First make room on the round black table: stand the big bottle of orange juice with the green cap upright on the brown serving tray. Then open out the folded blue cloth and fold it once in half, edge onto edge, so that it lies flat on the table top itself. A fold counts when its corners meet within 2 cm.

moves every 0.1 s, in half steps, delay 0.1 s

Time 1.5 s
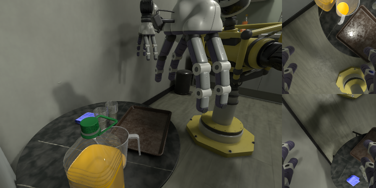C524 R510539535500600500534500406202t529383735i529616735m471616735r471384735e545474646 L534537351500600500466500594202t529617735i529383735m471383735r471617735e648472327

hold
R501496498
R508482491497500501500
R519458479495498502500
R533430466495498502500e513464485
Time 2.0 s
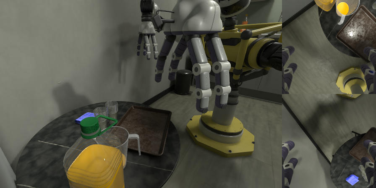C524 R511536534500600499534499406202t529383735i529616735m471616735r471384735e545473646 L534537351500600500466500594202t529617735i529383735m471383735r471617735e648472327

R546408455492498502500e522446478
R563388446490496501500e527438476
R577376445487494502500e531434474
R588372442487492502500e535432474
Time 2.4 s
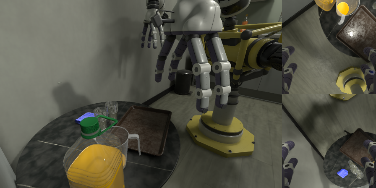C524 R522515523498600492536494407202t529383735i529616735m471616735r471384735e550463642 L534537351500600500466500594202t529617735i529383735m471383735r471617735e647472327

R595378446488492500500e538434473
R599386450488492500500e540436474
R597398458491492500500e540444479
R590412466491492500500e536452481
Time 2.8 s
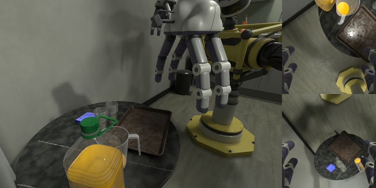C524 R542490512497599485541487410202t529383735i529616735m471616735r471384735e558448636 L533537351500600500466500594202t529617735i529383735m471383735r471617735e647472327

R569436475494494499500e527468488
R547458485495494497500e517480491
R526478491
hold
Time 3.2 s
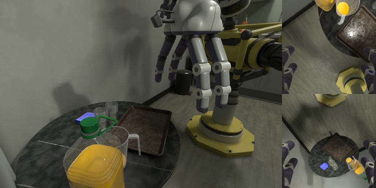C524 R556477507496598481545485412202t529383735i529616735m471616735r471384735e565440632 L534537351500600500466500594202t529617735i529383735m471383735r471617735e647472327

R500502500
hold
hold
L492498498499496502500t500490500i500510500m500510500r500490500
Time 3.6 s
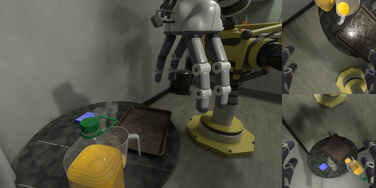C524 R557477507498598481545484412202t529383735i529616735m471616735r471384735e565440632 L534537351500600500466500594202t529617735i529383735m471383735r471617735e648472327

L480500495496490502500t500488500i500512500m500512500r500488500
L465500492494484503500t500489500i500511500m500511500r500489500
L455500491492478507500t500493500i500511500m500511500r500489500
L446500490491472508500t500495500i500511500m500511500r500489500
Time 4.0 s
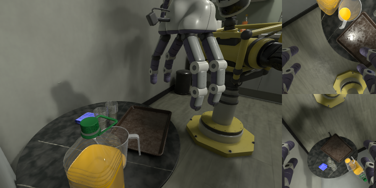C524 R556477507498598481545484412202t529383735i529616735m471616735r471384735e565440632 L528536349498600497458502591182t529604735i529396735m471396735r471604735e645471329

L440500489488470509500t500495500i500511500m500511500r500489500e464478530
L435500489488470509500t500494500i500504500m500504500r500496500
L436496487487470511500t500492500i500504500m500504500r500496500
L436498487487468511500t500501500i500504500m500504500r500496500
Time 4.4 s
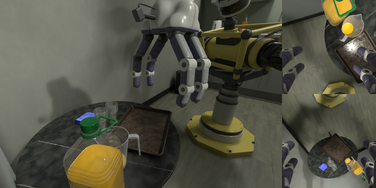C524 R556477507498598481545484412202t529383735i529616735m471616735r471384735e565440632 L515536347495599489438505579164t529596735i529407735m471407735r471593735e636467335

L436500487487470511500t500493501i500519501m500519501r500481501
L436500487486470513500t500497500i500501500m500501500r500499500
L434500486486470513500t500490500i500508501m500508501r500491501
L436498487487470511500t500500499i500491499m500491499r500509499e452488549
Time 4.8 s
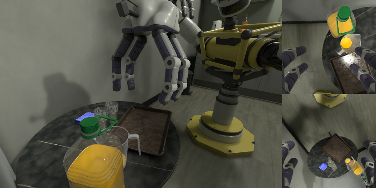C524 R556477507498598481545484412202t529383735i529616735m471616735r471384735e565440632 L502536343492598480421507561148t529590735i529416736m471416736r471584735e626466343

L433500488487470511500
L433498488484470512500
L434498486484470512500e440514549
L433498488484468512500e436528549
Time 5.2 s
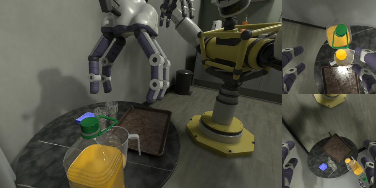C524 R556477507498598481545484412202t529383735i529616735m471616735r471384735e565440632 L488535340492595470409506541154t529590735i529410735m471410735r471590735e613465355

L433502488487470511500
L440504489486472508500
L447500488486476508500
L458500493489482507500
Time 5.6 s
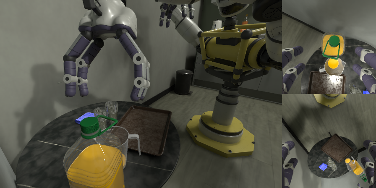C524 R556477507498598481545484412202t529383735i529616735m471616735r471384735e565439632 L475535337495592462402503519155t529590735i529410735m471410735r471590735e598472368

L472498493492488507500
L484498496493496505500
hold
hold
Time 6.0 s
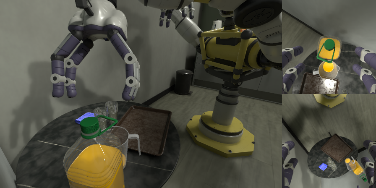C524 R556477507498598481545484412202t529383735i529616735m471616735r471384735e565439632 L470535336496590457401500511155t529590735i529410735m471410735r471590735e590476377

L500500500
L501502498t500494500i500505500m500505500r500495500
L499514493
L499528486503504499500i500505500m500505500r500495500
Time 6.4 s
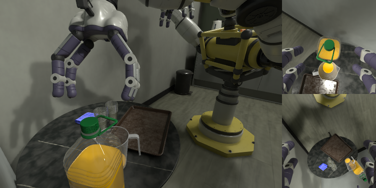C524 R556477507498598481545484412202t529383735i529616735m471616735r471384735e565440632 L470535335495590456401500512150t529587735i529412735m471412735r471588735e591475376

R500500500 L499548477504506500500t500497500i500503500m500503500r500497500
L500564468504510500500t500491500i500513501m500513501r500487501
L497578461505512498500t500501500i500505500m500505500r500495500
L497586457507512499500t500494500i500513500m500513500r500487500
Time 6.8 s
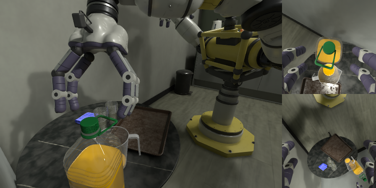C524 R557477507498598481545484412202t529383735i529616735m471616735r471384735e565440632 L470546330493591459401500517133t529580735i529421735m471421735r471579735e593479370

L496590459507512499500t500505500i500493500m500493500r500507500
L497586464504510500500t500503500
L497584477503506502500
L499584486i500497499m500497499e507528476
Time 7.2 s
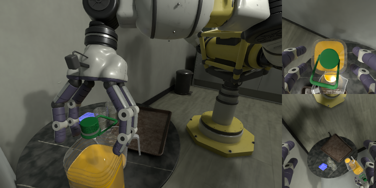C524 R557477507498598481545484412202t529383735i529616735m471616735r471384735e565440632 L469565322492593463403501525141t529584735i529417735m471417735r471583735e593488363

L498572492
L499560497
L501546498
L500534500
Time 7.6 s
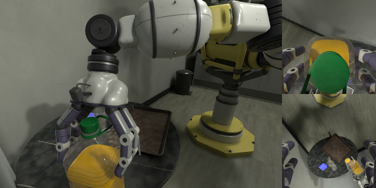C524 R556477507498598481545484412202t529383735i529616735m471616735r471384735e565440632 L469580321491593464403500525142t529584735i529416734m471416734r471584735e594494360

L500518500
L500508500
hold
hold
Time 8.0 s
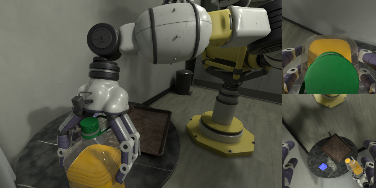C524 R556477507498598481545484412202t529383735i529616735m471616735r471384735e565440632 L469584321491593464403500525143t529584735i529416734m471416734r471584735e594496359

Lt500493499i500506500m500506500r500496499
Lt500493499
Lt500494500i500506500m500506500r500496500
Lt500503500i500506500m500506500r500495500
L500498500i500506500m500506500r500494500
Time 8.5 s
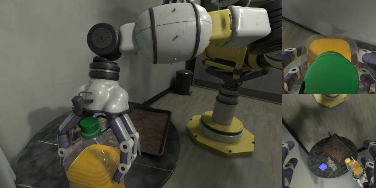C524 R556477507498598481545484412202t529383735i529616735m471616735r471384735e565440632 L469584321491593464403500525132t529579734i529422734m471422734r471580734e594496359

Lt500503500i500501500m500506500r500499500
Lt500490500i500515500m500515500r500485500
Lt500478500i500531498m500530498r500469499
Lt500469498i500544494m500543494r500455495
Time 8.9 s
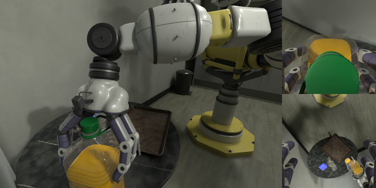C524 R556477507498598481545484412202t529383735i529616735m471616735r471384735e565440632 L469584321491593464403500525129t529580734i529425734m471425734r471579734e594496359

Lt500472498m500542494r500456495
Lm500541494
hold
hold
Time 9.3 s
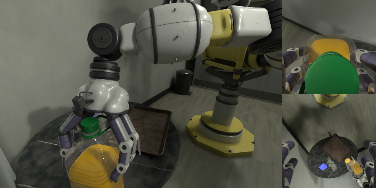C524 R556477507498598481545484412202t529383735i529616735m471616735r471384735e565440632 L469584321490593464403500525117t529573734i529430734m471430734r471573735e594496358

L498498499m500540494
hold
L497496498
L497486498
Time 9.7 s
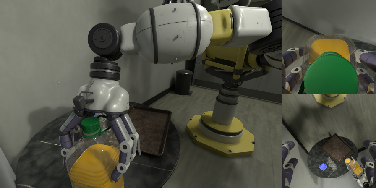C524 R557477507498598481545484412202t529383735i529616735m471616735r471384735e565440632 L469584321491593464403500525117t529572734i529430734m471430734r471572735e594496358

L498474496
L502454497
L508430498m500538494
L515398497
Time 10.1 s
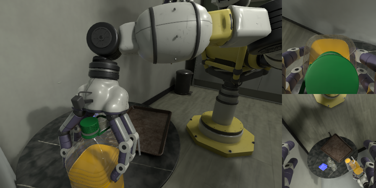C524 R556477507498598481545484412202t529383735i529616735m471616735r471384735e565440632 L469583320491593464403501525116t529573734i529431734m471431735r471573735e594495359

L522364501
L525366500
L528376500e522446501
L527386497e520452505
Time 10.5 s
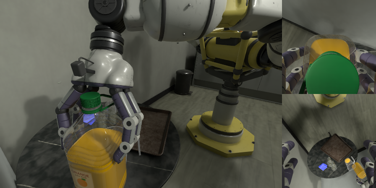C524 R556477507498598481545484412202t529383735i529616735m471616735r471384735e565439632 L473562319490593464403500525116t529573734i529431734m471431734r471573735e599485357

L525390496e517458507
L522398498e515460511
L519412499e512466511
L513434501498500499500e506478510
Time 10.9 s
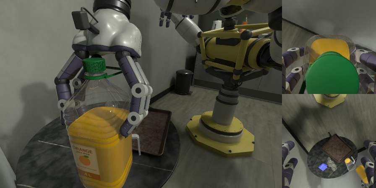C524 R556477507498598481545484412202t529383735i529616735m471616735r471384735e565440632 L478543318490593464403499525116t529573734i529431734m471431734r471573735e604477356

L509452500e503482511
L505468503e502488508
Le499494506
Le499494506
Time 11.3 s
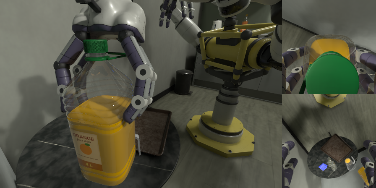C524 R556477507498598481545484412202t529383735i529616735m471616735r471384735e565440632 L480536317490593464403500526116t529573734i529431734m471431735r471573735e605474357

Le499494506
Le502492505
Le502494504
Le502494504
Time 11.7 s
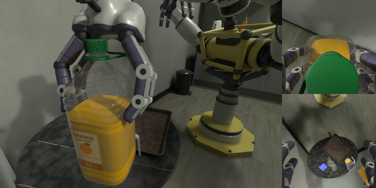C524 R556477507498598481545484412202t529383735i529616735m471616735r471384735e565440632 L480536317491593464403500526116t529573734i529431734m471431734r471573735e605474357

L505482512500504500500e510488499
L508480523500510500500e522482489
L514476536499518502500e534478476
L517476547499524502500e545476470
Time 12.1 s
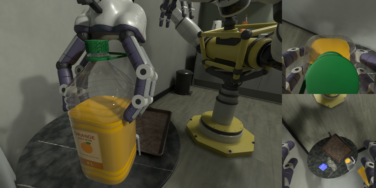C524 R556477507498598481545484412202t529383735i529616735m471616735r471384735e565439632 L481536319490593464404501529116t529573734i529431734m471431735r471573735e606473356

L521480556502530501500e549478466
L525480562503534499500e549482466
L525476565503536499500e548486468
L524476567503536499500e545490470
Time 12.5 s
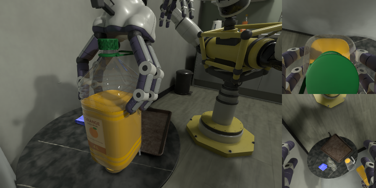C524 R556477507498598481545483412202t529383735i529616735m471616735r471384735e565440632 L484536329482592466412501548116t529573734i529431734m471431734r471573735e616469348

L524478567504536500500e541490473
L525476565505536498500e537494475
L525476565505536498500e533496478
L525478565503536499500e531500478
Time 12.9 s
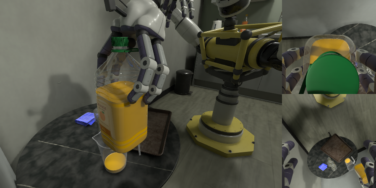C524 R556477507498598481545483412202t529383735i529616735m471616735r471384735e565440632 L488535343473592472429501570116t529573734i529431734m471431735r471573735e626468342

L525478565503536499500e530500480
L524478564503536499500e526500483
L524476564504536500500e522500485
L524476564504536500500e522502485
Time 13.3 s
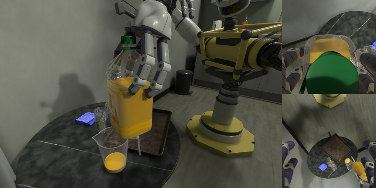C524 R556477507498598481545484412202t529383735i529616735m471616735r471384735e565440632 L493535357467592480450501587116t529573734i529431734m471431735r471573735e632469337

L525478562503536499500e519502488
L524478564503536499500e516504488
L525476565503536499500e513506489
L522478563503536499500e510508490
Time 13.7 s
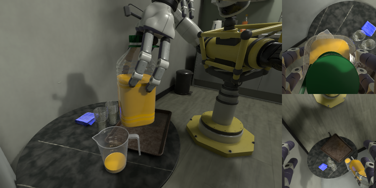C524 R556477507498598481545484412202t529383735i529616735m471616735r471384735e565440632 L497534370463593490476501597116t529573734i529431734m471431734r471573735e636470334

L522480563503536499500e509506492
L524486564503536499500e507508492
L524510559503532499500e506514490
L522544554503528499500e504526484
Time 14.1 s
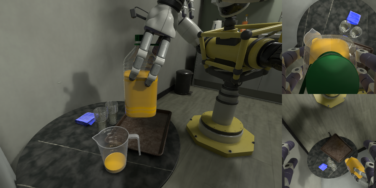C524 R556477507498598481545484412202t529383735i529616735m471616735r471384735e565440632 L501534384462593500503502600116t529573734i529431734m471431735r471573735e637472332

L517574539503518499500e500532484
L513586526504508500500e500534484
L511588513e499534486
L509586508e495534488
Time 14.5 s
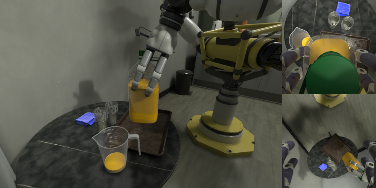C524 R556477507498598481545484412202t529383735i529616735m471616735r471384735e565440632 L504551393463593505517501599116t529573734i529431734m471431734r471573735e637479329

L506574506e496528491
L505562503e495526493
L506552501e494524494
L505542498e495516497
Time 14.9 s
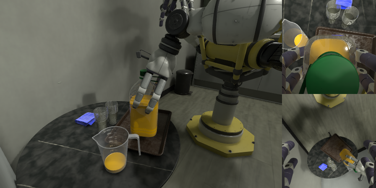C524 R556477507498598481545484412202t529383735i529616735m471616735r471384735e565440632 L505572395463593506517500599116t529573734i529431734m471431735r471573735e636486327

L504526500e497512498
L504512500e497504501
L504502500e500502500
L503496499e500502500
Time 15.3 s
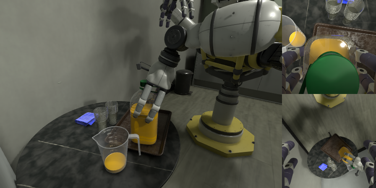C524 R556477507498598481545484412202t529383735i529616735m471616735r471384735e565440632 L505582395463593506517500599116t529573734i529431734m471431735r471573735e635489326

L504494500e497504501
Le499498502
hold
hold
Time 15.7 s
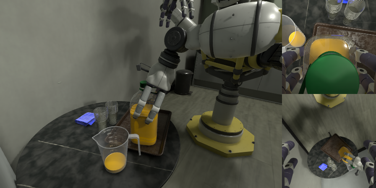C524 R556477507498598481545484412202t529383735i529616735m471616735r471384735e565440632 L505583394463593507517500599116t529573734i529431734m471431734r471573735e635490326

L503484499
hold
hold
hold
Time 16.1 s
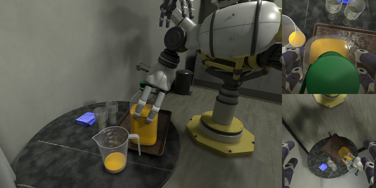C524 R556477507498598481545484412202t529383735i529616735m471616735r471384735e565440632 L505583394463593507517500599116t529573734i529431734m471431734r471573735e634490326

L504482500
hold
hold
hold
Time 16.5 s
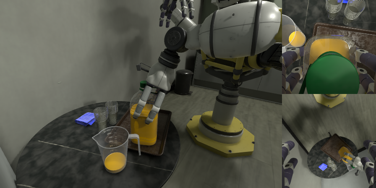C524 R556477507498598481545484412202t529383735i529616735m471616735r471384735e565440632 L505583394463593507517500599116t529573734i529431734m471431734r471573735e635490326

hold
hold
hold
hold
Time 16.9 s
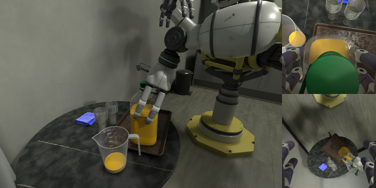C524 R556477507498598481545484412202t529383735i529616735m471616735r471384735e565440632 L505583394463593507517500599116t529573734i529431734m471431734r471573735e635490326

hold
L502498501t500487499i500521498m500521498r500478498
Lt500499500i500502500m500502500r500498500
Lt500502500i500498500m500498500r500502500
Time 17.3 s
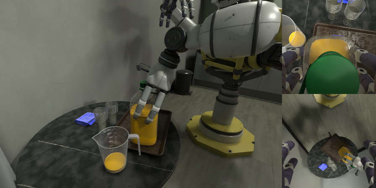C524 R556477507498598481545484412202t529383735i529616735m471616735r471384735e565440632 L505583394463593507517500599117t529573734i529431734m471431734r471573735e635490326

Lt500504500i500497500m500497500r500503500
Lt500508500i500490500m500490500r500508500
Lt500519500i500477500m500477500r500522500
Lt500520500i500473499m500473499r500523499
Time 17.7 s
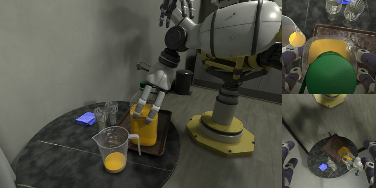C524 R556477507498598481545484412202t529383735i529616735m471616735r471384735e565440632 L505582394462592507517500599128t529578734i529425735m471425735r471578735e635490326

Li500484499m500484499r500513499
Li500496500m500496500
Lr500499500
Lt500499500
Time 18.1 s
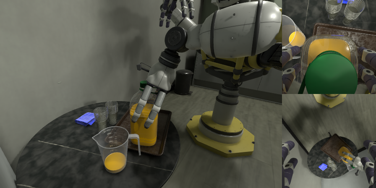C524 R556477507498598481545484412202t529383735i529616735m471616735r471384735e565440632 L505583394463593507517500599171t529598734i529401734m471401734r471598734e635490326

Li500501500m500501500
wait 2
L500488500t500490500i500510500m500510500r500488500
L500476500t500488500i500512500m500512500r500487500
L500452500i500512500m500512500r500487500
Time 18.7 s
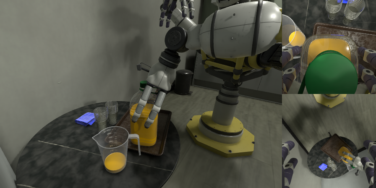C524 R556477507498598481545484412202t529383735i529616735m471616735r471384735e565440632 L505582394463593507517500599164t529595734i529405735m471405735r471595734e635490326

L500428500t500494500i500512500m500512500r500487500
L500408500t500496500i500512500m500512500r500487500e505462512
L499394502t500495500i500512500m500512500r500487500e506456515
L499390502t500493500i500512500m500512500r500500501e505456516
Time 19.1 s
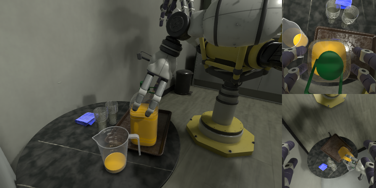C524 R556477507498598481545484412202t529383735i529616735m471616735r471384735e565440632 L505568394462592507517500599136t529583734i529422735m471421735r471578734e637485326

L500392500t500491500i500512500m500512500r500504500e502458517
L495392502t500490500i500512500m500512500e494458522
L485398510498496499500t500491500i500512500m500512500e486456529
L459434532497486501500t500489500i500512500m500512500r500501500e461458545
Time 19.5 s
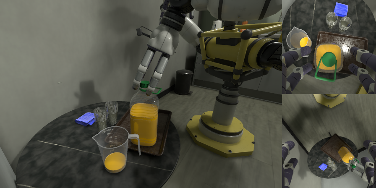C524 R557477507498598481545484412202t529383735i529616735m471616735r471384735e565440632 L505545395462592507517499599112t529573734i529436735m471436735r471577734e638477329

L432466556498478503500t500488500i500512500m500512500e434458564
L418490568498474503500t500488500i500512500m500512500e420462577
L416500567499474506500t500488500i500512500m500512500e421468579
L413506568498474508500t500488500i500512500m500512500
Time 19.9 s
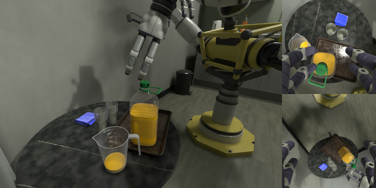C524 R556477507498598481545484412202t529383735i529616735m471616735r471384735e565440632 L493536404461592502504499600083t529559734i529451735m471450735r471578734e626469342

L415512569498478508500t500488500i500512500m500512500
L415522569498480508500t500488500i500512500m500512500
L416532567500484509500t500488500i500511500m500511500
L420544560498490508500t500488500i500505500m500505500e436512572
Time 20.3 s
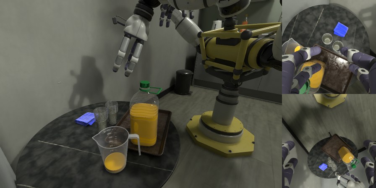C524 R556477507498598481545484412202t529383735i529616735m471616735r471384735e565440632 L475538418460591495486500599053t529544734i529465735m471465735r471578734e608466360

L423552560499494506500t500488500i500503500m500504500e437520570
L426558557t500495498i500510497m500510497r500488500e442526566
L427560555t500497500i500501500m500501500r500495500
L435558550t500498500r500488500
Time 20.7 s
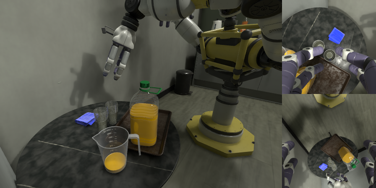C524 R556477507498598481545484412202t529383735i529616735m471616735r471384735e565440632 L459548430459591492481500598031t529529734i529473734m471473734r471576734e594470376

L442556545t500498501r500488500
L454542536r500488500
L468526523r500488500
L485512510r500488500
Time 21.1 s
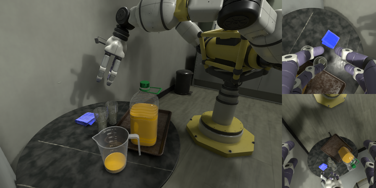C524 R556477507498598481545484412202t529383735i529616735m471616735r471384735e565440632 L447559440459591492481500598030t529528734i529472735m471472735r471561734e584478388

Lr500488500
Lr500488500
Lr500488500
L498500499r500488500
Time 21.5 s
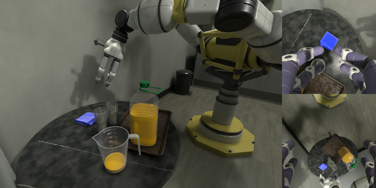C524 R556477507498598481545484412202t529383735i529616735m471616735r471384735e565440632 L445560441457590491481500598030t529528734i529472735m471472735r471547735e583479390

Lr500488500
R500502500 L499502502r500488500
R497512498e486520497 L499518502t500492498i500511496m500511496r500491497e493532489
R494532499e472546493 L500538500501500498500t501500500i500499500m500501500r500496500e483570477
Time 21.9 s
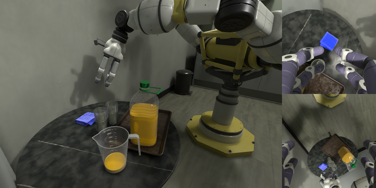C524 R557477507498598481545484412202t529383735i529616735m471616735r471384735e565440632 L445561441457590492481500598030t529528734i529472735m471472735r471533735e583479389

R492552498501500498500e464566494 L498562496t500502501i500498501m500498501r500498501e478594469
R496556500e464570491 L497564498e478598469
R502544501e470562492 L500544500e483588472
R506534501e474554492 L502526501m500499500e485576478
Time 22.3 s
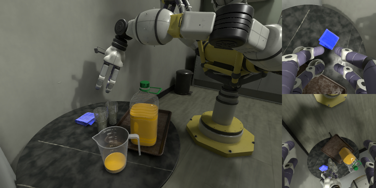C524 R555487507498598481545484412202t529383735i529616735m471616735r471384735e558452631 L444572441458590492481500598029t529528735i529473735m471473735r471528735e579497384

R506522501500500500500e481544489 L502516501499500502500e485566482
R504506500e490524490 L500504500e492542491
Re497506494 L502492501e497516498
hold
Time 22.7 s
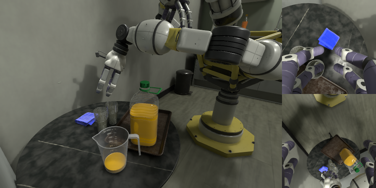C524 R556492507498598480545483412202t529383735i529616735m471616735r471384735e554461630 L444576441457590492481500598030t529528735i529472735m471472735r471528735e576510379

hold
hold
Le501492503
Le509464505
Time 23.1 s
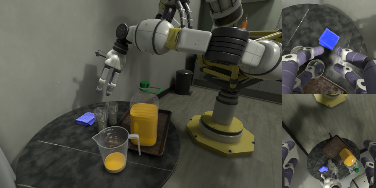C524 R556492507498598481545484412202t529383735i529616735m471616735r471384735e554461629 L444575441457590492481500598030t529528735i529472735m471472735r471528735e576510380

Le511452509
Le511448513
R500500500 Le513444517
Le514440520
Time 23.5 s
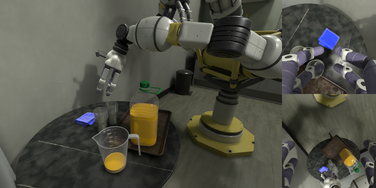C524 R556492507498598481545484412202t529383735i529616735m471616735r471384735e554460629 L444576441457590492481500598030t529528735i529472735m471472735r471528735e578502382

Le512450520
Le510450526
Le516442529
Le515446531
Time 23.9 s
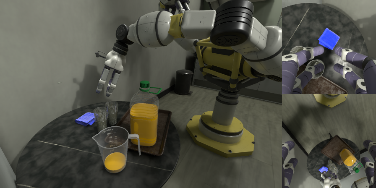C524 R556491507498598481545483412202t529383735i529616735m471616735r471384735e554460629 L444575441457590492481500598030t529528735i529472735m471472735r471527735e581490387

Le511458529
hold
L501498498
hold
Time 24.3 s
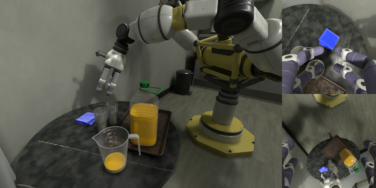C524 R556491507498598481545483412202t529383735i529616735m471616735r471384735e554461629 L445575441457590492481500598030t529528735i529472735m471472735r471527735e583481392

hold
hold
L491504500499496502500e497496514
L483506497497490505500
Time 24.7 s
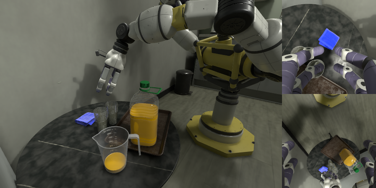C524 R557491507498598481545483412202t529383735i529616735m471616735r471384735e554460629 L445574441457590492481500598030t529528735i529472735m471472735r471527735e583482392

L472508496495484509500
L461512492494480510500e479516537
L450516490490474513500e469532547
L445520492489470515500e465546549
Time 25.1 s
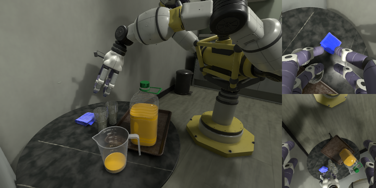C524 R557491507498598481545484412202t529383735i529616735m471616735r471384735e554460629 L439576440454587485471501596030t529528735i529472735m471472735r471527735e580482398

L444518494490470517500e461548556
L443518491489470519500e466542568
L441518490489470519500e465550574
Re499502502 L442520493487470518500e463568578
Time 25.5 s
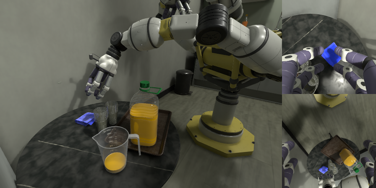C524 R557491507498598481545484412202t529383735i529616735m471616735r471384735e554460629 L427579437451582470451503587030t529528735i529472735m471472735r471527735e572492410

L441522490487470518500e462582587
L442524493486470520500e467596594
L450546495487474518500e472612590
L459578495489480515500e483620580
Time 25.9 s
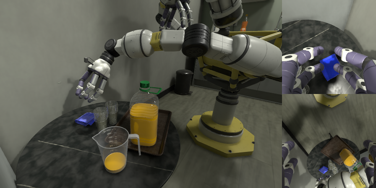C524 R557491507498598481545484412202t529383735i529616735m471616735r471384735e554460629 L415583434451574454433502574030t529528735i529472735m471472735r471527735e565510428

L475592495491488511500
L491590500
L497576501
L498562499
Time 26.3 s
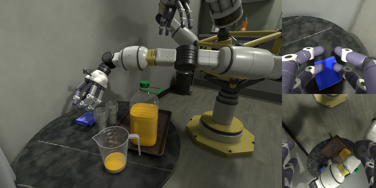C524 R556491507498598481545484412202t529383735i529616735m471616735r471384735e554460629 L410600433453570446425501566030t529528735i529472735m471472735r471527735e561531442

L498548499
L498534499
L500518500
L502508501
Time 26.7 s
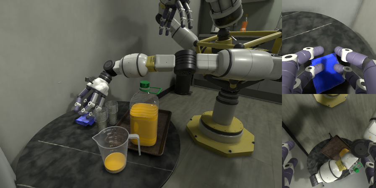C524 R556491507498598481545484412202t529383735i529616735m471616735r471384735e554460629 L410611433452569446426500567030t529528735i529472735m471472735r471527735e561537442

hold
L500500500
L500502500500500500500
L500504500
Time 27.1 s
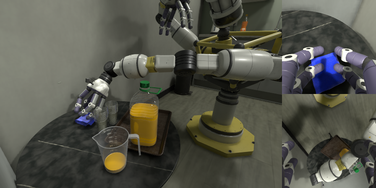C524 R557491507498598480545483412202t529383735i529616735m471616735r471384735e554460629 L410612433451568446426500567030t529528735i529472735m471472735r471527735e561537441

L500506500
L500508500
L500508500
L500508500
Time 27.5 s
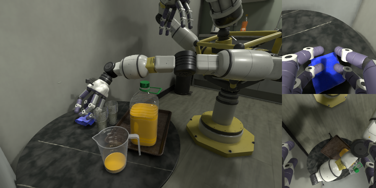C524 R557491507498598481545483412202t529383735i529616735m471616735r471384735e554460629 L410613433451568446426500567030t529528735i529472735m471472735r471527735e561538441

L500498500
Lr500501499
hold
hold
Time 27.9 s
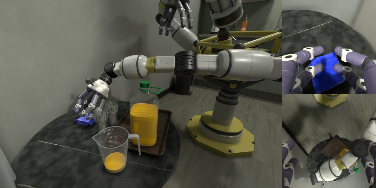C524 R556491507498598481545483412202t529383735i529616735m471616735r471384735e554460629 L410613433451568446426500567030t529528735i529472735m471472735r471527735e561538441

hold
hold
hold
L500504500r500500501
L500508500
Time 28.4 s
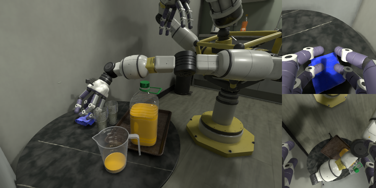C524 R557491507498598480545483412202t529383735i529616735m471616735r471384735e554460629 L410613433451568446426500567030t529528735i529472735m471472735r471528734e561538441

L500508500
L500500500
hold
hold
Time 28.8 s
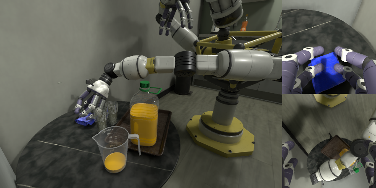C524 R557491507498598481545483412202t529383735i529616735m471616735r471384735e554460629 L410614433451568446426500567030t529528735i529472735m471472734r471528735e561538441

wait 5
Lm500499500
hold
Lr500501500
L499502502501502498500
L501502503502508497500
L502502505505512496500
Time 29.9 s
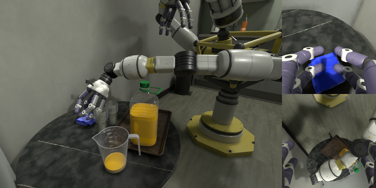C524 R557491507498598480545483412202t529383735i529616735m471616735r471384735e554460629 L410614433451569446426500567030t529528735i529472735m471472734r471528735e561538441

L502500508506516494500
L503502511508520491500
L503502511509522489500m500500501
L503500511510520490500
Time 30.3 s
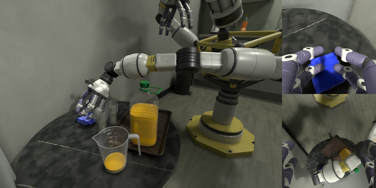C524 R556491507498598480545483412202t529383735i529616735m471616735r471384735e554461630 L410614435449572453434502575030t529528735i529472735m471472734r471528734e561532432

L503502511509520492500
L503502511509522492500
L502502508509522492500
L502502508508520491500
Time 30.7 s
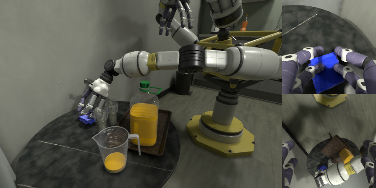C524 R557491507498598480545483412202t529383735i529616735m471616735r471384735e554461630 L411614438447578465446501584030t529528735i529472735m471472735r471528734e562528422

L503502511508520491500
L504502514505522491500
L504502514504522493500
L505504516504522493500m500500499
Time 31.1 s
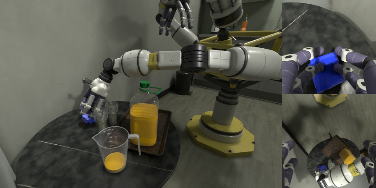C524 R557491507498598480545483412202t529383735i529616735m471616735r471384735e554461630 L412614441448582477460501592030t529528735i529472735m471472735r471528734e563528416

L504502514503522495500
L504502514503522495500
L503502515503522495500
L504502514503522495500
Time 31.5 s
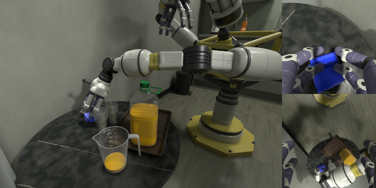C524 R557491507498598480545483412202t529383735i529616735m471616735r471384735e554461629 L413614445449585486476501597030t529528735i529472735m471472734r471528734e563528411

L504502514503522495500
L505502516503522495500
L505504516501522494500m500500501
L505504516501522494500
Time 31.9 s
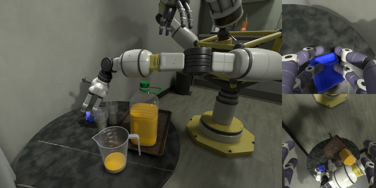C524 R557491507498598480545483412202t529383735i529616735m471616735r471384735e554460629 L414615449451587496493501600030t529528735i529472735m471472734r471528734e564529408

L505502516500522496500
L506502517500522496500
L506502517500522496500r500501501
L505502516500522496500
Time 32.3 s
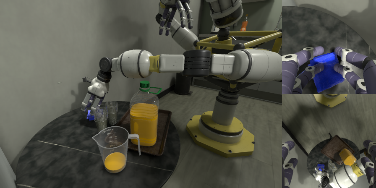C524 R557491507498598480545483412202t529383735i529616735m471616735r471384735e554460629 L415615452454589503509501600030t529528735i529472735m471472735r471528734e563531408

L506502515500520496500
L505502516502520497500
L504504514501516498500r500501500
L502504508501510498500
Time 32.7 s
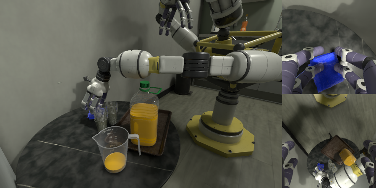C524 R557491507498598481545484412202t529383735i529616735m471616735r471384735e554460629 L416615456458590511525500597030t529528735i529472735m471472735r471528735e563533410

L501502503
L500502500500500500500
Lm500500499
hold
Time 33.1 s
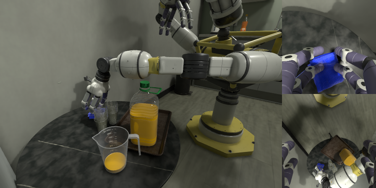C524 R557491507498598481545483412202t529383735i529616735m471616735r471384735e554460629 L417615457460591513530500595030t529528735i529472735m471472735r471528735e563534410

hold
L498486499
L500472496500498500500
L503468486502490497500
L509480473504482493500m500500501
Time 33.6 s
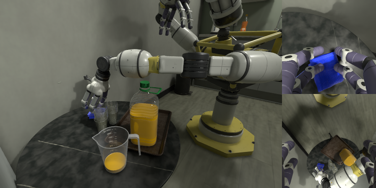C524 R556491507498598481545483412202t529383735i529616735m471616735r471384735e554461629 L417613457459591513529500596030t529528735i529472735m471472734r471528735e563533410

L515494460504476489500r500499500
L518498453504470489500
L516498456504472489500
L513502464503478490500
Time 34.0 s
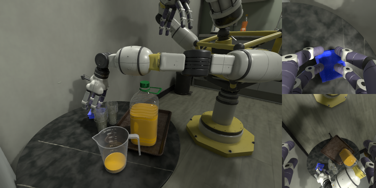C524 R556491507498598480545483412202t529383735i529616735m471616735r471384735e554461629 L420610449463593509512495599030t529528735i529472735m471472735r471528735e563530408

L509514475502486492500
L504526484500492496500
L501530494
L500528500
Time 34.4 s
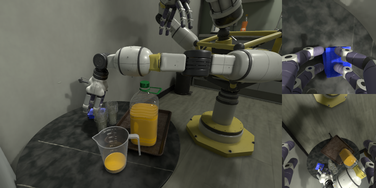C524 R557491507498598481545483412202t529383735i529616735m471616735r471384735e554460629 L422613444467594507500493600030t529528735i529472735m471472735r471528735e563531408

hold
L502506501
L500502500r500501500
hold
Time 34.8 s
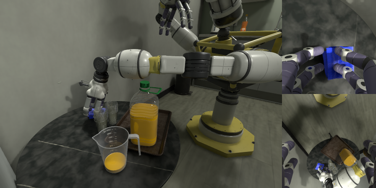C524 R557491507498598481545483412202t529383735i529616735m471616735r471384735e554460629 L422616443467594506500493600030t529528735i529472735m471472735r471527735e563533408

hold
hold
hold
L501500503t500494500i500506500m500506500r500495500
L500502504
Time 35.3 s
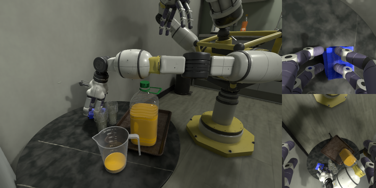C524 R557491507498598481545483412202t529383735i529616735m471616735r471384735e554460629 L422616443468594506500493600030t529528735i529472735m471472735r471528734e563533408

L500500504t500494500i500506500m500506500r500495500
L500502504t500494500i500506500m500506500r500495500
Lt500494500i500506500m500506500r500495500
L500502504t500494500i500506500m500506500r500495500
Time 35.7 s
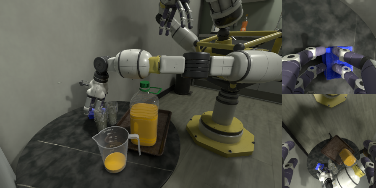C524 R557491507498598481545483412202t529383735i529616735m471616735r471384735e554460629 L422616444468594506500493600016t529521735i529479735m471479735r471522735e563533409

L500500504t500494500i500506500m500506500r500495500
L500500504t500494500i500506500m500506500r500495500
L500500504t500494500i500506500m500506500r500495500
L500502504t500494500i500506500m500507500r500495500
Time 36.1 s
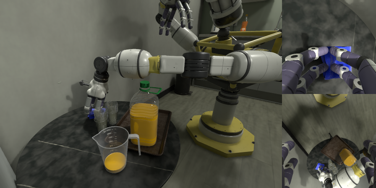C524 R557491507498598481545483412202t529383735i529616735m471616735r471384735e554460629 L422616445468594506500493600001t529513735i529486735m471486735r471517735e563533409

Lt500494499i500507499m500507499r500494499
Li500507499m500508499r500493500
Li500505498m500506498r500496499
Lt500489495i500515493m500515493r500487494
Lt500480490i500528486m500529485r500474487
Lt500472485i500540478m500541477r500461479
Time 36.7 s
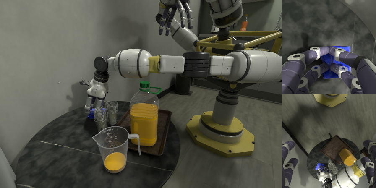C524 R557491507498598481545483412202t529383735i529616735m471616735r471384735e554460629 L422616446468594506500493600000t529509735i529489736m471489736r471515735e563533410

Lt500470484i500542476m500543475r500459478
Lm500542476
Lm500542476
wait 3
L499492502
L500482504
L500468509501500503500
L501462514
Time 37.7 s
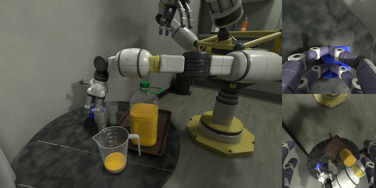C524 R556491507498598481545483412202t529383735i529616735m471616735r471384735e554461629 L422614446467594506500493600000t529508735i529489736m471489736r471515735e563532410

L501466514500498504500
L501476514
L502490505
hold
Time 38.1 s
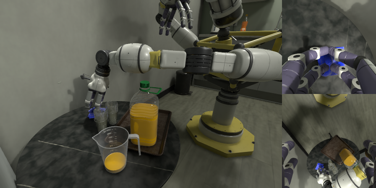C524 R557491507498598480545483412202t529383735i529616735m471616735r471384735e554460629 L422608449465593506499493600000t529508735i529489736m471489736r471515735e564528408

L498498499
hold
hold
L500502500
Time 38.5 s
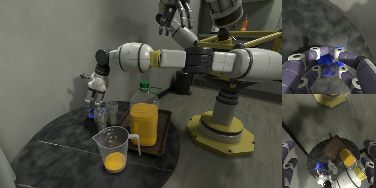C524 R557491507498598481545483412202t529383735i529616735m471616735r471384735e554460629 L422607449465593506499493600000t529508735i529489736m471489736r471515735e564528408

hold
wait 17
L500490512501500503500
L501480523500500504500
L501470539499500506500
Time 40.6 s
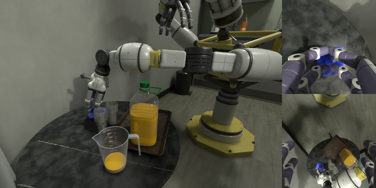C524 R556491507498598481545483412202t529383735i529616735m471616735r471384735e554461629 L422607450464593507499493600000t529508735i529489736m471489736r471515735e564527408

L501470551500500509500e503468502
L502478561500500509500e503474506
L503486564501500507500e499486513
L502496565501500507500e497494517
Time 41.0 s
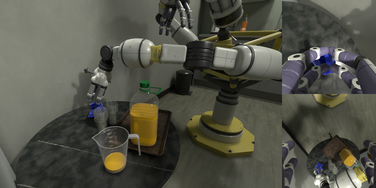C524 R557491507498598481545483412202t529383735i529616735m471616735r471384735e554460629 L422601460459591506499494600000t529508735i529489736m471489736r471515735e564522409

L500508564501500510500e497494514
L501518563
L501528556502500505500
L499542550
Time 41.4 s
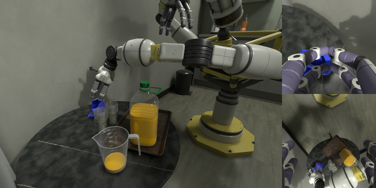C524 R557491507498598481545484412202t529383735i529616735m471616735r471384735e554460629 L422601474454589505499494600000t529508735i529489736m471489736r471515735e564521413

L498550540
L498544524
L500534512
L501520503
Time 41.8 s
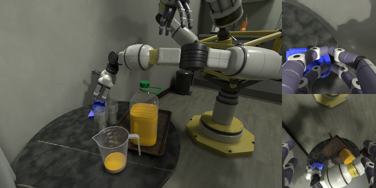C524 R556491507498598481545484412202t529383735i529616735m471616735r471384735e554460629 L421611483453588506499493600000t529508735i529489736m471489736r471515735e562526419

L500508500
hold
hold
hold
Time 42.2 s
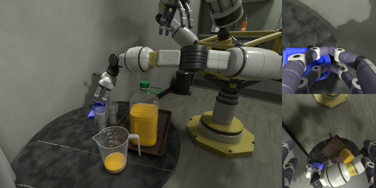C524 R557491507498598481545483412202t529383735i529616735m471616735r471384735e554460629 L421613483453588506499493600000t529508735i529489736m471489736r471515735e562527419

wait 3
Lt500473485i500540477m500540477r500461479
Lt500487491i500524486m500524486r500476487
Lt500508497i500498495m500498495r500499496
Lt500516499i500483499m500484498r500512499
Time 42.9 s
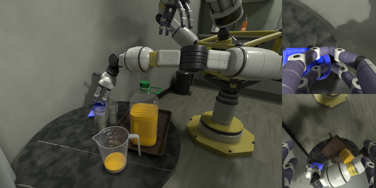C524 R556491507498598481545483412202t529383735i529616735m471616735r471384735e554460629 L421613483453588506499493600000t529508735i529490735m471489736r471515735e562527419

Lt500518501i500482501m500482500r500515501
Lm500484502r500515503
Lt500505501m500494501r500505501
hold
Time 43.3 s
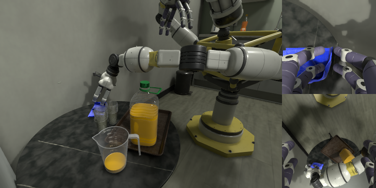C524 R556491507498598481545483412202t529383735i529616735m471616735r471384735e554460629 L421613483453588506499493600028t529527734i529474734m471472734r471528734e562527419

Lm500501500
Lm500501500
hold
hold
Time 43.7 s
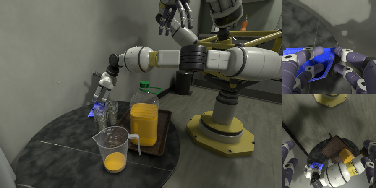C524 R556491507498598481545483412202t529383735i529616735m471616735r471384735e554460629 L421613483453588506499493600030t529528734i529472734m471472734r471529735e562527419

L500486500
L500470500
L503454499
L508450498
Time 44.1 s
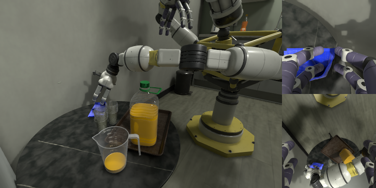C524 R556491507498598481545483412202t529383735i529616735m471616735r471384735e554460629 L421610483453588506499493600030t529528734i529472734m471472734r471529735e562526418

L524452490498500499500
L540454481
L561456473496500500500
L576458467
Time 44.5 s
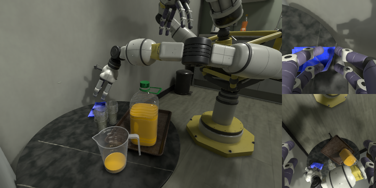C524 R556491507498598480545483412202t529383735i529616735m471616735r471384735e554460630 L426600481452588505499494600030t529528734i529472734m471472734r471529735e565518412

L584458465495502497500
L585458463496502495500e537438431
L580460467497500494500e534446444
L571466469497500494500
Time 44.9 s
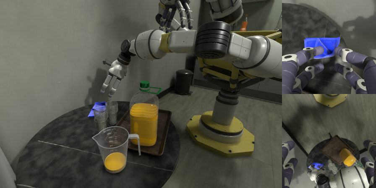C524 R556491507498598480545483412202t529383735i529616735m471616735r471384735e554461630 L443591474450587502500498600030t529528734i529472734m471472734r471529735e572504394

L552478477497500494500
L534484485
L517490494
L506498497498500495500
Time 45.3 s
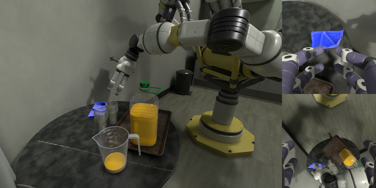C524 R557491507498598480545483412202t529383735i529616735m471616735r471384735e554461629 L455585469451587500500499600030t529528734i529472734m471472734r471529735e578497385

L500502500
hold
hold
hold
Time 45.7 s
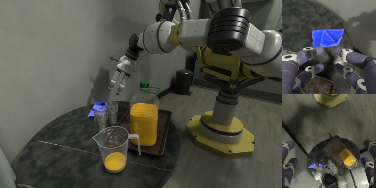C524 R556491507498598480545483412202t529383735i529616735m471616735r471384735e554461629 L456585469453588500500500600030t529528734i529472734m471472734r471529735e578497386

L489510496
L474520492499502497500
L456536484500506496500
L440548480500508496500
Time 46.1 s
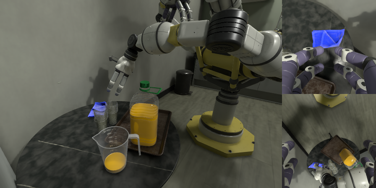C524 R557491507498598481545484412202t529383735i529616735m471616735r471384735e554461629 L453587468454589500500500600030t529528734i529472734m471472734r471529735e577499387

L427558475500510496500
L421562474498510495500
L419562473498508495500
L422562475499508497500
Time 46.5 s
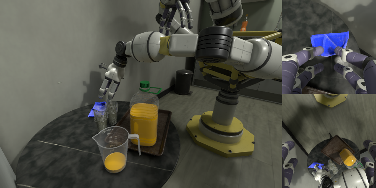C524 R556491507498598481545484412202t529383735i529616735m471616735r471384735e554461629 L439598463460591503508500600030t529528734i529472734m471472734r471529735e570512394

L436554480500506500500
L452542484498504503500
L470532492497502505500
L484530496
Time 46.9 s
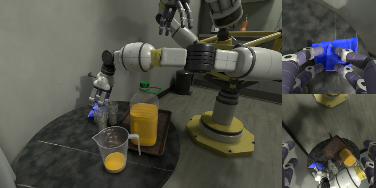C524 R556491507498598481545484412202t529383735i529616735m471616735r471384735e554461629 L426610459464593506513498599030t529528734i529472734m471472734r471529735e564526406

L494530499
L498526499
L500516500499500502500
hold
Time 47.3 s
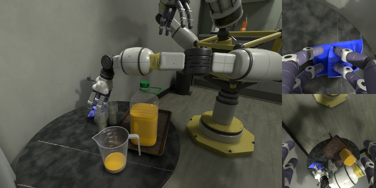C524 R556491507498598481545484412202t529383735i529616735m471616735r471384735e554461629 L424616458463593505513500599030t529528734i529472734m471472734r471528735e564529407

hold
hold
L500502500r500499500
L500500500
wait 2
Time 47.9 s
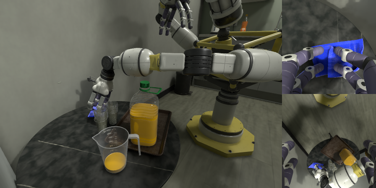C524 R556491507498598480545483412202t529383735i529616735m471616735r471384735e554461629 L424616458463593505513500599030t529528734i529472734m471472734r471528734e564529407

hold
L499500502t500495500i500505500m500505500r500495500
L501500503
L500500504t500495500r500495500
L501502503t500495500i500505500m500505500r500495500
L500502504t500495500i500505500m500505500r500495500
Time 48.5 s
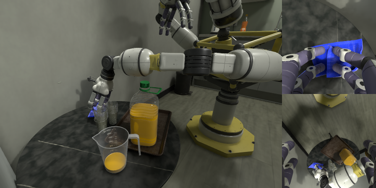C524 R557491507498598481545483412202t529383735i529616735m471616735r471384735e554461629 L424616459463593505513500599021t529523734i529477734m471476734r471523734e564529407

Lt500495500m500505500r500495500
L500500504t500495500i500505500m500505500r500495500
L501500503t500496500i500505500m500505500r500495500
L500500504t500495500i500505500m500505500r500495500
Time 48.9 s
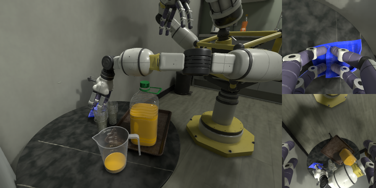C524 R557491507498598481545483412202t529383735i529616735m471616735r471384735e554461629 L424616459463593505513500599009t529517734i529482734m471481735r471518735e564529408

L501500503t500495500i500505500m500505500r500495500
L501502503t500495500i500505500m500506500r500495500
Lt500495500i500505500m500506499r500494499
Lt500495500i500506500m500507499r500494499
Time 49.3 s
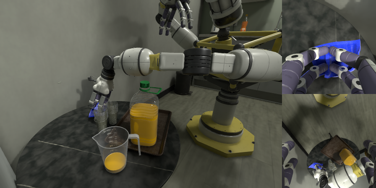C524 R557491507498598481545483412202t529383735i529616735m471616735r471384735e554461629 L425616460462593505513500599000t529511735i529487735m471485735r471514735e564529408

Lt500495500i500507499m500503499r500498499
Lt500498499i500504499m500504499r500497499
Lt500491496i500513494m500514494r500487495
Lt500482491i500526487m500527488r500474488
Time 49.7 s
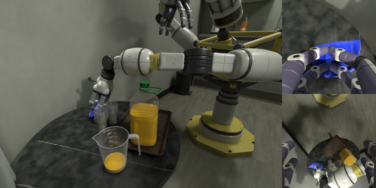C524 R557491507498598481545483412202t529383735i529616735m471616735r471384735e554461629 L425616460463593505513500599000t529510736i529488736m471486736r471514736e564529408

Lt500473486i500538479m500539479r500461480
Lt500471485i500541477m500542477r500459478
Lt500472485m500541477
Lr500459478
hold
L500500500
L502490501
L504480505
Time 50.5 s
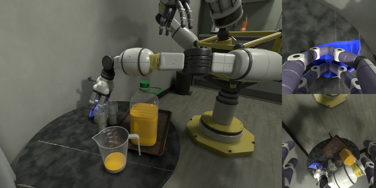C524 R556491507498598481545483412202t529383735i529616735m471616735r471384735e554461629 L425616460463593505513500599000t529508735i529489735m471488735r471512735e564529408

L508466507
L509458508e502468501
L508460507
L506470506
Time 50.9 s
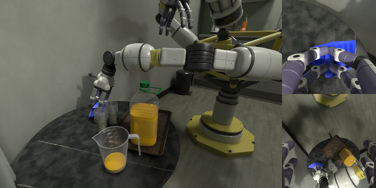C524 R557491507498598480545483412202t529383735i529616735m471616735r471384735e554461629 L426609461462592505513500599000t529508735i529489735m471488735r471512735e564525407

L504488505
hold
hold
L500498500
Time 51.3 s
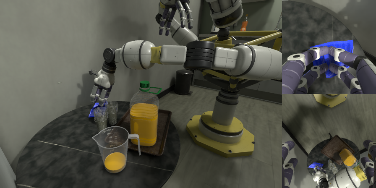C524 R556491507498598480545483412202t529383735i529616735m471616735r471384735e554461629 L427606462462593505513500599000t529508735i529489735m471488735r471512735e565522407

hold
L500500500
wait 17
L502496504500494500500
L507490508499488497500
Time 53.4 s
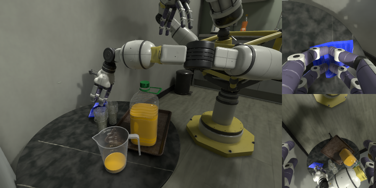C524 R556491507498598481545483412202t529383735i529616735m471616735r471384735e554460629 L427606462462593505513500599000t529508735i529489735m471488735r471512735e565522407

L510484515499482497500
L511484518499478497500
L512484519499478497500
L512482520499478497500
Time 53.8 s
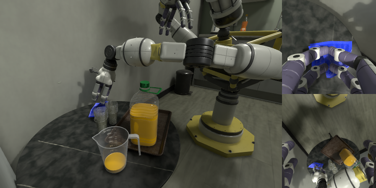C524 R557491507498598481545483412202t529383735i529616735m471616735r471384735e554460629 L429603464463593501501500600000t529508735i529489735m471488735r471512735e565519411

L515480518499476497500
L519484520500476496500
L528490523500478496500
L535496524500478496500
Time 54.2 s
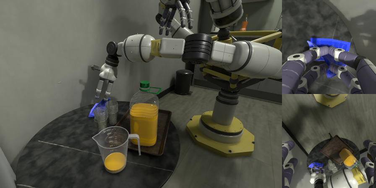C524 R557491507498598481545484412202t529383735i529616735m471616735r471384735e554460629 L432599468466594495484499599000t529508735i529489735m471488735r471512735e564516416

L544502527501476494500
L548514529501478494500
L547530531500480496500
L544542532499480497500
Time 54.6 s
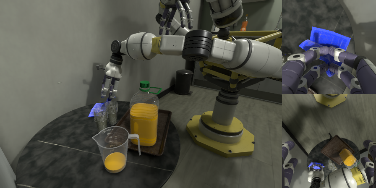C524 R557491507498598480545483412202t529383735i529616735m471616735r471384735e554460629 L441600474469595490467499595000t529508735i529489735m471488735r471512735e565512417

L536550530499484497500
L530556524499486497500
L522552517501490498500
L515540513501494498500
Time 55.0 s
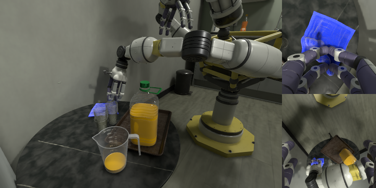C524 R557491507498598480545483412202t529383735i529616735m471616735r471384735e554460629 L449610480471595486455500589000t529508735i529489735m471488735r471512735e564514419

L506518506
hold
hold
hold
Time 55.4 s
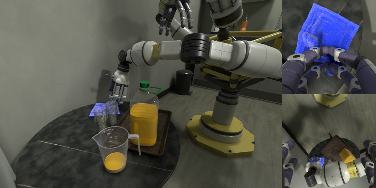C524 R557491507498598481545483412202t529383735i529616735m471616735r471384735e554460629 L451615481472595485453500588000t529508735i529489735m471488735r471512735e564516420

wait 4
Lt500474486i500539478m500539478r500462479
Lt500487492i500523487m500524487r500477488
L502500501500498500500t500508498i500498496m500499496r500501496
Lt500516499i500484499m500485499r500515499
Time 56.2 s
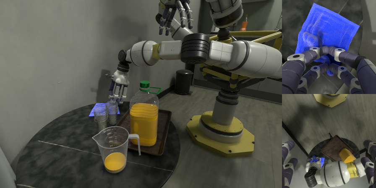C524 R556491507498598481545483412202t529383735i529616735m471616735r471384735e554460629 L451615481472595485453500588000t529509734i529489735m471487735r471512735e564516420

L500500500500500500500t500518501i500483501m500484500r500517500
Lm500485501r500516502
Lm500494501r500506501
Lm500499500r500500501
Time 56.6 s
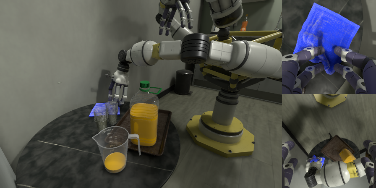C524 R556491507498598481545483412202t529383735i529616735m471616735r471384735e554460629 L451615481473595485453500588028t529527735i529473734m471471734r471529734e564516420

Lm500501500
Lr500499500
Lm500501500
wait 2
L500486500
L500470500
L500452500e506472501
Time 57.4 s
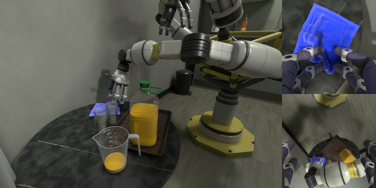C524 R556491507498598481545483412202t529383735i529616735m471616735r471384735e554460629 L451614481472595485452500588029t529528735i529473735m471472734r471528735e564516420

L503446499500504500500e508464498
L505440496499510502500
L506434490498518503500
L508428486500526504500
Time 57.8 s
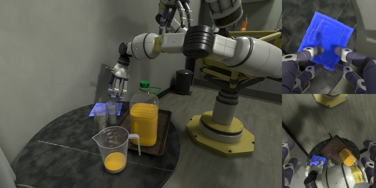C524 R556491507498598480545483412202t529383735i529616735m471616735r471384735e554461629 L451602481470594486457500590030t529528735i529473735m471472734r471528735e566509418

L512424484500530504500
L512422479500532504500
L513422482500534504500
L510428483500532504500
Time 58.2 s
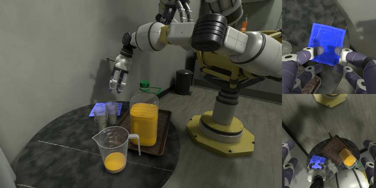C524 R556491507498598480545483412202t529383735i529616735m471616735r471384735e554461629 L454585477463593492479500598030t529528735i529473735m471472734r471528735e571499406

L509436484500528504500
L507452488499520502500
L505468491500514500500
L502486497500506500500
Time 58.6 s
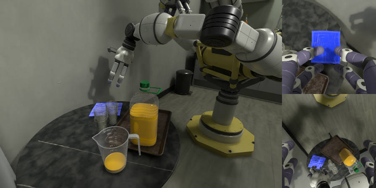C524 R557491507498598480545483412202t529383735i529616735m471616735r471384735e554461629 L455572475459591499498500600030t529528735i529473735m471472734r471528735e576494396

hold
L500500500
hold
L499502502
L493512505501500498500
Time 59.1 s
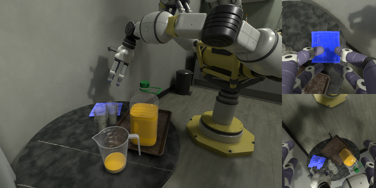C524 R557491507498598480545483412202t529383735i529616735m471616735r471384735e554461629 L455571475459591500499500600030t529528735i529473735m471472734r471528735e576494394

L483526509
L469548515499500497500
L459562520500500496500e471536550
L451574525500500496500e466544564
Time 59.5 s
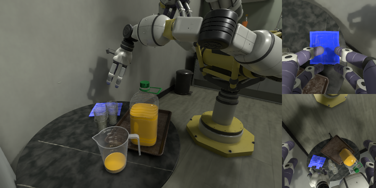C524 R557491507498598481545484412202t529383735i529616735m471616735r471384735e554461629 L452577476461592500499500600030t529528735i529473735m471472734r471528735e573498398

L446580527499498497500e466558568
L444586530499498497500
L442584529499500497500
L445580529498500499500
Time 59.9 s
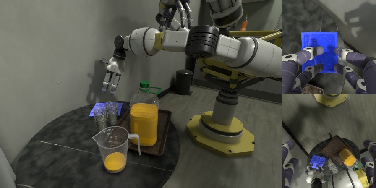C524 R556491507498598481545484412202t529383735i529616735m471616735r471384735e554460629 L441594482467594500499499600030t529528735i529473735m471472734r471528735e566510414

L449578526497498501500
L458566522499498502500
L468550516
L481536510
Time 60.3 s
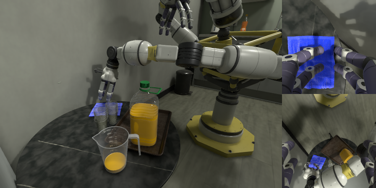C524 R556491507498598481545484412202t529383735i529616735m471616735r471384735e554460629 L431610487471596501499499600030t529528735i529473735m471472734r471528735e562526435

L490530506497500505500
L496528500
L497526498
L498516499
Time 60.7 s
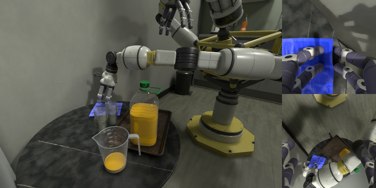C524 R556491507498598481545484412202t529383735i529616735m471616735r471384735e554460629 L429617488470595500499500600030t529528735i529473735m471472734r471528735e561531439

hold
hold
hold
Lt500495500i500505500m500504501r500495500
L498506499
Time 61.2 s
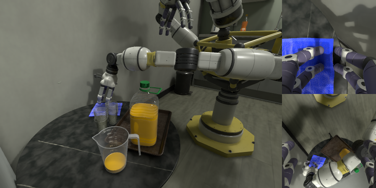C524 R557491507498598481545484412202t529383735i529616735m471616735r471384735e554460629 L429619488469595499499500600030t529528735i529473735m471472734r471528734e561532439

Lt500495500i500505500
L500506500t500495500i500505500m500505500r500495500
Lt500495500i500505500m500504500r500495500
Lt500495500i500505500m500504500
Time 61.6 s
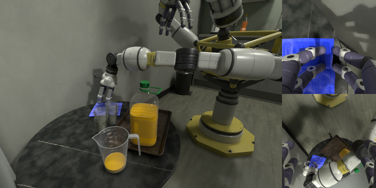C524 R557491507498598481545483412202t529383735i529616735m471616735r471384735e554460629 L429619488469595499499501600018t529522735i529478735m471477734r471523734e561532439

Lt500495500i500505500m500504501r500495500
Lt500495500i500505500m500504501r500495500
Lt500495500i500505500m500504501r500495500
Lt500495500i500505500m500505500r500495500
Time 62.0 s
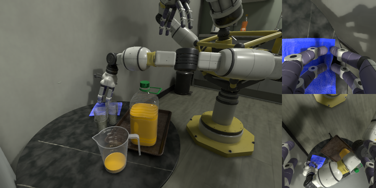C524 R557491507498598480545483412202t529383735i529616735m471616735r471384735e554460629 L429618488469595499499501600005t529515735i529484735m471482734r471518735e561532439

Lt500495500i500506500m500505500r500495500
Lt500495500i500506500m500504500r500495500
L500506500t500494499i500507499m500505500r500495500
Lt500494499m500500499r500494500
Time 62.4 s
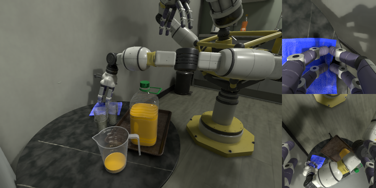C524 R557491507498598480545483412202t529383735i529616735m471616735r471384735e554460629 L429618488469595499499501600000t529510736i529488736m471486735r471514735e561532439

Li500507498m500500499r500493499
L499508497t500494497i500509496m500506498r500493497
L498508495t500486493i500521490m500519493r500483492
Lt500477488i500534482m500532485r500470484
Lt500471484i500543476m500540479r500460478
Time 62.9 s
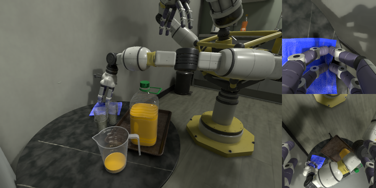C524 R557491507498598480545483412202t529383735i529616735m471616735r471384735e554460629 L429618488469595500499500600000t529509735i529489736m471486734r471512735e561532438

L500506496
Li500542476
L499506497
hold
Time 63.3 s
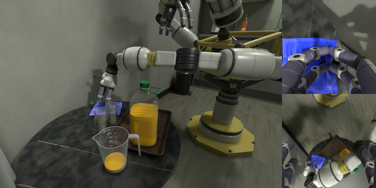C524 R557491507498598480545483412202t529383735i529616735m471616735r471384735e554460629 L429618487469595500499500600000t529508735i529489736m471487734r471512735e561532437

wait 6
L500496496
L500484491
L500474488
L499472490
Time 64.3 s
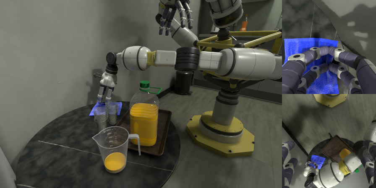C524 R556491507498598480545483412202t529383735i529616735m471616735r471384735e554460629 L429617486469595499499500600000t529508735i529489736m471487734r471512735e561531436

L499484493
hold
hold
hold
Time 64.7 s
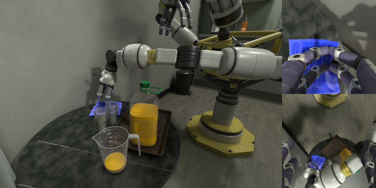C524 R556491507498598481545483412202t529383735i529616735m471616735r471384735e554460629 L429614485469595500499500600000t529508735i529489736m471487734r471512735e561529435

hold
L500500500
hold
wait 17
L501500487
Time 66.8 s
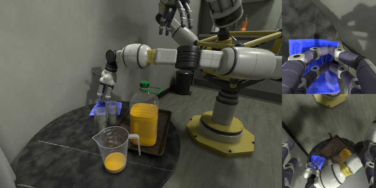C524 R556491507498598481545483412202t529383735i529616735m471616735r471384735e554460629 L429613485469595500499500600000t529508735i529489736m471487734r471512735e561529435

L501498470
L500496452
L501494445500500500500
L500494438496500500500
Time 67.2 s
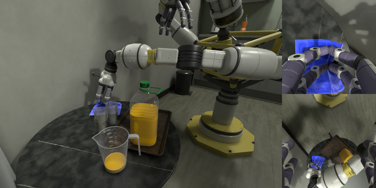C524 R556491507498598480545483412202t529383735i529616735m471616735r471384735e554460629 L429613478468595499499501600000t529508735i529489736m471487734r471512735e562528429

L502494439489500499500
L501496445485500498500
L501500450482500499500
L502506455487500499500
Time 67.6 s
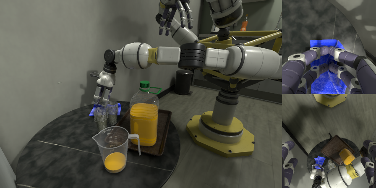C524 R557491507498598480545483412202t529383735i529616735m471616735r471384735e554460630 L429612465468595492499508600000t529508735i529489736m471487734r471512735e562525422

L502510460491498500500r500461478
L499512465
L499512474
L501508482
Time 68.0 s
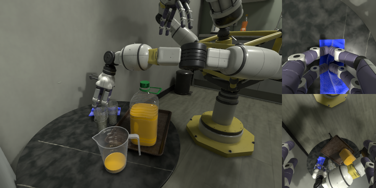C524 R556491507498598480545483412202t529383735i529616735m471616735r471384735e554460629 L429614457469594486498514599000t529508735i529489736m471487734r471512735e562525420

hold
hold
hold
hold
hold
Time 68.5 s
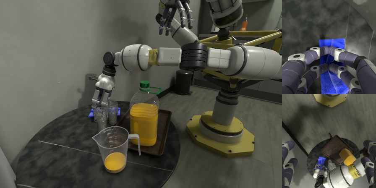C524 R556491507498598480545483412202t529383735i529616735m471616735r471384735e554460629 L429614455469594486498514599000t529508735i529489736m471487734r471512735e563525418

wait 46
L499500497501500498500
L500500496504500498500
L498502495506500497500
L498502495508500498500
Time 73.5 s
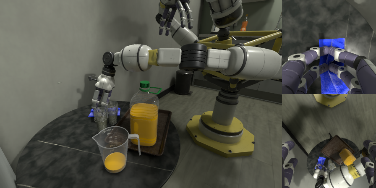C524 R556491507498598480545483412202t529383735i529616735m471616735r471384735e554460629 L429615455470595488498512599000t529508735i529489736m471487734r471512735e562526418

L498502495508500498500
L498500495505500498500
hold
hold
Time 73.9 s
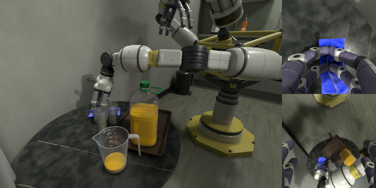C524 R556491507498598480545483412202t529383735i529616735m471616735r471384735e554460629 L429615454472596493499507600000t529508735i529489736m471487734r471512735e562527417

L500500500500500500500
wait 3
Lt500474486i500539478m500536481r500463480
Lt500489492i500521487m500520489r500480488
Lt500509498i500496496m500497498r500504497
Lt500516499i500483499m500485500r500516499
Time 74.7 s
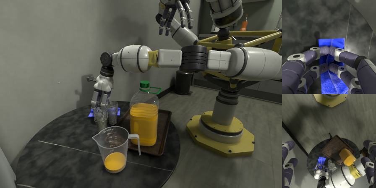C524 R556491507498598481545483412202t529383735i529616735m471616735r471384735e554460629 L429615454472596493499507600000t529509734i529490734m471487734r471513734e562528417

Lt500517501m500483501r500516500
Lt500512502i500486502m500485502r500514502
Lm500495501r500505501
Lm500500501r500500501
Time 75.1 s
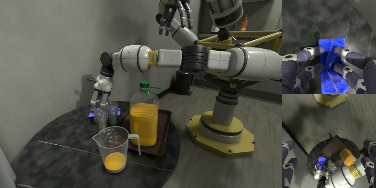C524 R556491507498598481545483412202t529383735i529616735m471616735r471384735e554460629 L429615454472596493499507600028t529527734i529473734m471471734r471529734e562527417

hold
Lr500499500
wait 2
L500484500t500509500i500491501m500491500r500509500
L500466500t500520500i500480500m500481500r500520500
L503448499
L509444500502500501500
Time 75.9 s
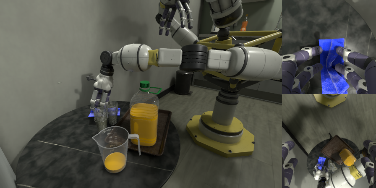C524 R556491507498598481545483412202t529383735i529616735m471616735r471384735e554460629 L429612454471596493499507600048t529537735i529464735m471464735r471536735e563526417

L524442502501500503500e515450458
L539436504502500505500e524434433
L559424506505500507500
L570416505507502508500
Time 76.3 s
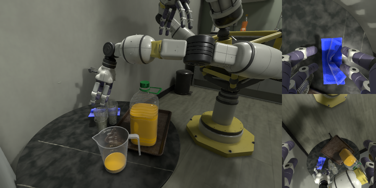C524 R556491507498598480545483412202t529383735i529616735m471616735r471384735e554461629 L433599455468595493498507600070t529548735i529452734m471453735r471548735e566515408

L575414506507502508500
L574418507508502507500
L569424507509502505500
L562432505507500504500
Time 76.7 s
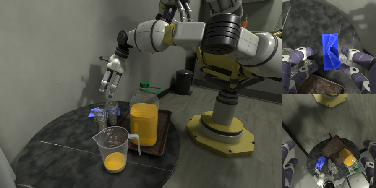C524 R557491507498598480545483412202t529383735i529616735m471616735r471384735e554461630 L448581456459591496498504600070t529548735i529452734m471453735r471548735e576499388

L545448505506500501500
L532466504504500500500e519474483
L515484502e507488495
Le502496501
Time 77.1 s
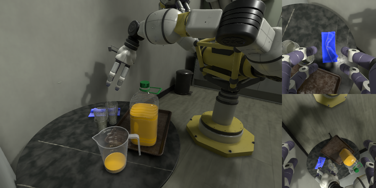C524 R556491507498598480545483412202t529383735i529616735m471616735r471384735e554461630 L458570458455589499498500600070t529548735i529452734m471453735r471548735e583491379

hold
hold
hold
hold
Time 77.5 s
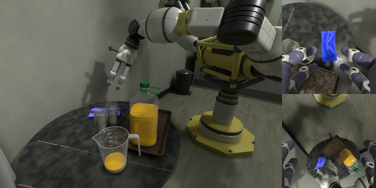C524 R556491507498598480545483412202t529383735i529616735m471616735r471384735e554461629 L459569458456590499498500600070t529548735i529452734m471453735r471548735e584491379

L490510501t500488500i500511500m500513499r500488500
L476522502
L459538504500498500500t500487500i500512500m500513500r500488500
L444552505500496500500i500512500m500511500r500488500
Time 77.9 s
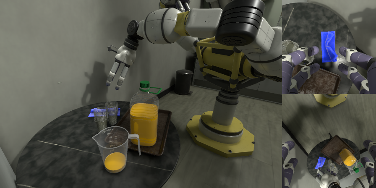C524 R557491507498598481545484412202t529383735i529616735m471616735r471384735e554461629 L457571458456590499498500600053t529538735i529460734m471462735r471540735e582492381

L433562508499496502500t500494500m500505500r500495500
L427566507499496502500t500495500i500505500m500505500r500495500
L423570507498494503500t500497499i500502499m500503499r500497499
L423570507t500493498i500509497m500512497r500488497
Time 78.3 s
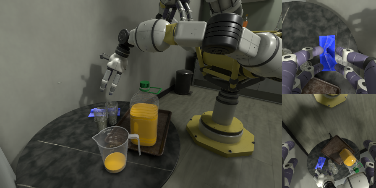C524 R557491507498598481545484412202t529383735i529616735m471616735r471384735e554460629 L444583459458591499496500600033t529530735i529471734m471470735r471530735e574502391

L422570509499494506500t500497499i500504499m500504499r500496499
L423568507499494506500t500494498i500508498m500507498r500493498
L424566508499494506500t500503501i500496502m500494502r500505502
L429564508
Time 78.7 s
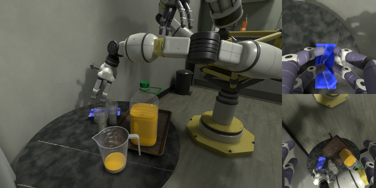C524 R557491507498598481545484412202t529383735i529616735m471616735r471384735e554460629 L427598460458591497492499600022t529525733i529477733m471478733r471523733e566516407

L443554507497496505500
L460542505496496507500
L476530502
L486528501
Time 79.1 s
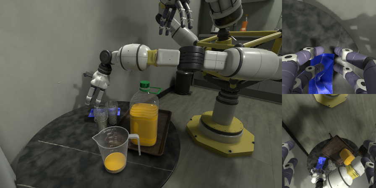C524 R556491507498598481545484412202t529383735i529616735m471616735r471384735e554460629 L416610462459591496490499599029t529528734i529473734m471473735r471527735e561529425

L493528501
L497524501
L498512499
hold
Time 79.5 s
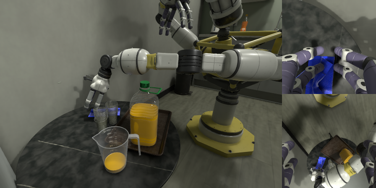C524 R556491507498598481545484412202t529383735i529616735m471616735r471384735e554461629 L414616462457590495489500599029t529528734i529473734m471472735r471527735e561533426

L500502500
hold
hold
hold
Lt500496500i500504500m500505500r500495500
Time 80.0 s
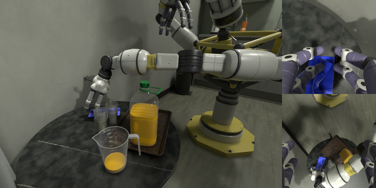C524 R556491507498598480545483412202t529383735i529616735m471616735r471384735e554461629 L414616462456590495489500599029t529528734i529473734m471473735r471527735e561533426

L500502504
Lt500496500i500505500m500505500r500494500
L500500504t500496500i500505500m500505500r500494500
L498500503t500496500i500505500m500505500r500495500
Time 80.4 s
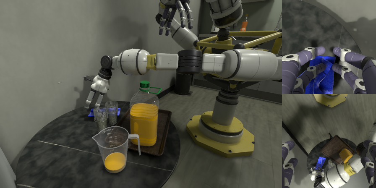C524 R556491507498598481545483412202t529383735i529616735m471616735r471384735e554461629 L414616462456590495489500599021t529523734i529477734m471477735r471522735e561533426

L500500504t500496500i500505500m500505500r500494500
L500502504t500496500i500505500m500505500r500494500
L499502502t500496500i500505500m500505500r500494500
L498502503t500496500i500505500m500505500r500494499
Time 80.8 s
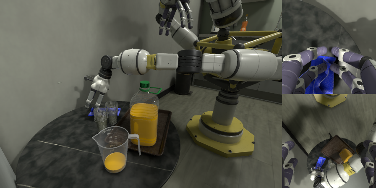C524 R557491507498598481545483412202t529383735i529616735m471616735r471384735e554461629 L414616463456590495489501599009t529518734i529483734m471482735r471516735e561533427

Lt500496500i500505500m500506499r500494499
L499500502t500496500i500505500m500506499r500494499
Lt500496500i500505500m500502499r500494499
Lt500496500i500505500r500498499
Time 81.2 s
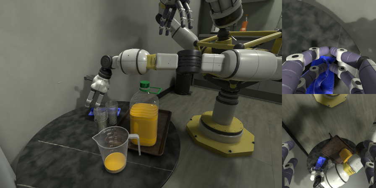C524 R557491507498598481545484412202t529383735i529616735m471616735r471384735e554461629 L414616464456590495489500599000t529513734i529489735m471484736r471513735e561533428

Lt500495500i500506500
L500502500t500495500
Lt500494499
Lt500495498i500508497m500507498r500494498
Lt500487493i500521490m500519492r500482492
Lt500478489i500534482m500531485r500469485
Lt500472485i500542476m500540479r500460478
L500500500t500472485i500542476m500540479
L499490497
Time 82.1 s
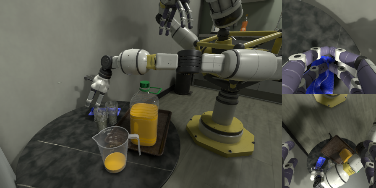C524 R557491507498598480545483412202t529383735i529616735m471616735r471384735e554461629 L414616464456590495489500599000t529510735i529491736m471485735r471511734e561533428

L498478495
L497470489
L496472486
L499484490
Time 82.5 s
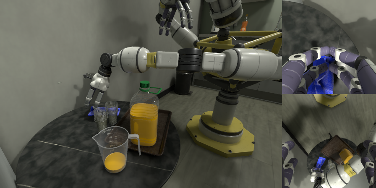C524 R557491507498598480545483412202t529383735i529616735m471616735r471384735e554461629 L413611462456590495489500599000t529510735i529491736m471485735r471511734e561531427

hold
hold
hold
L500510504
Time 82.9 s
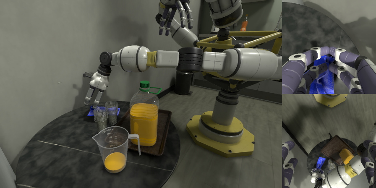C524 R556491507498598481545483412202t529383735i529616735m471616735r471384735e554461629 L413610461456590495489500599000t529510735i529491736m471485735r471511734e561530426

L501522510
L502530513
L501526510
L500514504
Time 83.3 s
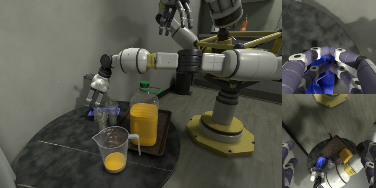C524 R556491507498598481545484412202t529383735i529616735m471616735r471384735e554461629 L414615463456590495489500599000t529510735i529491736m471485735r471511734e561532427

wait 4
Lt500473486i500541477m500539480r500462479
Lt500485491i500526485m500526487r500476487
Lt500508497i500497495m500501496r500503496
Lt500515499i500477499m500483500r500522500
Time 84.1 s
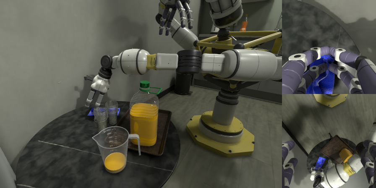C524 R557491507498598481545483412202t529383735i529616735m471616735r471384735e554461629 L414616464456590495489500599000t529510735i529491736m471485735r471511734e561533428

Lt500519501i500474501m500479501r500525501
Lt500518502m500478502r500523502
Lm500485501r500509501
L500500500i500497500m500490500r500501500
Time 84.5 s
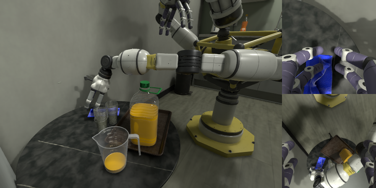C524 R557491507498598481545483412202t529383735i529616735m471616735r471384735e554461629 L414616464456590495489500599036t529530734i529468735m471467734r471534734e561533428

Lr500498500
Lm500498500
Lm500501500
Lm500502501
Lm500503501
L500498500t500496500i500505500m500504500r500495500
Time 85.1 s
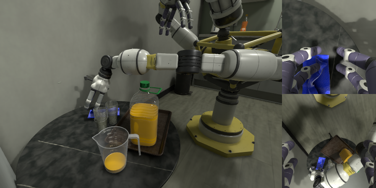C524 R557491507498598481545483412202t529383735i529616735m471616735r471384735e554461629 L414616464456590495489500599044t529534734i529465735m471459735r471535734e561533428

L500484500m500506500
L502468501m500506500
L507452499m500506500r500498500
L516446500t500501500m500501500r500499500
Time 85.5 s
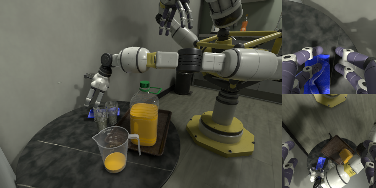C524 R556491507498598480545483412202t529383735i529616735m471616735r471384735e554461629 L414611464456590495489500599035t529530734i529470735m471466735r471531734e561531427

L539452497t500497500i500505499m500504499r500496499e512444438
L562460496t500501500i500501500m500501500r500500501e520434412
L583460492t500497500i500504499m500506499r500496499e529430397
L595456494t500501500i500498500m500501500r500501500e534434400
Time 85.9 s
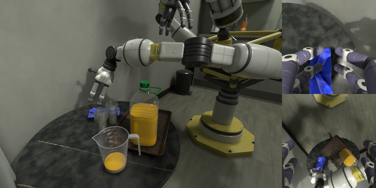C524 R556491507498598480545483412202t529383735i529616735m471616735r471384735e554461630 L424601463455589494489501599032t529530734i529472734m471469734r471529735e564519414

L597456495m500501500r500501500e535440414
L591458494e536446428
L572466495e528462451
L551478495i500499500e519474470
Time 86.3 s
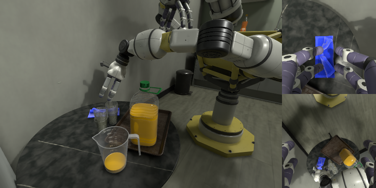C524 R556491507498598480545483412202t529383735i529616735m471616735r471384735e554461630 L443592462453588494489501599034t529530734i529471734m471470734r471529734e572505394

L527490497
L510502499
hold
hold
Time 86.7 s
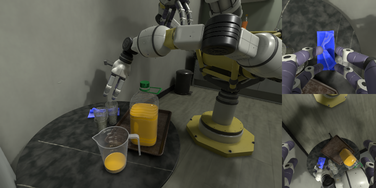C524 R556491507498598480545483412202t529383735i529616735m471616735r471384735e554461629 L448591461455589495489500599035t529530734i529470734m471470734r471529734e575501389

L487506499501500498500t500498500i500502500m500502500r500498500
L470520499501502498500t500496500i500505500m500504500r500495500
L448528498503506499500m500504500
L432534498503508502500t500501500i500501500m500501500r500499500
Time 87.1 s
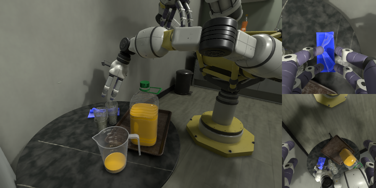C524 R556491507498598481545484412202t529383735i529616735m471616735r471384735e554461629 L444592461457590496490500600029t529527734i529473734m471473734r471527734e573503391

L418542495504510505500t500495499i500507498m500508498r500492498
L411548498504510505500t500498500i500501500m500501500r500499500
L408548496503508506500t500495499i500508498m500507498r500492498
L411544498502508508500t500502501i500498501m500498501r500502501
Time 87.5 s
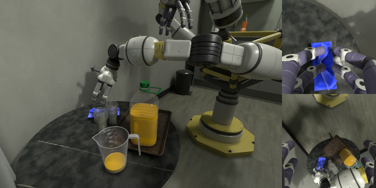C524 R556491507498598481545484412202t529383735i529616735m471616735r471384735e554461629 L427601461458591503498496600022t529524734i529477734m471477734r471522734e567516401

L428538498501506507500t500501501r500503501
L446534497501504507500t500501501
L467530497498502508500
L483528497
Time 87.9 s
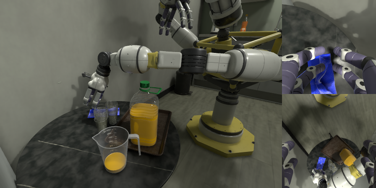C524 R556491507498598481545484412202t529383735i529616735m471616735r471384735e554461629 L414610461457590507503494600023t529525735i529476734m471476734r471524734e562530417

L492528502
L496526500
L498516499
hold
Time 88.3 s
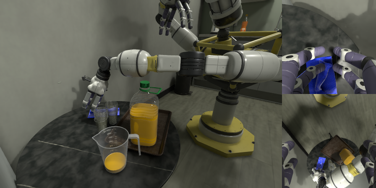C524 R556491507498598481545484412202t529383735i529616735m471616735r471384735e554461629 L412615461455589506503495600023t529525735i529476734m471476734r471524735e562534418

hold
L501500498t500495500i500504500m500504500r500495500
L500502496
L498500495t500495500i500505500m500504500r500495500
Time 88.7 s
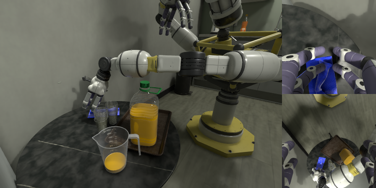C524 R556491507498598480545483412202t529383735i529616735m471616735r471384735e554461629 L412615460455589505503495600019t529522735i529477734m471478734r471522735e562534417

L498500495t500495500i500505500m500504500r500495500
L501500494t500495500i500504500m500504500r500495500
L501502494t500495500i500505500m500504500r500495500
L498500495t500495500i500505500m500504500r500495500
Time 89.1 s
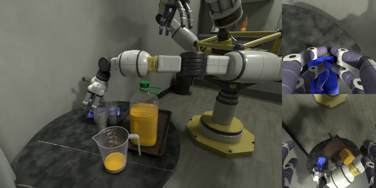C524 R556491507498598480545483412202t529383735i529616735m471616735r471384735e554461629 L412615459455589505503495600007t529516735i529483734m471483734r471516735e562534416

L498500495t500495500i500505500m500504500r500495500
Lt500495500i500505500m500504500r500495500
Lt500495500i500505500m500505500r500494500
Lt500494500i500505500m500505500r500493499
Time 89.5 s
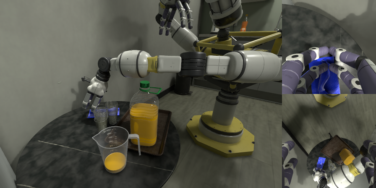C524 R557491507498598480545483412202t529383735i529616735m471616735r471384735e554461629 L412615458455589506503495600000t529510735i529487735m471485735r471513735e562534416

Li500507499m500506499r500492499
Lt500497499i500504499m500503499r500496499
Lt500490495i500514494m500514494r500486494
Lt500481490i500527487m500527487r500473486
Lt500472485i500539479m500539479r500460478
Lt500471485i500542477m500542477r500458476
Lt500471485i500542477m500542477r500458476
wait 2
L500496500497500501500
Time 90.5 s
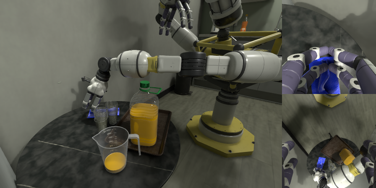C524 R557491507498598481545483412202t529383735i529616735m471616735r471384735e554461629 L412615458455589506503495600000t529507735i529488736m471486735r471510736e562534416

L499490497496500500500
L498480495493496501500
L495472488494494503500
L494474485496494502500
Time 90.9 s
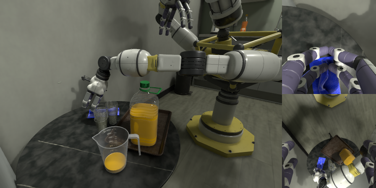C524 R556491507498598481545483412202t529383735i529616735m471616735r471384735e554461629 L412613457455589503502498600000t529507735i529488736m471486735r471510736e562532417

L495484484497494501500
L498496492500496500500
hold
hold
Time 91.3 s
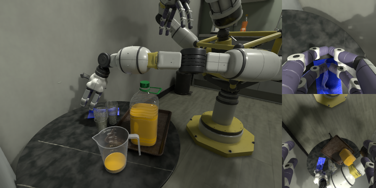C524 R556491507498598481545484412202t529383735i529616735m471616735r471384735e554461629 L411609455453588499498500600000t529507735i529488736m471486735r471510736e562530417

hold
hold
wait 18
L497498489500496500500
L493498475499492502500
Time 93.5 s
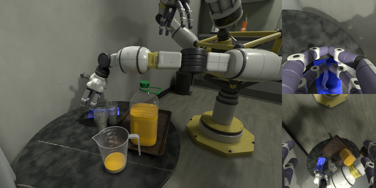C524 R556491507498598481545483412202t529383735i529616735m471616735r471384735e554461629 L411609454453588499498500600000t529507735i529488736m471486735r471510736e562530417

L490506465499488502500
L489516462500488504500
L492526470
L495526481499498502500
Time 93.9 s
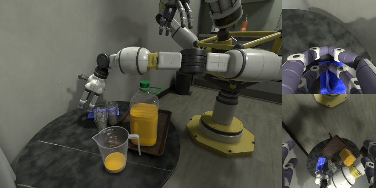C524 R556491507498598481545483412202t529383735i529616735m471616735r471384735e554461629 L409611448452588495490500600000t529507735i529488736m471486735r471510736e562531417

hold
L498504499
hold
hold
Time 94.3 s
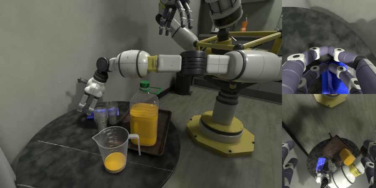C524 R557491507498598480545483412202t529383735i529616735m471616735r471384735e554461629 L408614446452587495489500599000t529507735i529488736m471486735r471510736e562533416

hold
hold
L500498500
hold
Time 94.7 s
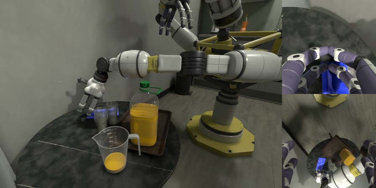C524 R556491507498598481545483412202t529383735i529616735m471616735r471384735e554461629 L408614446452587495489500599000t529507735i529488736m471486735r471510736e562533416

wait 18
Lt500477487i500535480m500536481r500465480
Lt500496494i500514491m500515491r500487490
Lt500514499i500491498m500493498r500511498
Lt500516500i500483500m500486500r500517499
Lt500517502m500483501r500518501
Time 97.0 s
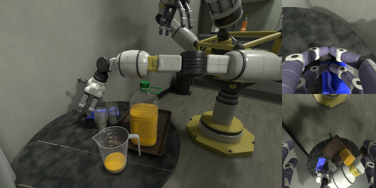C524 R556491507498598481545483412202t529383735i529616735m471616735r471384735e554461629 L408614446452587495489500599002t529514733i529487733m471485733r471515733e562533416

Lm500489501r500512501
Lm500496500r500503500
Lm500501500
Lm500501500
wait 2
L500484500
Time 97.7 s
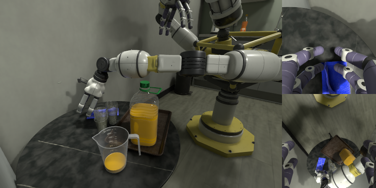C524 R556491507498598481545483412202t529383735i529616735m471616735r471384735e554461629 L408614446452587495489500599030t529528735i529472735m471472734r471528734e562533416

L500466500
L504448500
L512444502
L532450509501498498500e512448466
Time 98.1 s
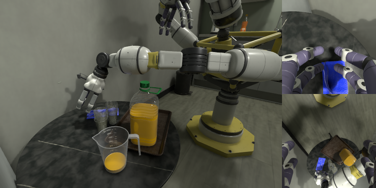C524 R557491507498598480545483412202t529383735i529616735m471616735r471384735e554461629 L409606446451587495489500599030t529528735i529472735m471472734r471528734e562529415

L554452514
L576448520500500496500
L591450522501500494500
L596452525502500492500
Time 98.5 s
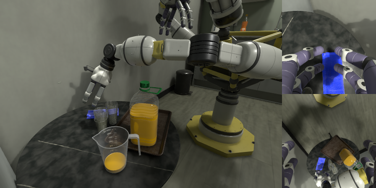C524 R557491507498598480545483412202t529383735i529616735m471616735r471384735e554460630 L422595449451587493488501599031t529528735i529472735m471472734r471528734e567516404

L596450525502498492500
L596450525
L594452525503500490500
L587454521501500489500e528452475
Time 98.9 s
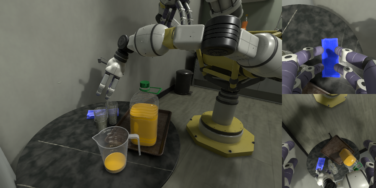C524 R557491507498598480545483412202t529383735i529616735m471616735r471384735e554461630 L442585454452587493486500599031t529528735i529472735m471472734r471528734e575502390

L579458522e527454481
L564466518502498492500
L541480509
L520492505
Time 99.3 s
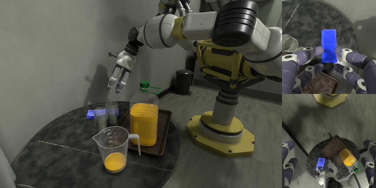C524 R557491507498598480545483412202t529383735i529616735m471616735r471384735e554461629 L457577458454589494485500599031t529528735i529472735m471472734r471528734e581492383

hold
hold
L497500501499500497500
hold
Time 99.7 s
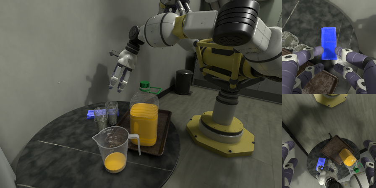C524 R557491507498598480545483412202t529383735i529616735m471616735r471384735e554461629 L459576459456590494486500599031t529528735i529472735m471472734r471528734e582492383

hold
L501488503500500504500t500506500i500494500m500494500r500505500
L502474505498500508500t500517500i500482500m500482500r500517500
L502454508498500512500t500528500i500472500m500471500r500529500
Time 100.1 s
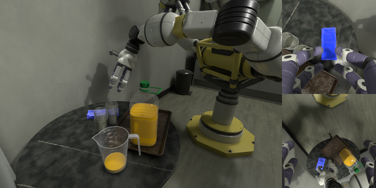C524 R556491507498598481545483412202t529383735i529616735m471616735r471384735e554461629 L459575459455589493485500599037t529532735i529469735m471469734r471531734e581491383

L500444512496500516500i500477500
L501450510497500514500
L501464507499500511500
L499484502
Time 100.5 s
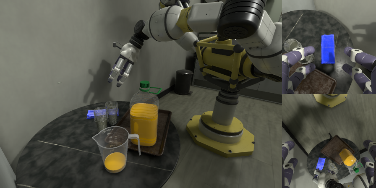C524 R557491507498598480545483412202t529383735i529616735m471616735r471384735e554461629 L459564461446584491485501599088t529557735i529444735m471443734r471557734e585485383

hold
hold
hold
hold
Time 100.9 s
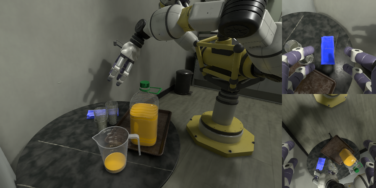C524 R556491507498598480545483412202t529383735i529616735m471616735r471384735e554461629 L458563461445583491485501599088t529557735i529443735m471442734r471558734e585484383

hold
L500500500
hold
hold
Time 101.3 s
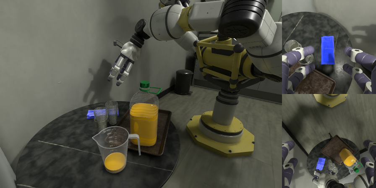C524 R556491507498598481545483412202t529383735i529616735m471616735r471384735e554461629 L458563461445583491485501599088t529557735i529443735m471442734r471558734e585484383

done
